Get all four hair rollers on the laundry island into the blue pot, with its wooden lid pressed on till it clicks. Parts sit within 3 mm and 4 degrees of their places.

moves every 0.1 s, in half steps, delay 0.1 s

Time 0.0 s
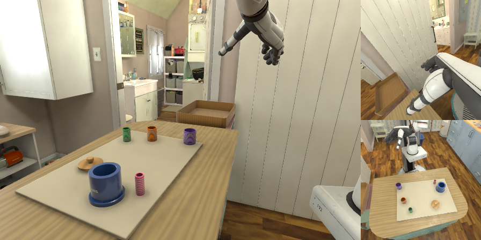C517 R554493433483561578597499523136t521485675i530648677m506649678r482650673l460647646e634453346

hold
Ri499500500m500497500
Ri497500500m500473498r500485502l500497502
Ri494500500m501438479r501441491l502469509
Ri493500499m502425446r502417458l509424494
Rm503447440r503432425l510415454
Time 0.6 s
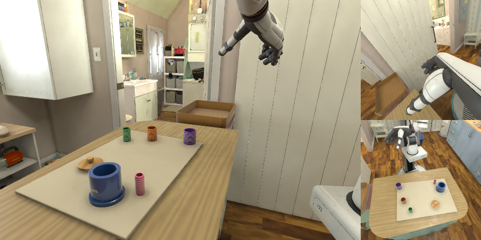C517 R554493433483561578597499523126t521485675i526648677m506615673r482624674l461637651e634453346

Rm502479459r502471436l506448436
Rr501495468l501487452
Rm500499491l500502483
Ri500501500r501500497l501502492
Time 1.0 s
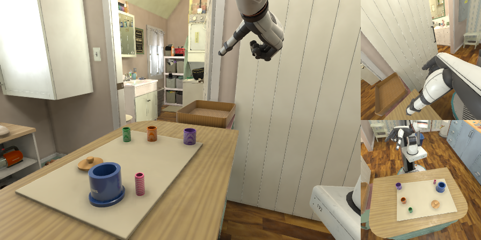C517 R554493433483561578597499523097t521484675i522643678m509562612r485557597l469554593e633453346

R497508502500496500500t500506501i500496500
R490520506497492499500t500511501i500490500
R480536514496484498500t500514501i500488500m500500499
R470550520495476496500t500513500i500489500
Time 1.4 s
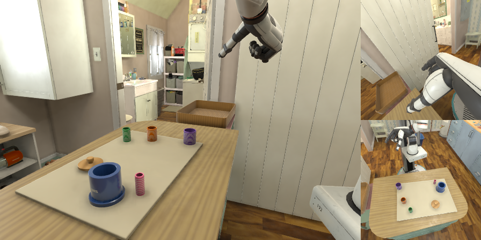C517 R553495433481561577597499525087t522491676i522637678m509562606r486557594l470556585e634453346

R465560520493470495500t500512500i500488500
R465562520490466494500t500512500i500490500
R466562522490462494500t500506500i500496500m500500499l500500499
R466560522491462496500t500519500i500483500m500500496r499501497l500500497
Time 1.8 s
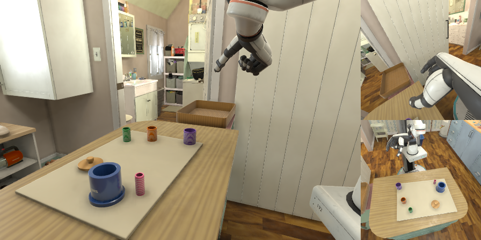C517 R545508437468566568590497544063t522507677i522622678m509562605r486557594l470556585e634453346

R466560522491462496500t499503500i499499500m500500501r499500500l501500500
R465560523490462494500t500509500i500493500m501500500r500500499l501500500
R463562524490462494500t500494500i500508500m500500502r500500502l500500502
R463562524491464496500l500500501
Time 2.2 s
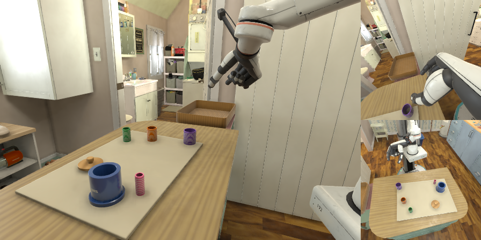C517 R536522441454572553574498567049t521518677i521615678m509562605r486557593l470556584e635453344

R466558522494470497500
R472546516496478498500
R483530510496486498500
R491514505499492498500
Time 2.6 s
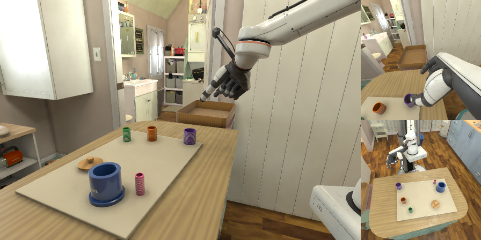C517 R528535445447576538558500582056t521514677i522620678m509562605r486557594l470555585e631452345

R497504502
hold
hold
hold
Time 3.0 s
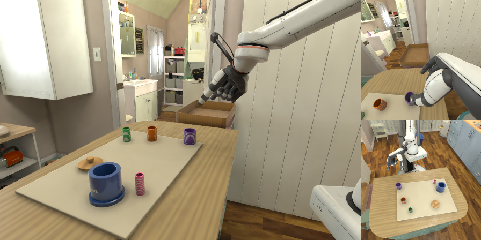C517 R527537446446576536555500584056t521513677i522620678m509562605r486557594l470555585e630452346

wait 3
R495510503
R489524504
R479540507
R472554511
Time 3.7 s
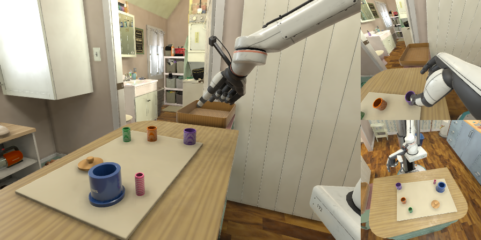C517 R525540447446576536555499584056t521513677i522620678m509562605r486557594l470555585e628452347

R465568515
R462578517
R462576517
R465566515
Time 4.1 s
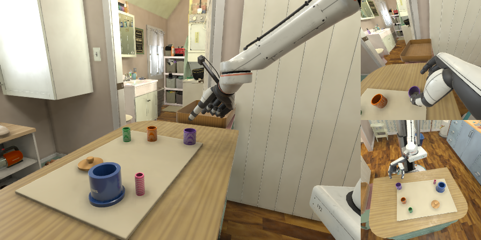C517 R517556450446576536555500584056t521513677i522620678m509562605r486557594l470555585e615453354

R472548511
R480532509
R487518505
R495510503
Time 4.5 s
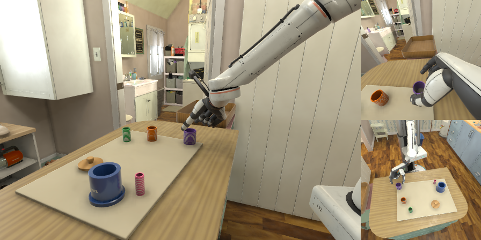C517 R511565453446576536555500584056t521513677i522620678m509562605r486557594l470555585e603456360

hold
hold
hold
R502498499
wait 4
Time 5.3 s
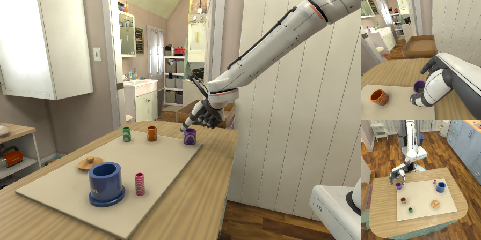C517 R511566453446576536555500584056t521513677i522620678m509562605r486557594l470555585e602457361

hold
R502498499
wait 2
R502498499
hold
R502500499t500504500i500499500
R503514498t500506500i500497500
R502528496498498501500
R502530496t500504500i500496500
R502524496t500504500i500496500
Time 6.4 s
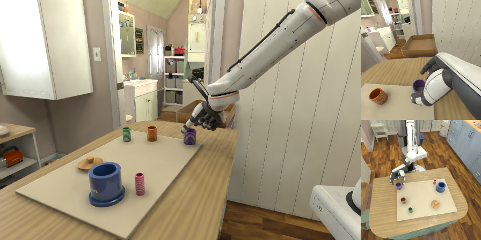C517 R511569452446576535554500584050t522518677i522617678m509562605r486557594l470555585e601457362

R502512499i500496500
Rt500503500i500495500
Rt500504500i500495500
R502498499i500495500
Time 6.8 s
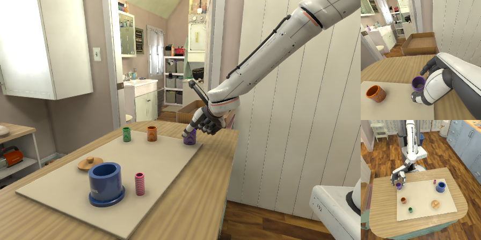C517 R511573452445576535554500584043t522522677i522612678m509562605r486557594l470555585e599458363

Rt500504500i500494500
Rt500504500i500494500
Rt500504500i500494500
Rt500505500i500494500
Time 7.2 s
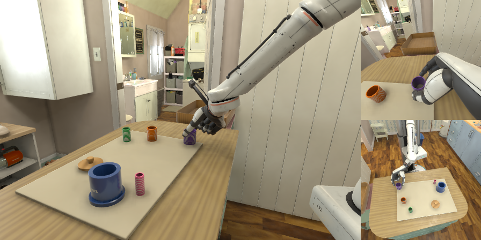C517 R511573452445576535554500584035t522527677i522605679m509562605r486557594l470555585e599458363

Rt500505500i500493500
Rt500501499i500497499
Rt500504499i500494498m500500499r500500498l500500498
Rt500508499i500492498m500500495r500500496l501500496
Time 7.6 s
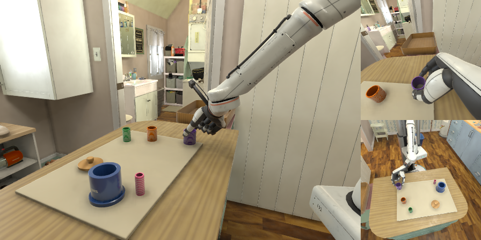C517 R511573452445576535554500584031t521529677i522601678m509562605r486557594l470555585e599458363

R501496497r500500496l501501496
R497488490m500500495r500500496l501501496
R490478483m500500496r500500496l501501496
R479470468500496500500m500500496r500501496
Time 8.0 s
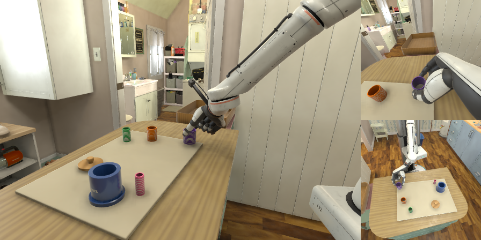C517 R511571451445576535554500584030t521530677i521601678m509562599r486557589l470557580e600457362

R468464452500492500500m500500496r500501496l500501497
R459458436500490500500m500500496r500501496l500501497
R453456426500488500500m500500496r500501496l500501497
R451456422500486500500m500500496r500501496l500501497
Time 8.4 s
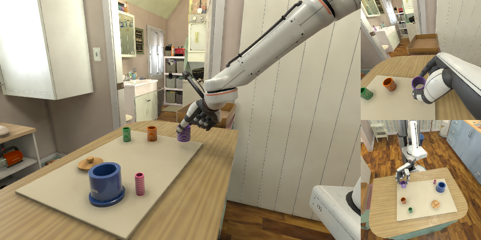C517 R503563439444576532549500587030t521530677i521601678m509562594r486558583l470558575e603456358

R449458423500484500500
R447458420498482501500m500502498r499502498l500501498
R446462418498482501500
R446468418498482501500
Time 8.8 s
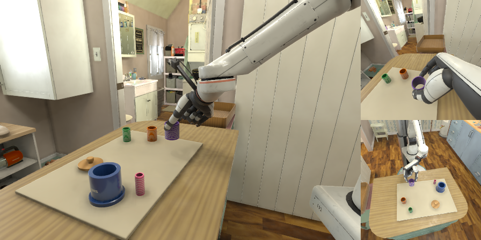C517 R492554422441576526540500592031t521530677i521601678m509563590r486560580l469559572e606455353

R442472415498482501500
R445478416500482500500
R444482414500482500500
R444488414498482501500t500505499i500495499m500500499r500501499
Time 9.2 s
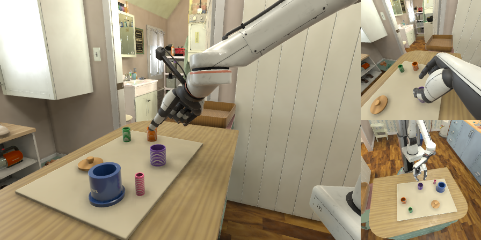C517 R479549403438576519528499596022t522536676i522594677m509564590r486560580l469559572e605455350

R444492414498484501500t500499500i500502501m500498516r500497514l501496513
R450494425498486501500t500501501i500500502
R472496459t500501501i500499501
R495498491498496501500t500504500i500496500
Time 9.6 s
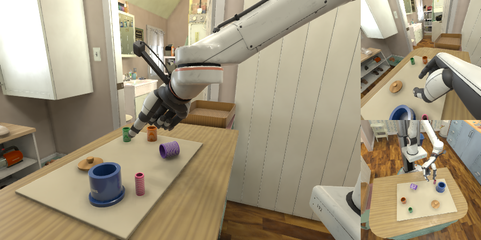C517 R468547386437577512518499598019t522537676i522594678m509561604r486557592l469555584e600456348

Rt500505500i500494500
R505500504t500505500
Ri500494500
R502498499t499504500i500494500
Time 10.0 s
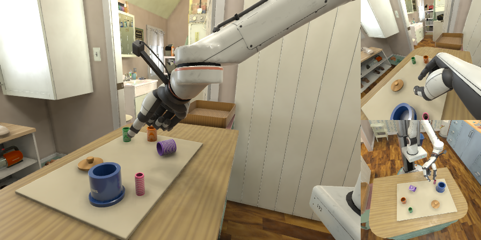C517 R468548386436576511517500598011t522543677i522588678m509562606r486557594l469555585e600456347

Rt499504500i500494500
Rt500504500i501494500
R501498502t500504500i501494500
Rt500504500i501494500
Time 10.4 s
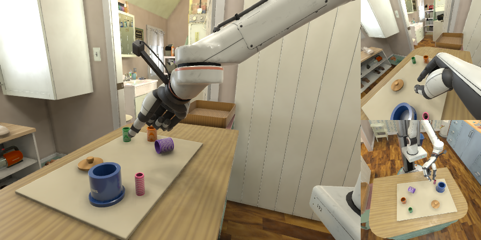C517 R468547385436576511517500599002t521548677i523581679m509562606r486557594l469555585e600456347

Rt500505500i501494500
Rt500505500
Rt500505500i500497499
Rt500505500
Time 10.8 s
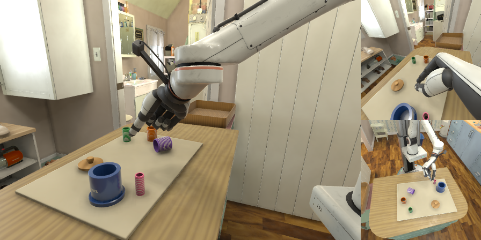C517 R468547385436576511517500599000t521553677i524574679m509562606r486557594l469555585e600456347

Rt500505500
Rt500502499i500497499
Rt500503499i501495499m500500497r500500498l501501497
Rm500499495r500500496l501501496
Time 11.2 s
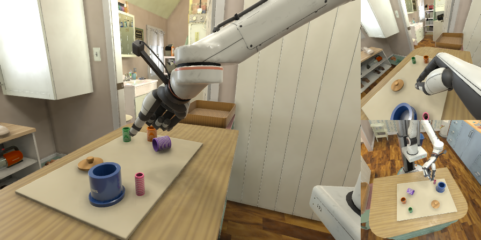C517 R468547385436576511517500599000t521556677i523575678m509562606r486557594l469555585e600456347

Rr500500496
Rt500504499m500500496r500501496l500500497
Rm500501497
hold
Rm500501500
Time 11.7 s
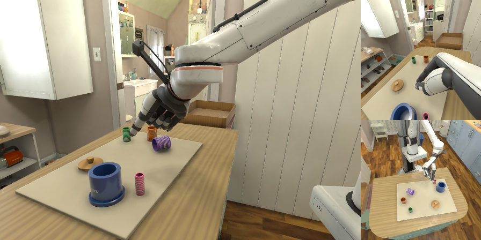C517 R468547385436576511517500598000t521556677i524573678m509562598r486558588l469556580e600456347

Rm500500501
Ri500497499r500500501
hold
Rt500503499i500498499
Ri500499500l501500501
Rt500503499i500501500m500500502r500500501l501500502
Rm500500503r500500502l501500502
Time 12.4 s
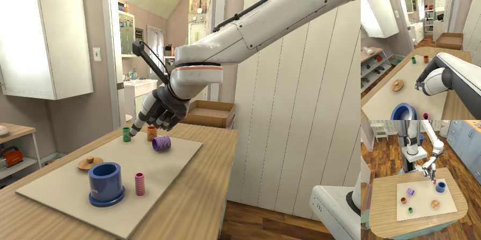C517 R468547385436576511517500599000t521554677i524572678m509562599r486558589l470556580e600456347

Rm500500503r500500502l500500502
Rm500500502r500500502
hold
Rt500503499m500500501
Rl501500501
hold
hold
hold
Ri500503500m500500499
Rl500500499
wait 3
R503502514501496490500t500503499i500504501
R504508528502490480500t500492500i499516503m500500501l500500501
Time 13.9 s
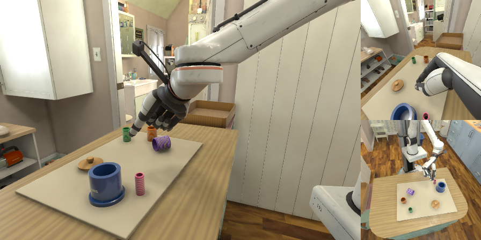C517 R468547385436576511517500599000t521554677i524571678m509562603r486558592l470556582e600456347

R504512535504486475500t500473501i498532504m500500502r500499501
R503512537504486470500t500461500i497545500m500500503r500499502l500499502
R503510537504486467500t500469499i498536498
R502510536504484467500t500485498i499516496
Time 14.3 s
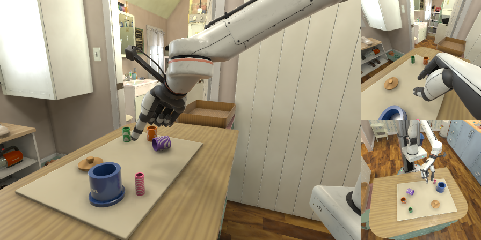C517 R469551392451587508508495600030t521529678i522600683m509562605r486557593l469556584e597457349

R503512533504484467500i500506498
R502510531505484469500i500502499
R501510530505484469500
R501510530504484467500
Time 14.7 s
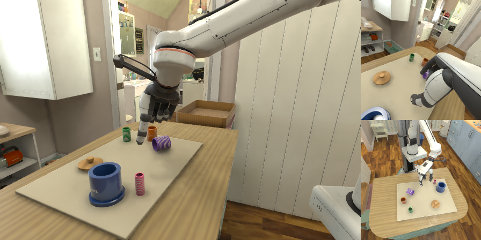C517 R470554399472596506494492600054t521514676i522618678m509562606r486557593l469555585e591459352

R501512530504484467500t501501501i500499500
R500512528505484469500
R500512528505484469500t500501500
R502512527505484469500
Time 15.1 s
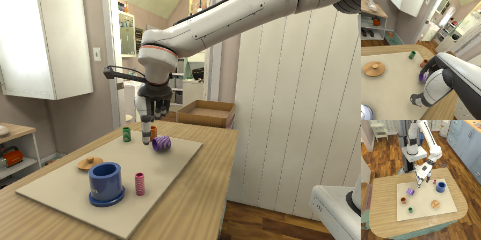C517 R471557406496600508480492598054t522515677i522618678m509562606r486557593l469555585e583464355

R502512527504484467500
R500512528504484467500
R500514528505484469500
R502516527505484469500
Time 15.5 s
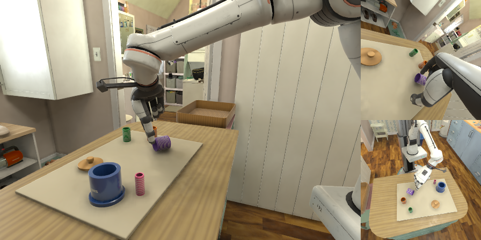C517 R472560412519598512467495594053t521515676i522617678m509562606r486557593l469555585e574470357

R502516527505484469500
R501516530504484467500
R501518530504484467500
R503520529505484469500
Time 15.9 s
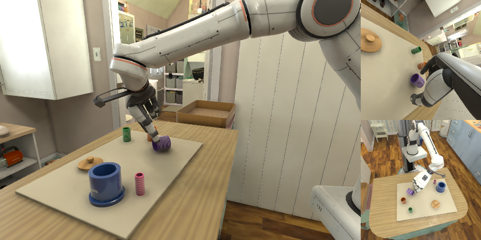C517 R473563418540590518455502589053t521515676i522617678m509562606r486557593l469555585e565477360

R503520529505484469500
R504520530505484469500
R504522530505486472500
R504520528505488476500
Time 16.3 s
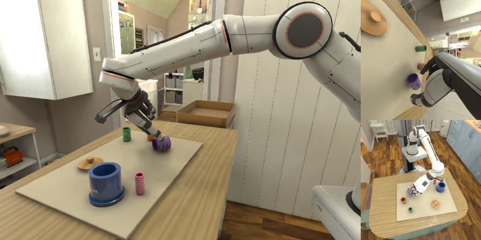C517 R474567425557577527446511584053t521515676i522617678m509562606r486557593l469555585e557487362

R504512519503492485500
R502504508502496492500
hold
R502500499
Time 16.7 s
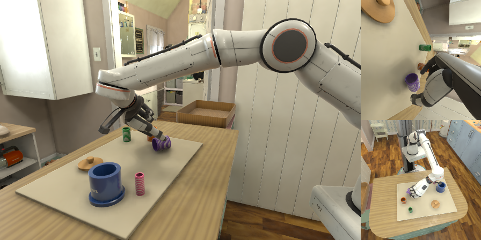C517 R475570430565568533443516580053t521515676i522617678m509562606r486557593l469555585e553492364

hold
hold
hold
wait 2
R500508504500502500500t500505500i500495500
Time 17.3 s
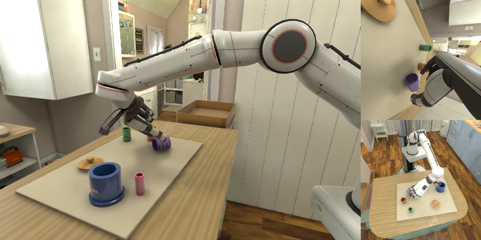C517 R475570430565568533443516580053t521515676i522617678m509562606r486557593l469555585e553492364

R499520510501506502500
R497530511500508500500t500505500i500495500
R498530508500508500500t500501500i500499500
R500526504500506500500t500505500i500495500m500500497r500501498l501501498
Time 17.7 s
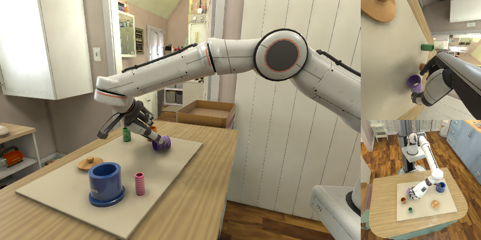C517 R474575431567568530446516583046t521520676i522612678m509562606r486557593l469555585e551496365

R503520501500504500500t500500501i500499500m500500499r500501500l501500500
R502510499t500504500i500495500m500500499r500500499l501500499
R500504500t500501500i500501500m500500502r500500501l500500501
Rt500501500
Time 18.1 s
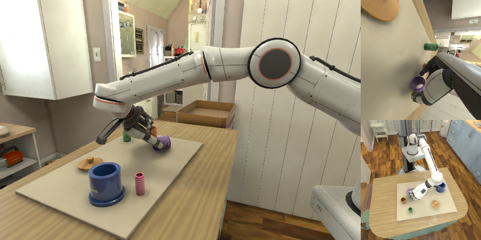C517 R474579432567568528449516584041t521523677i522608678m509562604r486557593l470555584e549500366

Rt500499500m500500501
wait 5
Rt500506500i500495500
hold
Rt500506500i500495500
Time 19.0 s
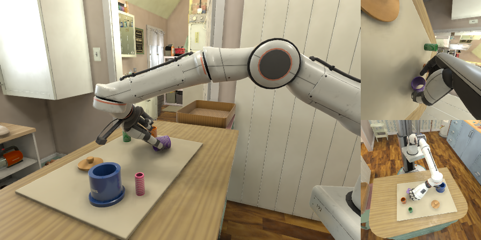C517 R474579432567568528448516584041t521524677i522609678m509562606r486557593l470556584e549501366

Rt500505500i500495500
Rt500504500i500495500
Rt500504500i500495500
Rt500502499i500497499
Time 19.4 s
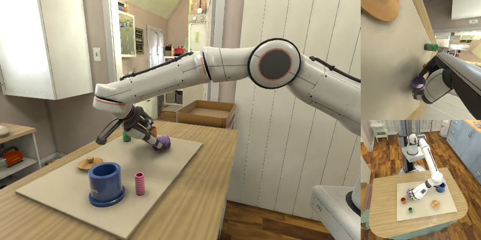C517 R474579432567568528448516584031t521530677i522603678m509562605r486557593l470556584e549501366

Rt500506499i500494499m500500498r500500498l500500498
Rt501509498i501491498m500499495r500500496l501500496
Rt501510498i501491498r500500496l501501496
R502490499t501510498i501490498m500500495r500500496l501501496
R502476496m500500495r500500496l501501496
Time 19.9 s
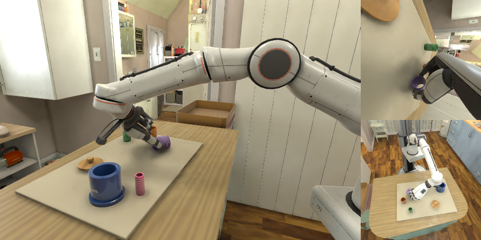C517 R474579432567568528448516584029t522531676i522602678m509561601r486557590l470556581e549501366

R500456493500502507500r500501496
R499440487497506515500m500500496r500501496l500501497
R500432479497510523500m500500496r499501496l500501497
R499436475495512528500
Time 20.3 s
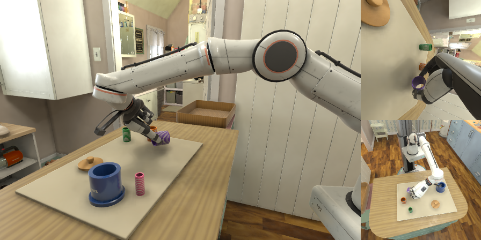C517 R474571430564572527449514585029t522531676i522602678m509561596r486558585l470557577e552496365

R497442471496512533500m500501496r499501497l500501497
R498446469495514535500
R499452466494514533500
R499460466494514533500t500510499m500502498r500502498l500501499
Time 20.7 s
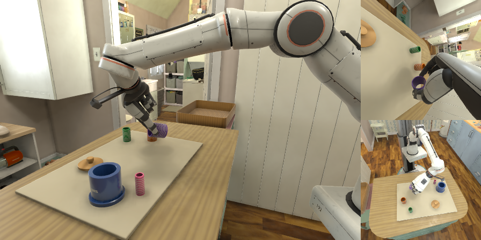C517 R472560424547586519455505589029t522531676i522602678m509562591r486559581l469559573e561483362

R498466464494514533500
R496470461495514535500
R497474458495514535500
R497478458494512533500
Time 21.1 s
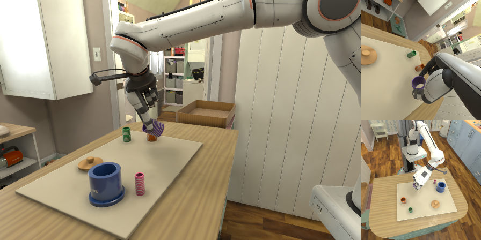C517 R469553416525596511464498593030t521531677i522601678m509564589r486560579l469560572e570473359

R497482458494512533500
R497486458494514533500
R497488458494514533500
R496490456495514535500
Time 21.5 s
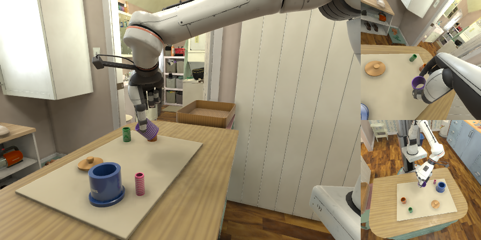C517 R467549406501600506474494597030t521531677i522601678m509564589r486560579l469560572e580465355

R497494455495514535500
R496496454494512533500
R495498455494512533500
R494498453494514533500
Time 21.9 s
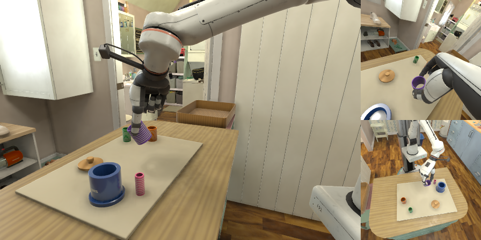C517 R464548396475597503486493599030t521531677i522601678m509564589r486560579l469560572e589460352

R494500450494514533500
R493500448494512533500
R491502445495512535500
R491502445494514533500
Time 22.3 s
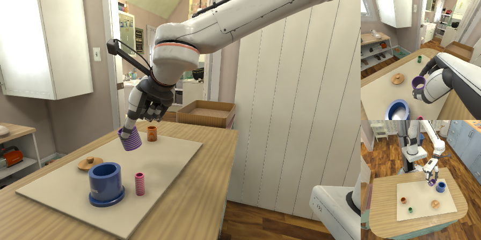C517 R461548385452588503497495600030t521531677i522601678m509564589r486560579l469560572e594458349

R491502445495512531500
R493502456496510525500
R495502468497506518500
R497500483496504509500
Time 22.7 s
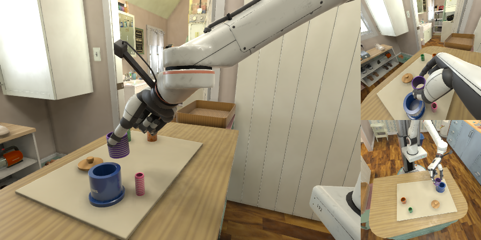C517 R458548374434575506507499600030t521531677i522601678m509564589r486560579l469560572e595458345

R499498494
hold
R503498501
hold
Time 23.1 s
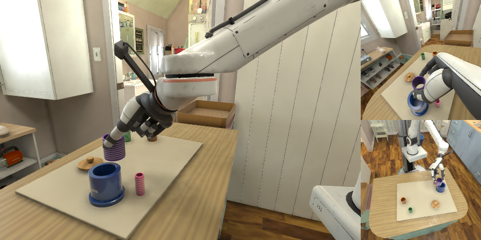C517 R457548371431572506509501600030t521531677i522601678m509564589r486560579l469560572e594458344

R503498501501500502500
hold
R503498501
hold
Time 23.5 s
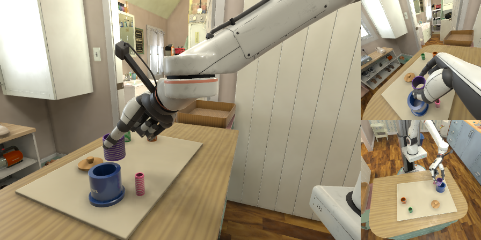C517 R457548371431572506509500600030t521531677i522601678m509564589r486560579l469560572e594458344

hold
hold
hold
R504498502
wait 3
R494498490
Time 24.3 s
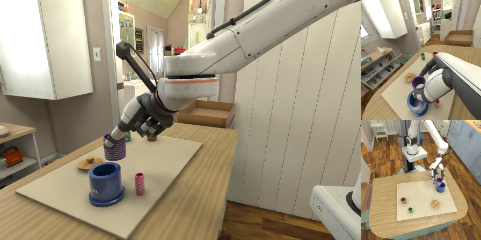C517 R457548371431572506509500600030t521531677i522601678m509564589r486560579l469560572e594458344

R485500478
R481502471499500498500
R485504474
R489508481
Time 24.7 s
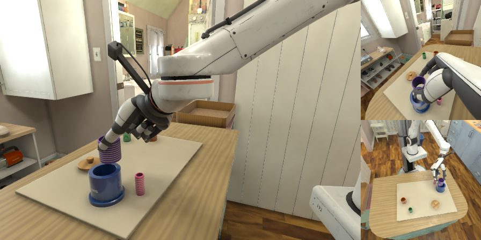C517 R455548367431572506509500600030t521531677i522601678m509564589r486560579l469560572e592459343

R493516488498500501500
R497520495
R502524499
R503526501
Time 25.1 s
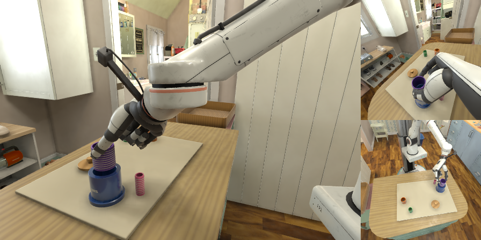C517 R452552364431572506509501600030t521531677i522601678m509564589r486560579l469560572e588461342

R501524502
R504530502
R504532502
R504532502i500492499r500501500
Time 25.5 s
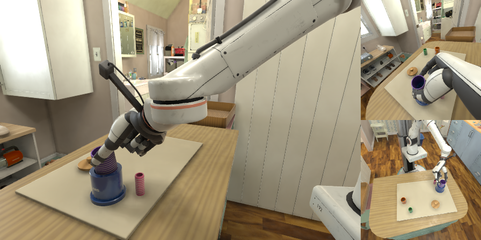C517 R452556364431572506509501600031t522530677i522601677m509564589r486560579l469560572e586462342

R501520502
R504510502
R503504501
hold
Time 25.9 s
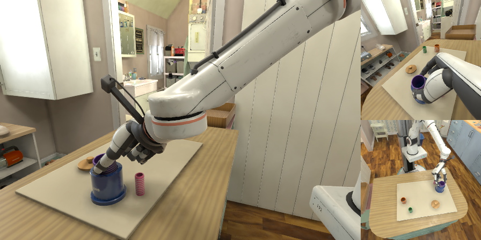C517 R453562364431572505509501600030t522532677i521602678m509564589r486561579l469560572e584463341

hold
R501500502t499507499i501492499
Rt500502500i501497500
Rt500499500i500501500
R502498503t500499500i500501500
R504490511t500498500i500502500
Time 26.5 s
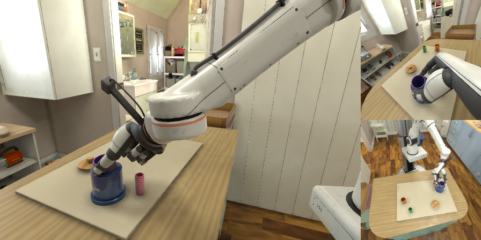C517 R453562364431572505509501600032t522530677i521604678m509564589r486561579l469560572e584463341

R507482524t500498500i500502500
R511482547499504498500t500494500i500505500m500499503r500499502l500499502
R514486568499506498500t499489500i500510500m500499508
R517492587501508497500i500508500m500499508r500497508l501497507
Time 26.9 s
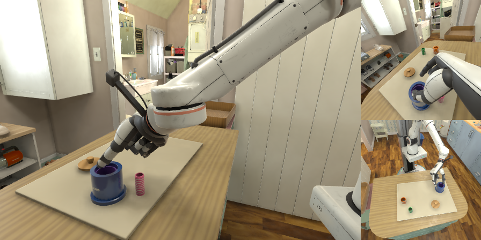C517 R454560371432573506511502599038t522526677i521608678m509563591r486560581l468559573e586462343

R520494599500512496500m500500509r500498506l502496506
R520496604500514496500m500499508l501498507
R521496605500514496500m500499507r500500503l501499505
R523498604500514496500l500501504
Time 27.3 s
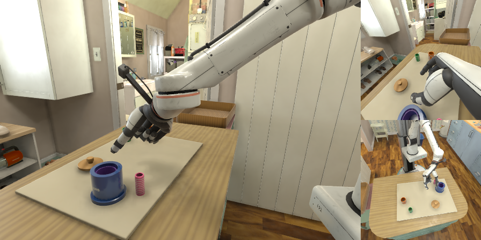C517 R458559393435575511519501598049t521518677i521615678m509562603r486558587l470555581e587461349

R520498604500516496500r500500503l500500503
R520500604500516496500r500500503
R521500605500516496500r500500503
R521498605500516496500l501500500
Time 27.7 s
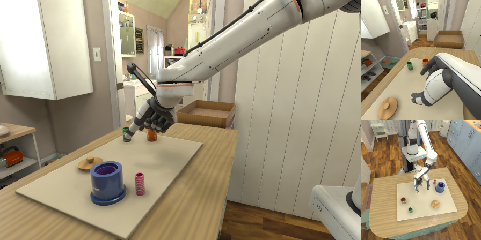C517 R462559416439577517529502596049t521518677i521615678m509562605r486558592l469555585e585462355

R520498604501516495500r500499502
R519504602501516495500
R519506602501514497500
R518508596501512497500
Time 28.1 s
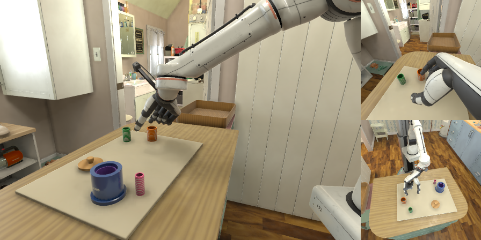C517 R466560439444580523539501592049t521518677i521615678m509562605r486557594l470555585e581466362

R516510585501510497500
R513514566502508499500
R510514545502506499500
R507510524
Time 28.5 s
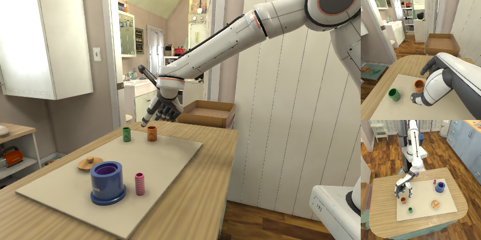C517 R469563457447581526545501589049t521518677i521615678m509562605r486557594l470555585e578470369

R503504510
R502500503
hold
R502498499500502500500
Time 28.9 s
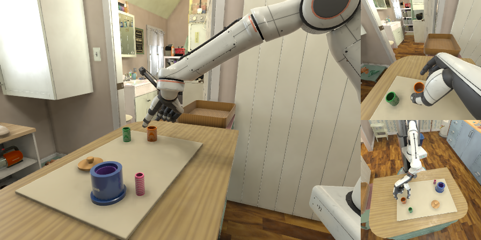C517 R470565459448581527546500589049t521518677i521615678m509562605r486557594l470555585e577471371

hold
hold
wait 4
R501498497
hold
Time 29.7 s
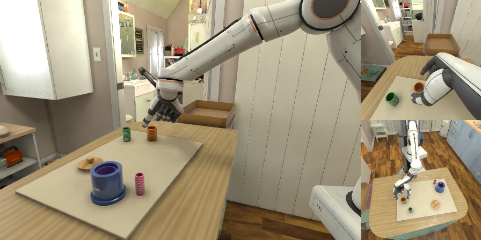C517 R470565459448581527547500588049t521518677i521615678m509562605r486557594l470555585e576471371

hold
hold
R503516498t500505500i500495500
R503532498
R501536497t500505500i500495500
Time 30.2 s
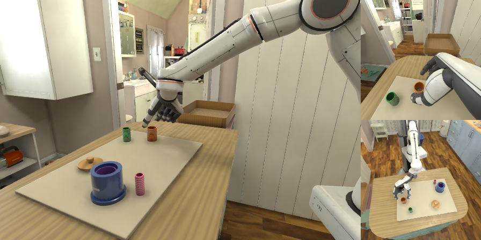C517 R470566459448581527547500588047t521519677i521614678m509562605r486557594l470555585e576471371

R501526497t500504500i500494500
R503514498t500504500i500494500
R502504499t500504500i500494500
Rt500505500i500494500
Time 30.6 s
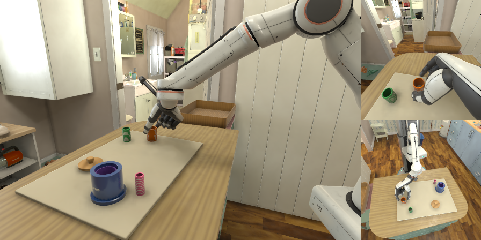C517 R470572459448581527547500588037t521525677i521606678m509562605r486557594l470555585e574473372

R502498499t500505500i500494500
Rt500505500i500494500
Rt500505500i500494500
Rt500505500i500494500
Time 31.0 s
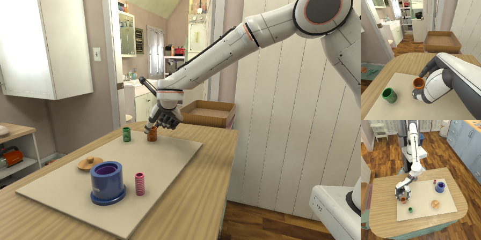C517 R469572459448581527547500588028t521531677i521599678m509562605r486557594l470555585e574473372

Rt500505500i500493500
Rt500503499i500496499
Rt501507498i501493498m500500497r500501497l500501497
Rm500499495r500500496l501500496
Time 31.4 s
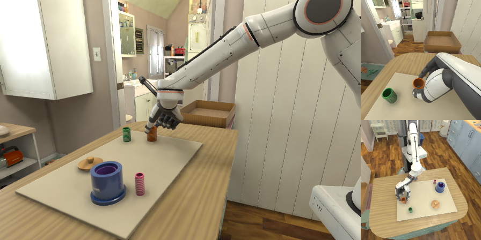C517 R469572459448581527547500588024t521533677i521595679m509562605r486557594l470556585e574473372

Rt501509498i501492498m500500495r500500496l501501496
R501496497t500508499m500500495r500500496l501501496
R501488490m500500496r499500496
R498478480500498500500m500500496r499500496l500500497
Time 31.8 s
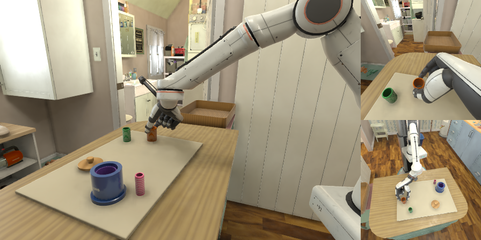C517 R469572458448581527547500588023t521534677i522595678m509562598r486557588l470557579e574473372

R495468464500496500500m500500496r500501496l500501497
R493462448500494500500
R491456432500492500500t501508499m500501497r500501497l500501497
R488454419500488500500
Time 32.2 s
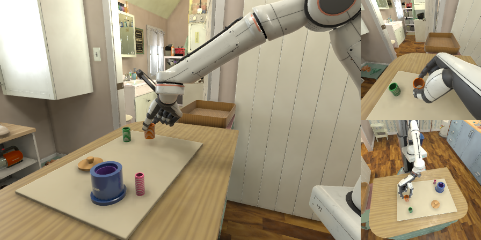C517 R468565450447581526544500590023t521534677i522594678m509562594r486558584l470558576e577470368

R487452413500486500500m500501498r499502498
R488454410500486500500
R486460407500486500500
R485466405497484499500
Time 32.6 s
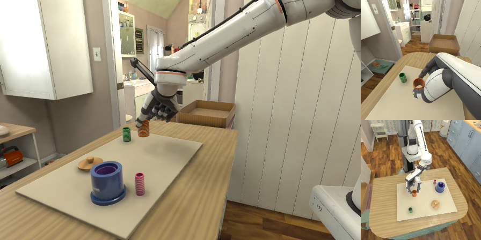C517 R465555430445581521535499594024t521534677i522594678m509563591r486559581l469558574e583464360

R485472405497484499500
R485476402500484500500
R484482401500484500500
R484486401498484501500
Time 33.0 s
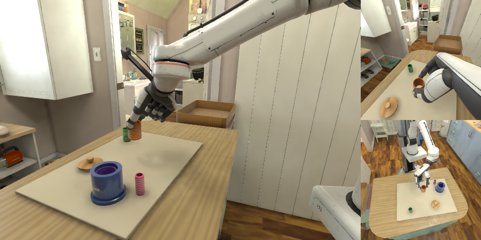C517 R461550409443581515524499597024t521534677i522594678m509563591r486559581l469558574e588461354

R485492402497484499500
R485494405497486499500
R486496416498488501500
R489498428498490501500
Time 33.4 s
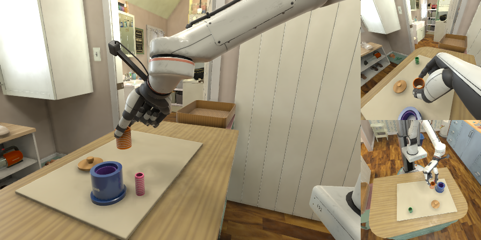C517 R457548387442581509514500599024t521534677i522594678m509563591r486559581l469558574e590460349

R492498447498492501500
R495498464
R498498480
R499498491500498500500
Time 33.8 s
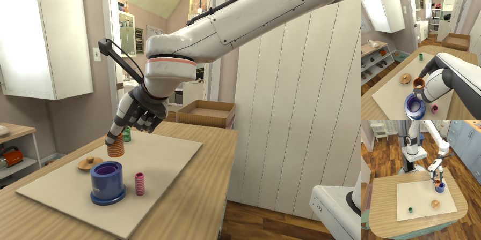C517 R456548377441581506510500600024t521534677i522594678m509563591r486559581l469558574e590460346

hold
hold
hold
hold
hold
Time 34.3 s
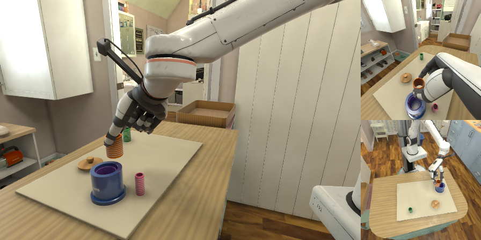C517 R455548376441581506509500600024t521534677i522594678m509563591r486559581l469558574e590460346

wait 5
R504498502
hold
hold
hold
R498500488
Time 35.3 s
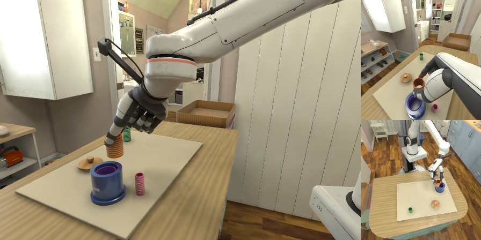C517 R456548376441581506509500600024t521534677i522594678m509563591r486559581l469558574e590460346

R494502473
R491502464
R492504461
R493508467
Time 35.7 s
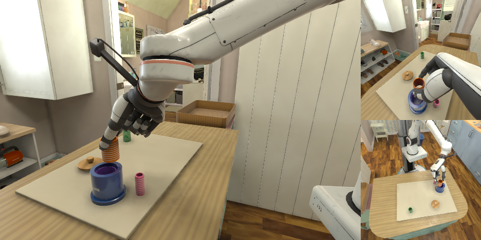C517 R454549370441581506509500600024t521534677i522594678m509563591r486560581l469558574e588461344

R496510477498500501500
R498516489
R500522496
R502526499
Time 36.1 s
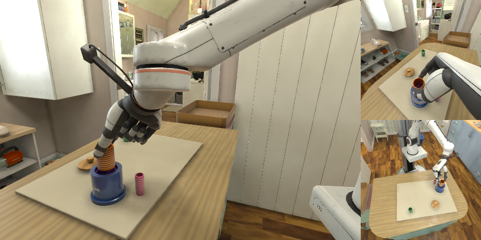C517 R453552366441581506510500600024t521534677i522594678m509563591r486560581l469558574e586462342

R503524501t502508499
R504524502
R504524502
R505524501
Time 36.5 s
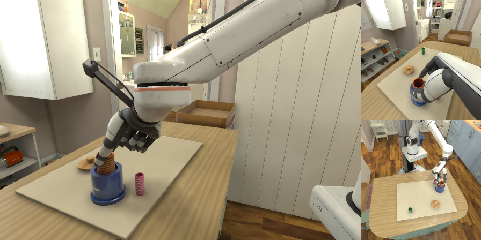C517 R453558366441581505509500600024t522534677i522594678m509563591r486560581l469558574e584463342

R505520501
R504510500
R503502501
hold
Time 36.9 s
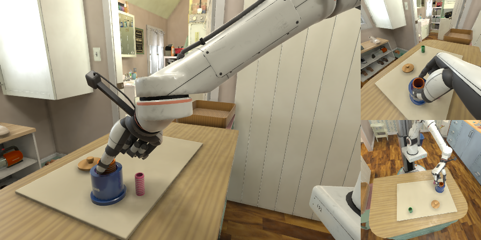C517 R453562366441581505509500600024t522534677i522594678m509563591r486560581l469558574e582464342

hold
Rt500504499i500496499
Rt499500500i500499500
R501500502t500499500i500501500
R502498503t500498500i500502500
R502490511i500502500
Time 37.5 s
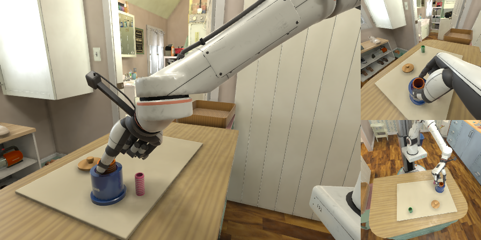C517 R453562366441581505509500600026t522532677i521596678m509563591r486560581l469558574e582464342

R500482523t500497500i500503500
R495482544500498496500t500493500i500509500m500499505r500498503l501498503
R493486564500496493500t500491500i500512500m500500508r500498506l500498505
R490490584499496491500t500494500m499500509r500499505
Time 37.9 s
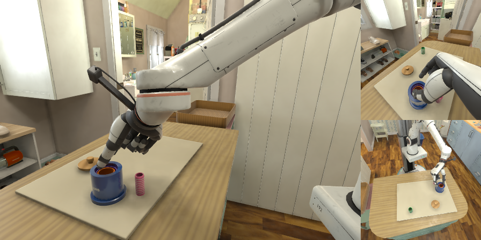C517 R452560371442581505509500600032t522529677i521600678m509562593r486559582l469558575e583463344

R488494597500494488500m499500508r500500503
R488494604500494488500r500500503l501500502
R488496604500494488500t500501500m500500503l501500502
R487496602501494486500m500500502r500500503l501500502
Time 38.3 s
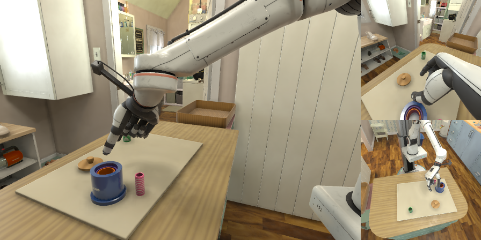C517 R450559391449586502505500600042t522522677i521610678m509562604r486558588l469556579e581465351

R487496602501494486500r500500503l500500502
R488498604501494486500r500500503l500500502
R488498604501492486500r500500503l500500503
R485498603501492486500l501500502
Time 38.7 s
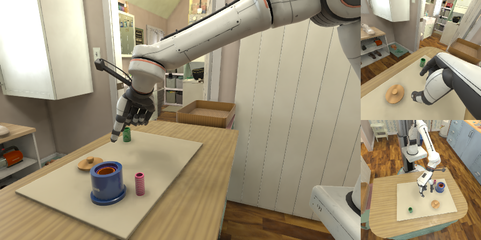C517 R447559413459591500499500600041t522524677i521610678m509562605r486557592l469556582e575469359

R484500601502494487500
R485504603502494487500l501499501
R487506602502494487500
R488508592503496489500
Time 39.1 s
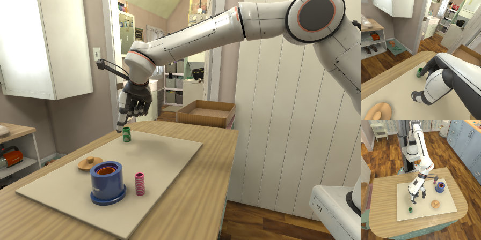C517 R444560435470595498493500600041t522524677i521610678m509562605r486558594l470556584e566479370

R488512580502496492500
R491514561
R494512542502498499500
R497508523502500499500
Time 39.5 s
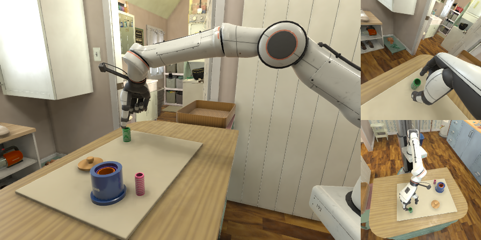C517 R442563453477597497490501599041t522524677i521610678m509562605r486557594l470555585e559492379

R499504510502500499500
R501500502
hold
hold
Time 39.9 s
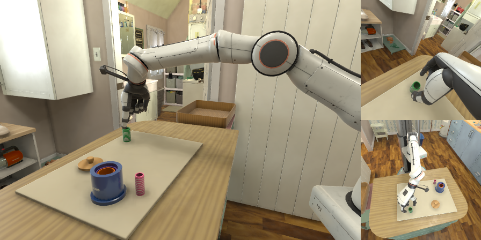C517 R441564457478598497489501599041t522524677i521610678m509562605r486557594l470555585e557495381

hold
hold
hold
R502498499
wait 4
R501498497
hold
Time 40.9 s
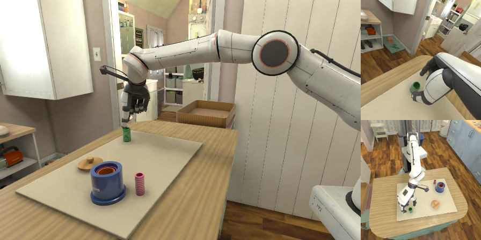C517 R441564457478598497490500599041t522524677i521610678m509562605r486557594l470555585e558495381

hold
hold
R503514498t500506500i500494500
R502530499
R502536499t500506500i500494500
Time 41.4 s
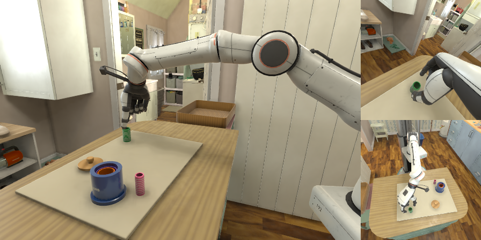C517 R441565456478598498489500599039t522525677i521609678m509562605r486557594l470555585e557495381

R502526499t500506500i500494500
R503514498t500505500i500494500
Rt500506499i500493499
Rt500506499i500493499
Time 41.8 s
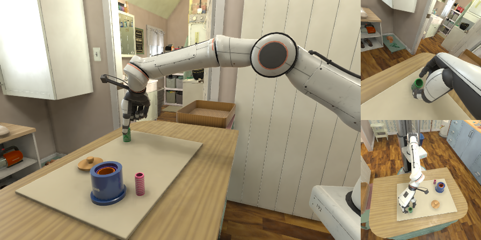C517 R441572456478598497490500599027t522533677i522601679m509562605r486557594l470555585e557496381

hold
Ri499496500
Rt499503500i499497500
Rt500503500i500496500
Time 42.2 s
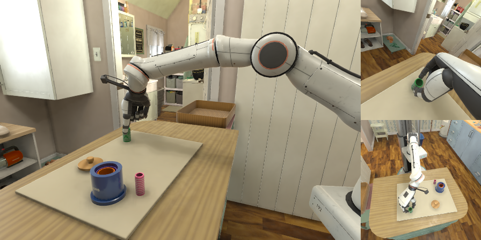C517 R441572456478598497490500599018t521539676i522594678m509562605r486557594l470555585e557496381

Rt500503500i500496500
Rt500501500i500498500l500500499
Rt500503499i500496499m500500496r500500496l500501497
R502496499l501501496
R502488492t500506499i500495499m500500495r500500496l501501496
R504478479m500500495r500500496l501501496
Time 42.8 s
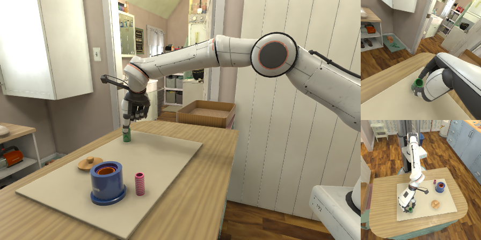C517 R441572456478598497490500599016t521540676i522592678m509562602r486557591l470556582e557496381

R506466462500502500500r500500496
R509460447502504499500m500500496r500501496l500501497
R512456429502504499500
R511452415500506500500i501495499m500500497r499502498
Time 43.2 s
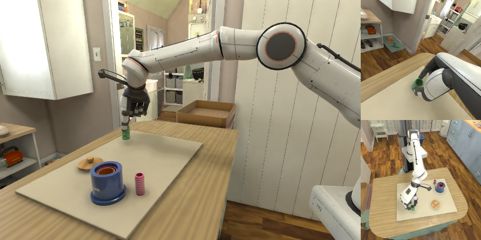C517 R442566449478598498491500600015t521541676i521592678m509562597r486558586l470557578e559490377

R512452408500508500500
R513456405499506498500
R513460402499506498500
R514464404499508498500
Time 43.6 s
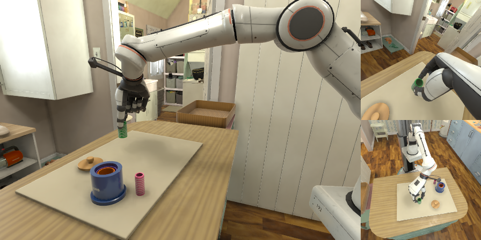C517 R444556430477597500496499600015t521541676i522592678m509562594r486559584l469558577e564480367

R514472400499508498500
R513476398499508498500
R513482398498508497500
R513486398498508497500
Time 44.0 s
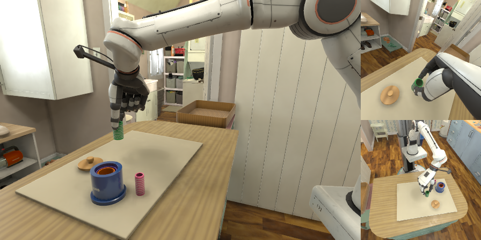C517 R447550409477597502502499600015t521541676i522592678m509562594r486559584l469558577e568475358

R513492398499506498500
R514494400497506499500
R513498410497506499500
R510500425499504498500
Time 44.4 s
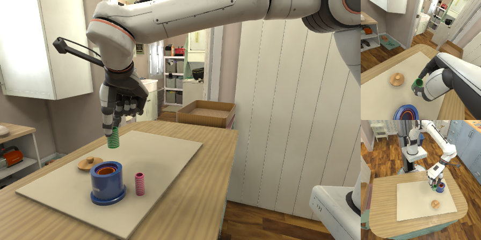C517 R450548387477597502507499600015t521541676i522592678m509562594r486559584l469558577e570472350

R508500445499502498500
R506500462
R504500479
R504500491
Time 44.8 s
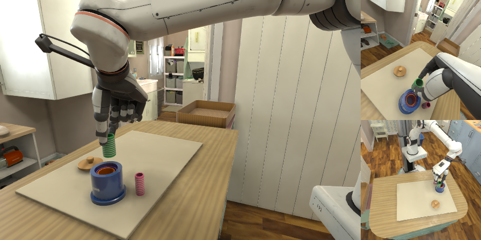C517 R451548374478597503509499600015t521541676i522592678m509562594r486559584l469558577e570472345

R502498499
hold
Rt501505499r500500499l501500499
hold
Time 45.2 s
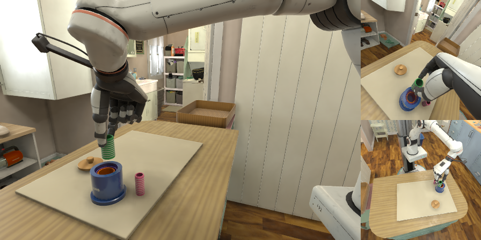C517 R451548373478598503509500600015t521541676i522592678m509562594r486559584l469558577e570472344

hold
hold
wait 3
R504498502
hold
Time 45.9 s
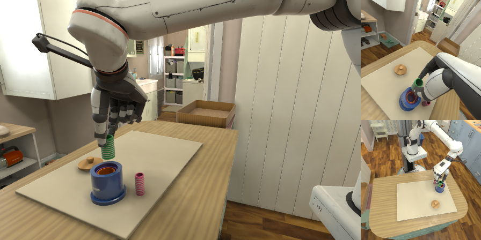C517 R451548373478598502509500600015t522541677i522592678m509562594r486559584l470558576e570472345

hold
hold
R503502489
R504504475
R504504470
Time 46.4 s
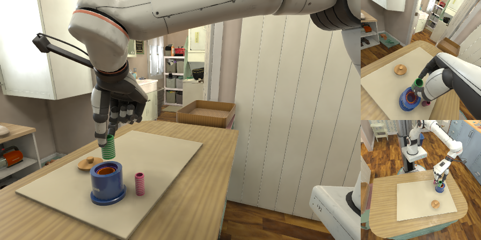C517 R451548372478598502509500600015t522541677i522592678m509562594r486559584l470558576e570472344

R505504472
R503510477
R503516485
R501520495
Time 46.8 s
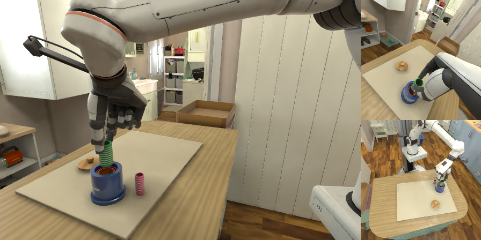C517 R452550366478598503509500600015t522541677i522592678m509562594r486559584l470558576e570472342

R502522499
R503524501
R503524501
R503522501501500502500
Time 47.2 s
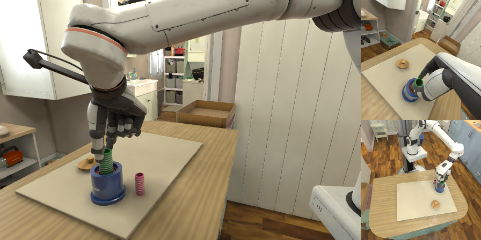C517 R452555365478598502509500600015t522541677i522592678m509562594r486559584l470558576e569473342

R504522502
R504520502
R503518505
R502510503
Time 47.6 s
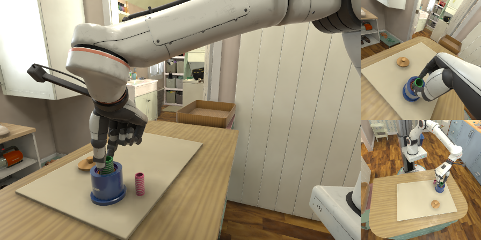C517 R452560365477597503509499600015t522541677i522592678m509562594r486559584l470558576e568474341

hold
hold
R503498501t500503499i500496499
R503500501t500501500i500499500
Rt500499500i500501500l500500501
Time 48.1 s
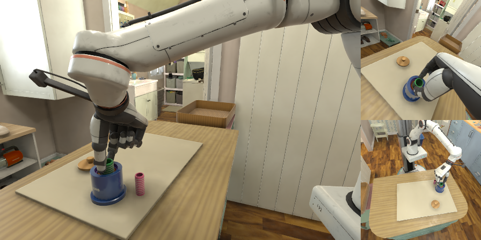C517 R452562366477597503509499600016t522540676i522592678m509562594r486559584l470558576e568474342

R503498501t500499500i500502500l500500501
R510488501t500498500i500502500l501500500
R520480502t500498500i500502500l501500499
R539482503499500498500t500495500i500505500m500500502r500499502l501499501
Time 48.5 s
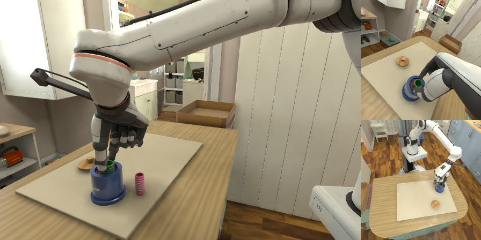C517 R453561366477597503509499600019t521538677i522595678m509562594r486559584l469558576e569473342

R558494504499502494500t500490500i500510500m500499506r500500504l501498504
R567508505499502494500m500499507r500500505l501497504
R566516503499502494500m500500507r500501505l501498504
R555520503499502494500m500501505r500500503l500500502
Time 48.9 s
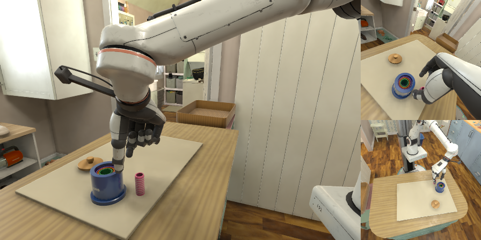C517 R465561366480598502510500599032t521529677i522604679m509561601r486558588l470555580e577467342

R539520503499502494500r500500503l500500502
R523516503m500500502l500500502
R513508502r500499502l501500502
Rr500499502l501501502
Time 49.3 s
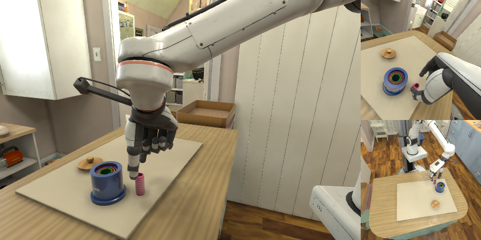C517 R472565367483599502511500599034t521528677i522605679m509562605r486558592l470555583e581465343

hold
hold
hold
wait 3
R502514499t500505500i499494500
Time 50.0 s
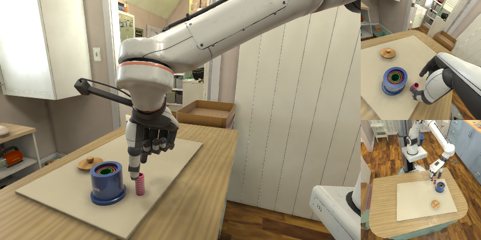C517 R473565367483599502511500599034t521528677i522605679m509562605r486557593l470556584e581465343

R502528499
R503532501t500505500i500493499
R501522502t500504500i500493499
R503512501t500504500i500494500
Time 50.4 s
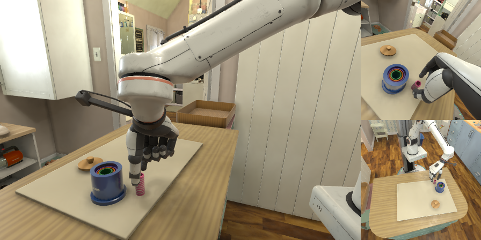C517 R473571367484599502511500599025t521533677i521598678m509562605r486557593l470556584e579466343

Rt500504500
Rt500504500i500495500
Rt500504500i500494500
Rt500504500i500494500
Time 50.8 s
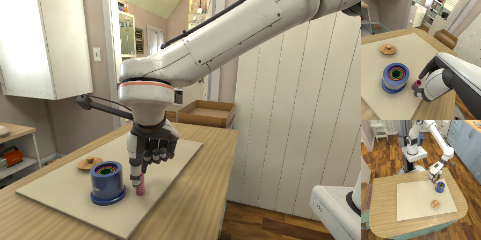C517 R473572366483599502511500599017t522538677i522592678m509562605r486557593l470556584e579466343

Rt500505500i501494500
Rt500505500i501494500
Rt500505500i501494500
Rt500501499i500498499
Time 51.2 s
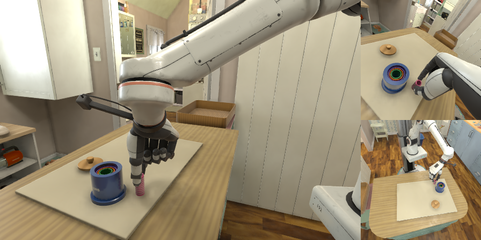C517 R473572366483599502511500599010t522543677i523586679m509562605r486557593l470556584e579466343

Rt500505499i500495498m500500497r500500498l500500498
Rt500505498m500499495r500500496l500500496
Rt500506499i500495499m500500495r500500496
R501496502i501495499m500500495r500500496l501501496
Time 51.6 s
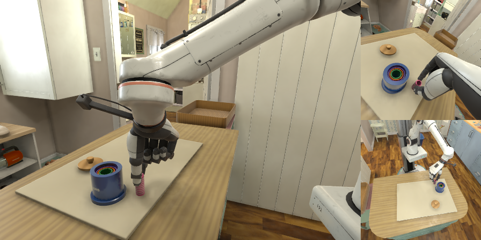C517 R473572366484599502511500599009t521543677i522585678m509561602r486557590l470556582e579466343

R501486502m500500495r500500496l501501496
R498472501m500500496r500501496
R496452500m500501496l500501498
R493436500r499502498
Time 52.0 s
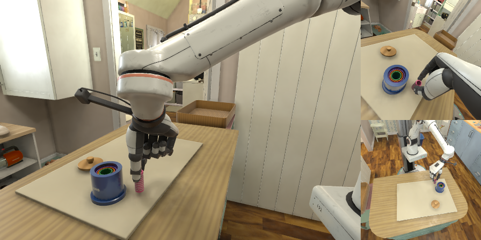C517 R472568366484599502511500599009t521543677i523584678m509562596r486558586l470557577e579466343

R487420501500498500500
R479414500
R466430501
R454456501
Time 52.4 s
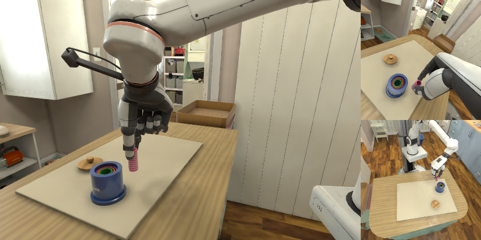C517 R468551366483599502510500599009t521543677i523584678m509563594r486559584l469558577e581464343

R457482502
R466498501
R480502502
R492500502
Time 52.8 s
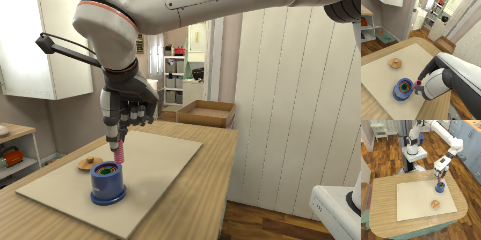C517 R460548366484599502510500599009t521543677i523584678m509563594r486559584l469558577e574469343

hold
hold
hold
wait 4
R488500500
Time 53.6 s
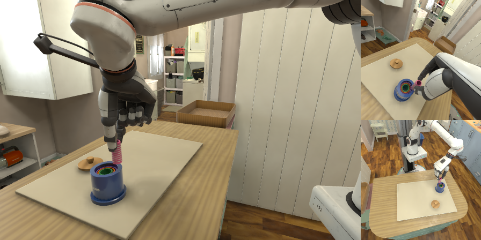C517 R459548366484599502510500599009t521543677i523584678m509563594r486559584l469558577e574470343

R476504498
R471506498t501506499r500500499l500500499
R476506498
R481510499499500503500
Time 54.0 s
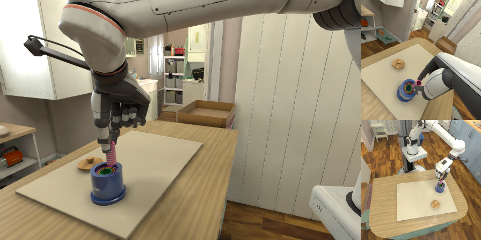C517 R455549366484599502510500599009t521543677i523585678m509563594r486559584l469558576e569473342

R488516500
R496520500
R498522501
R503524501
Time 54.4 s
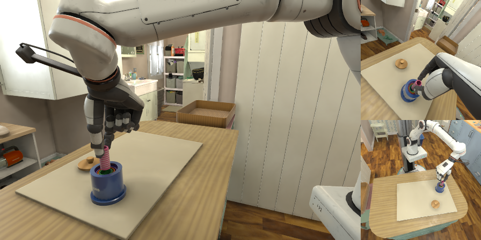C517 R451552366483599502511500599009t521543677i523585678m509563594r486559584l469558576e566476342

R504524502
R504522502
R504522502
R505522501
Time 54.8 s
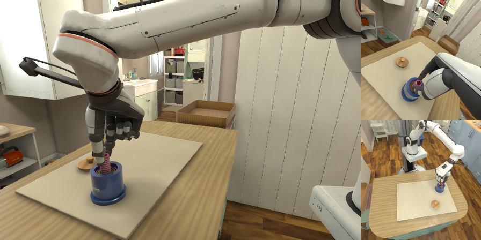C517 R451558366483599502511500599009t521543677i523585678m509563594r486559584l469558576e566476342

R505518501
R505510501
hold
hold
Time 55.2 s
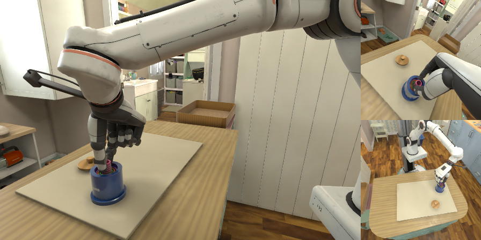C517 R452562366483599502510500599009t521543677i523585678m509563594r486559584l469558576e566476342

R501498502
Rt501504499i500496499
Rt500501500i500499500
R503500501t500499500i500501500
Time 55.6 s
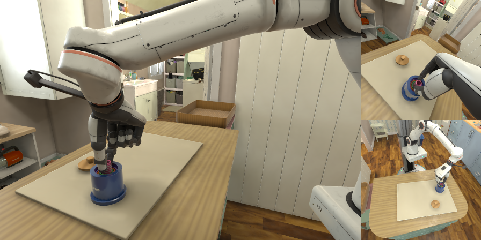C517 R452562366483599502510500599009t522543677i522585679m509563594r486559584l469558576e565476342

Rt500499500i500501500
R503496501t500498500i500502500
R503486501t500498500i500503500
R507474500t500495500i499507500m500500502r500500502l500500501
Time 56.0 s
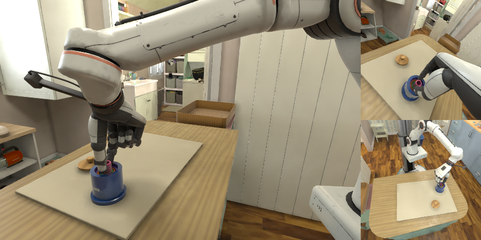C517 R452562366483599502510500599012t521541677i522586679m509563594r486559584l469558576e566476342

R518468499t500497500m500498505r500498504l500499502
R524468498t500500499i499504499m500499507r500497505
R524476498m499500507r500498505l501500502
R518486499t500501500m499500503l501500502
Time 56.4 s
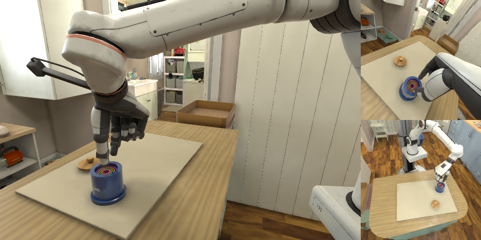C517 R455557366483598502510500599018t521538677i522593678m509561599r486557587l469557578e569473342

R512492500m500500503r500500503l501500502
Rm500500503r500500503l500500502
Rl500500502
R503498501r500501502l500500502
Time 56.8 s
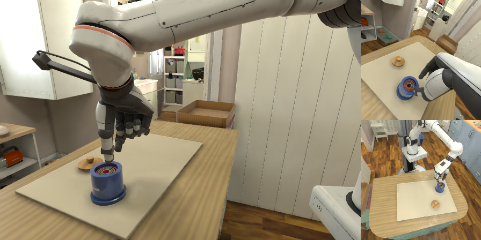C517 R457555365483598502510500599017t521539677i522594678m509561605r486556592l469557580e571471342

Rl500500502
Rl501500502
hold
Rl501499501
Rl500499501
Rl500499501
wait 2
R494502510499500503500t500494500i500506500
R483508523501502506500t500491500i500509500
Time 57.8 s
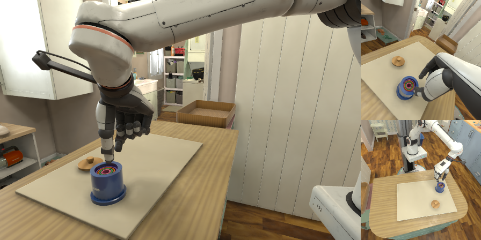C517 R457555365483598501510500599017t521539677i522594678m509562605r486557594l469555584e571471342

R470514540503502514500
R460518551503504521500
R452524562504506528500
R446528570506506534500
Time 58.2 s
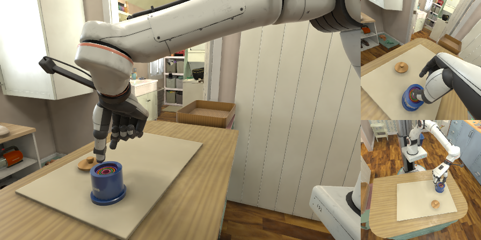C517 R449558374472596504513500599030t521530677i522602678m509562605r486557594l470555584e569473344

R442532575507506535500
R443534574507508535500
R445534569506508535500
R451532563506506531500
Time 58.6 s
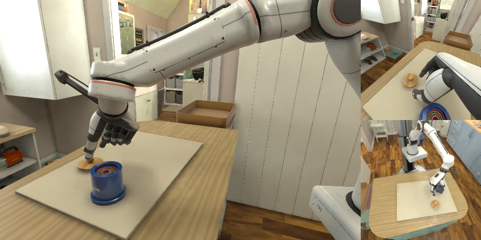C517 R435565390450586510518500598030t521530677i522602678m509562605r486557594l470555584e564477349

R462528550504504523500
R472522535503502517500
R484512521503502510500
R494506510503502505500
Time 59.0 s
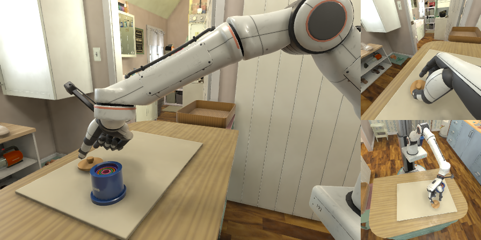C517 R426571400438578513521500598030t521530677i522602678m509562605r486557594l469555584e559483352

R499500503
hold
hold
hold
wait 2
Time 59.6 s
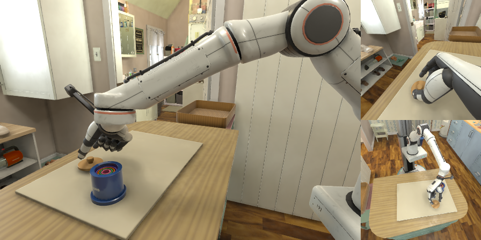C517 R426571401437577514521500598030t521530677i522602678m509562605r486557594l469555584e558484352

hold
R503516501t500507500i499496500
R503532501
R503536501t500506500i500496500
R500526500t500505500i500495500
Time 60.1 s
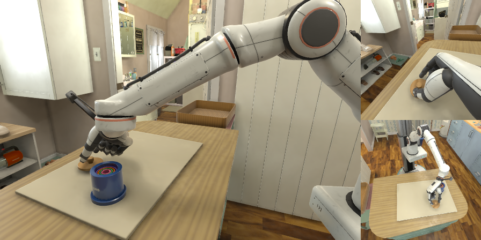C517 R426576401437577514522500598023t521536677i521600678m509562605r486557594l469555584e557486353

R502514499t500505500
Rt500504500i500495500
Rt500505500i500495500
Rt500504500i500495500
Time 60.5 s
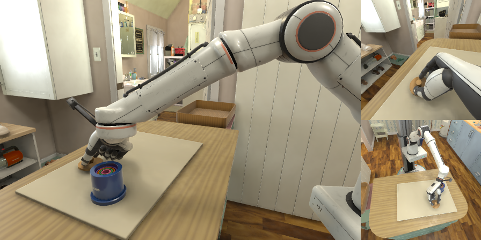C517 R426579401437576514521500598015t522542677i522595678m509562605r486557594l469555584e556487353

Rt500505500i500495500
Rt499505500i500495500
Rt499505500i500495500
Rt499505500i500494500
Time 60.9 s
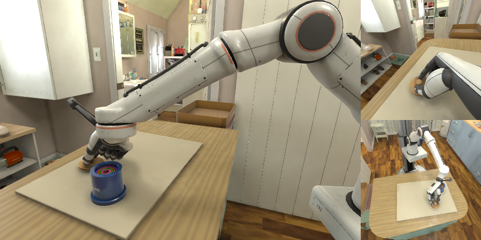C517 R426579401437577514521500598007t522547677i522589678m509562605r486557594l469555584e556487353

Rt500503499i500496499
Rt501508497i501492497m500500497r500501497l501501498
Rt501510496i501491496m500499495r500500496l501501496
Rt501506498i501495498m500500495r500500496
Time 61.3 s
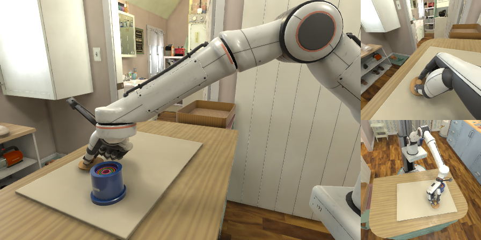C517 R426579401437577514521500598005t521548677i522587678m509562604r486558592l470556583e556487353

R503496501m500500495r500500496l501501496
R505486497m500500496r500500496l501501497
R508472493m500500496r500501496l500501497
R514456485500496500500m500500496r500501496l500501497
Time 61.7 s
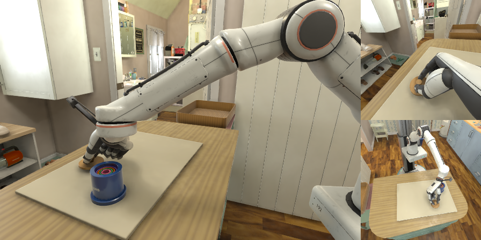C517 R426577400437576514521500598005t522548676i522587678m509562598r486557587l470557578e556486352

R521442476500494500500m500500496r500501496l500501497
R530430464498494501500t500507498m500500496l500501497
R537424456500492500500m500501497r499501498
R544432447500492500500t501508498i501493498m500501497r499502498
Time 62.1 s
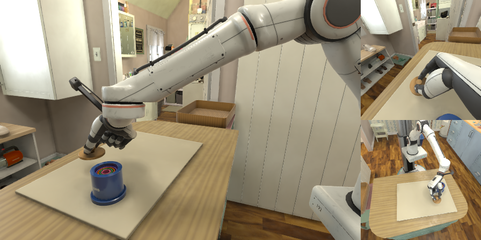C517 R431565394436576511517500598005t522549676i522587678m509562593r486558583l469559574e564478351

R550446442499492498500t501509498i501491498m500501498r499502498l500500499
R549464440499492498500t501510497i501490497m500501498r500502498
R545478446499494498500t501512497i501488497
R533490458500496500500t501513496i502487496l500501499
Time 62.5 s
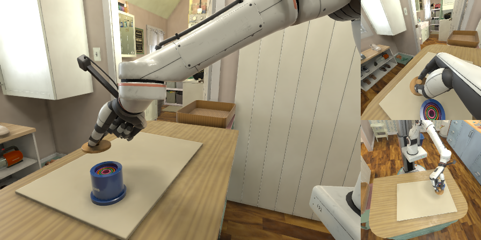C517 R441554381436576508512500599005t522549676i522587678m509564590r486561580l469559573e576468347

R524496473500496500500r500501499
R514500485
R508500493t501511497i502489497
R503500498t501507498i501493498m500500499
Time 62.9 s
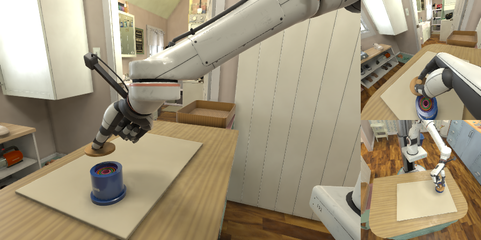C517 R445554376436576507510500600005t522549676i522587678m509564589r486561580l468560572e581464345

Rt501505499i501495499m499500500
Ri500495499m500500501r499499501l501499501
hold
Rm500499502
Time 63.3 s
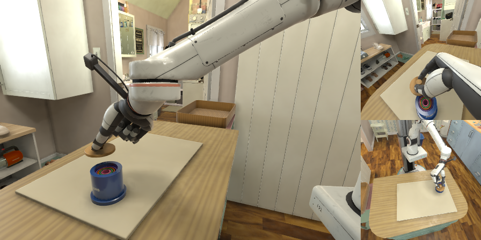C517 R446554375436576506510500600006t522549677i522588678m509564590r486561580l469559573e581464345

hold
hold
R508498491
R516500479
R525502467
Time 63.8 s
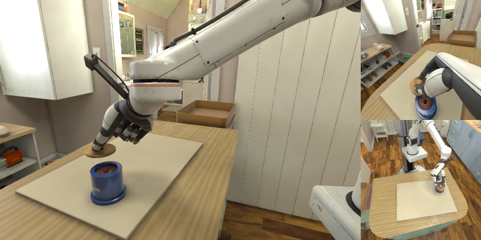C517 R446554374436576506509500600005t522549677i522588678m509563591r485560581l469559573e582464345

R528504461
R524504465
R517506474t500505498l501500501
R512508484t500507498i501492498m500501500l501500500
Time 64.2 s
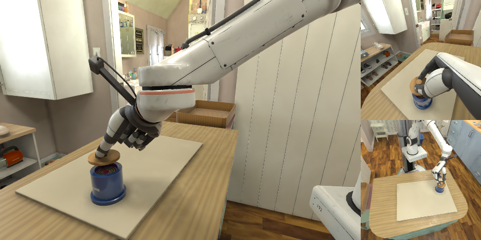C517 R451555367436576507510500600005t522549677i522588678m509563591r485560581l469559573e585463342

R510512490t500505498i501494498
R507516496
R503516498
R503516501499500498500l501500501
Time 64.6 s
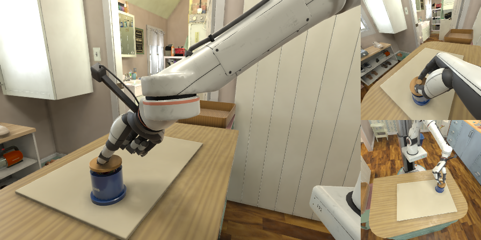C517 R453558364436576506510500600006t521549676i522587678m509564591r485560581l469559573e585463341

R503514501
R501508502
hold
hold
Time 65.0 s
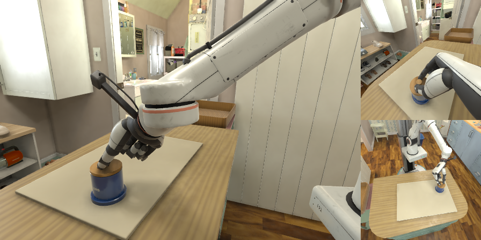C517 R453561364436577506510500600006t522549676i522588678m509564591r485560581l469559574e583463341

R503508501
R503518501
R503526501t500507499i501493499
R504534502t499508498i501491498m500500499l500500499
R501542502t499509498i501490498r500501498
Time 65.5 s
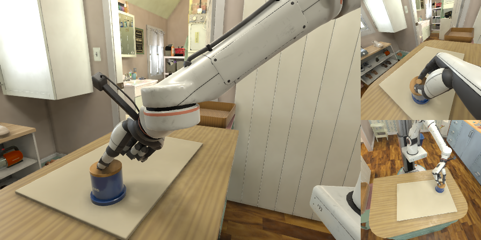C517 R453561364435576506510500600005t523549676i523587678m509564591r485560581l469559574e583464341

R501548502t499511497i501489497
R500550500500500496500t498513496i501488496m500500499
R498548501i500488496
Rl501501499
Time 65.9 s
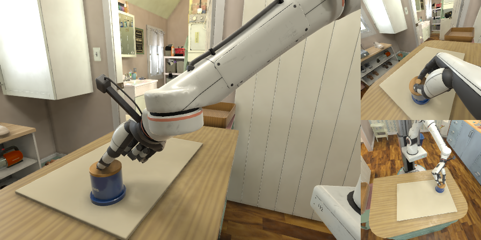C517 R453562364434575507509499600005t526549676i524586677m509564590r485561580l469559573e583464341

hold
hold
R498536501
R498526501
R498512501
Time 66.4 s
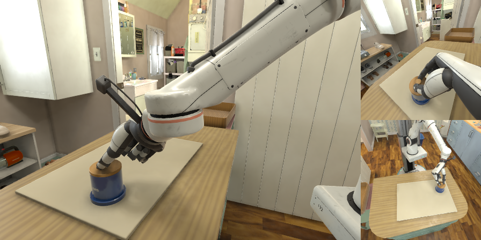C517 R453562364434575507509499600005t526549676i523587677m509564589r485561579l469560572e583464341

R501502502
R501496502
R503492501
R503492501
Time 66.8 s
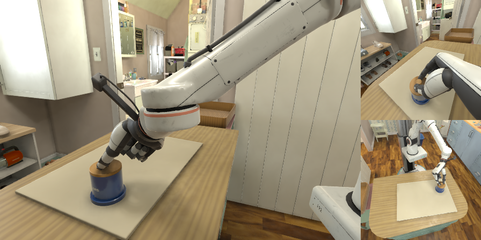C517 R453561364436577506509499600005t523549676i522587677m509564589r485561579l469560572e583464341

Rt501511497i502489497
Rt502512497i502487497
hold
hold
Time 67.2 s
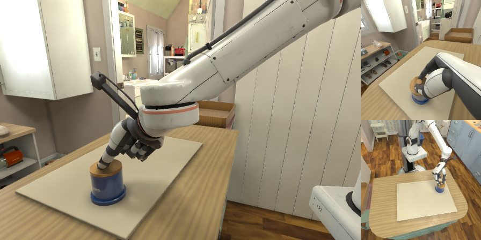C517 R453561364436577506509500600005t522549676i522587678m509564589r485561579l469560572e583463341

hold
R503498501t502510497i502490497
R503502501t501503499i501497499
Rt500499500i500501500l500500501
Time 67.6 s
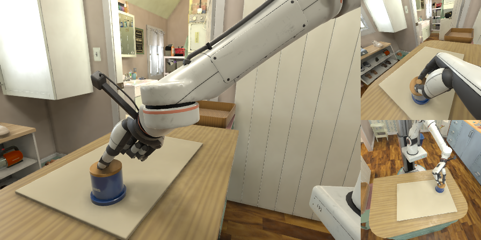C517 R453561364436577506509500600005t522549676i522587678m509563589r485561579l469560572e583463341

Ri499501500l500500501
Rt499498500i499502500l501500500
R501498502t500497500l501500499
R504488502t500492500i500505500m500499502r500499502l501499501
R507474500t500487500i500510500m500500503r500500505l500499502
R518456499t500484500i500515500m500499510r500499506l501497507
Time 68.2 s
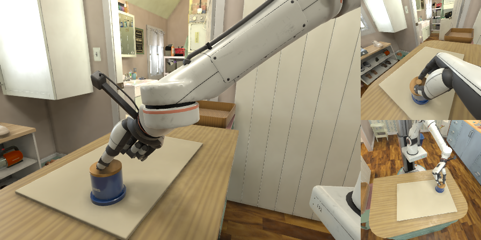C517 R453560364436577506509500600012t522544676i522591678m509563589r485561580l469559572e584463341

R533446497t499486500i499513500m500499507r501495506l501498504
R554442497i500507500m499500509r500496506l501498507
R564444495m499500507r500499506l501499506
R564452495m500500506r500501505l501499506
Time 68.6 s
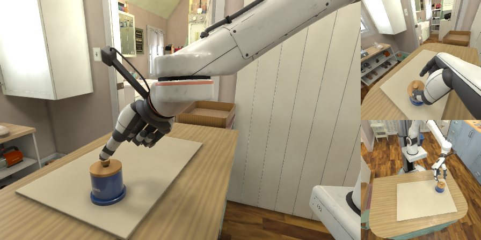C517 R459550364436577506509500600036t521527676i521607678m509562599r486556588l469556579e593459342

R555462496r500500503l501500503
R542472497r500500502
R527482498
R513492499
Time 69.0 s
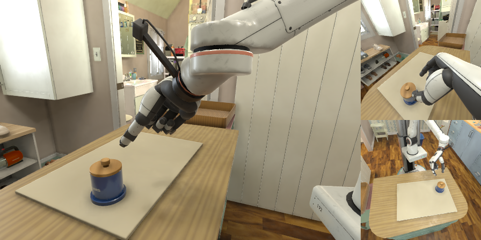C517 R471541363436576506509500600037t521526676i522607678m509562605r486557593l470556585e607454344

hold
hold
hold
hold
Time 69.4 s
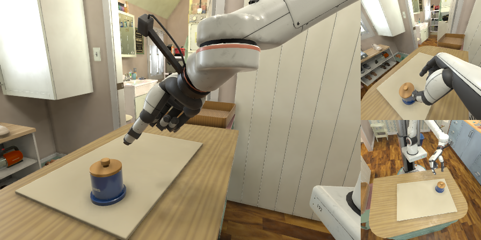C517 R473540362436577506509500600037t521526676i522607678m509562605r486557594l470556585e608454344

hold
hold
hold
hold
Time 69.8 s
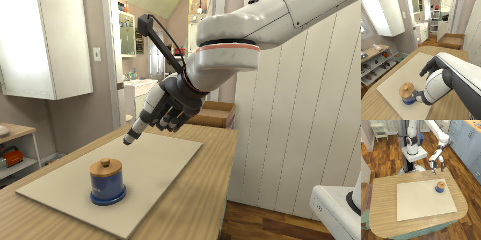C517 R473540362436577506509500600037t521526676i522607678m509562605r486557594l470556585e608454344

hold
hold
hold
hold
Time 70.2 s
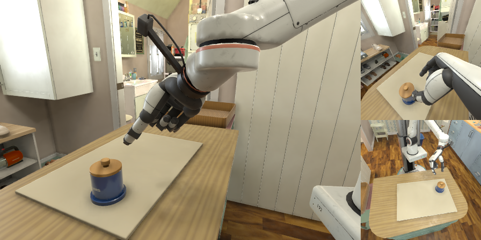C517 R473540362436577506509500600037t521526676i522607678m509562605r486557594l470556585e608454344

done
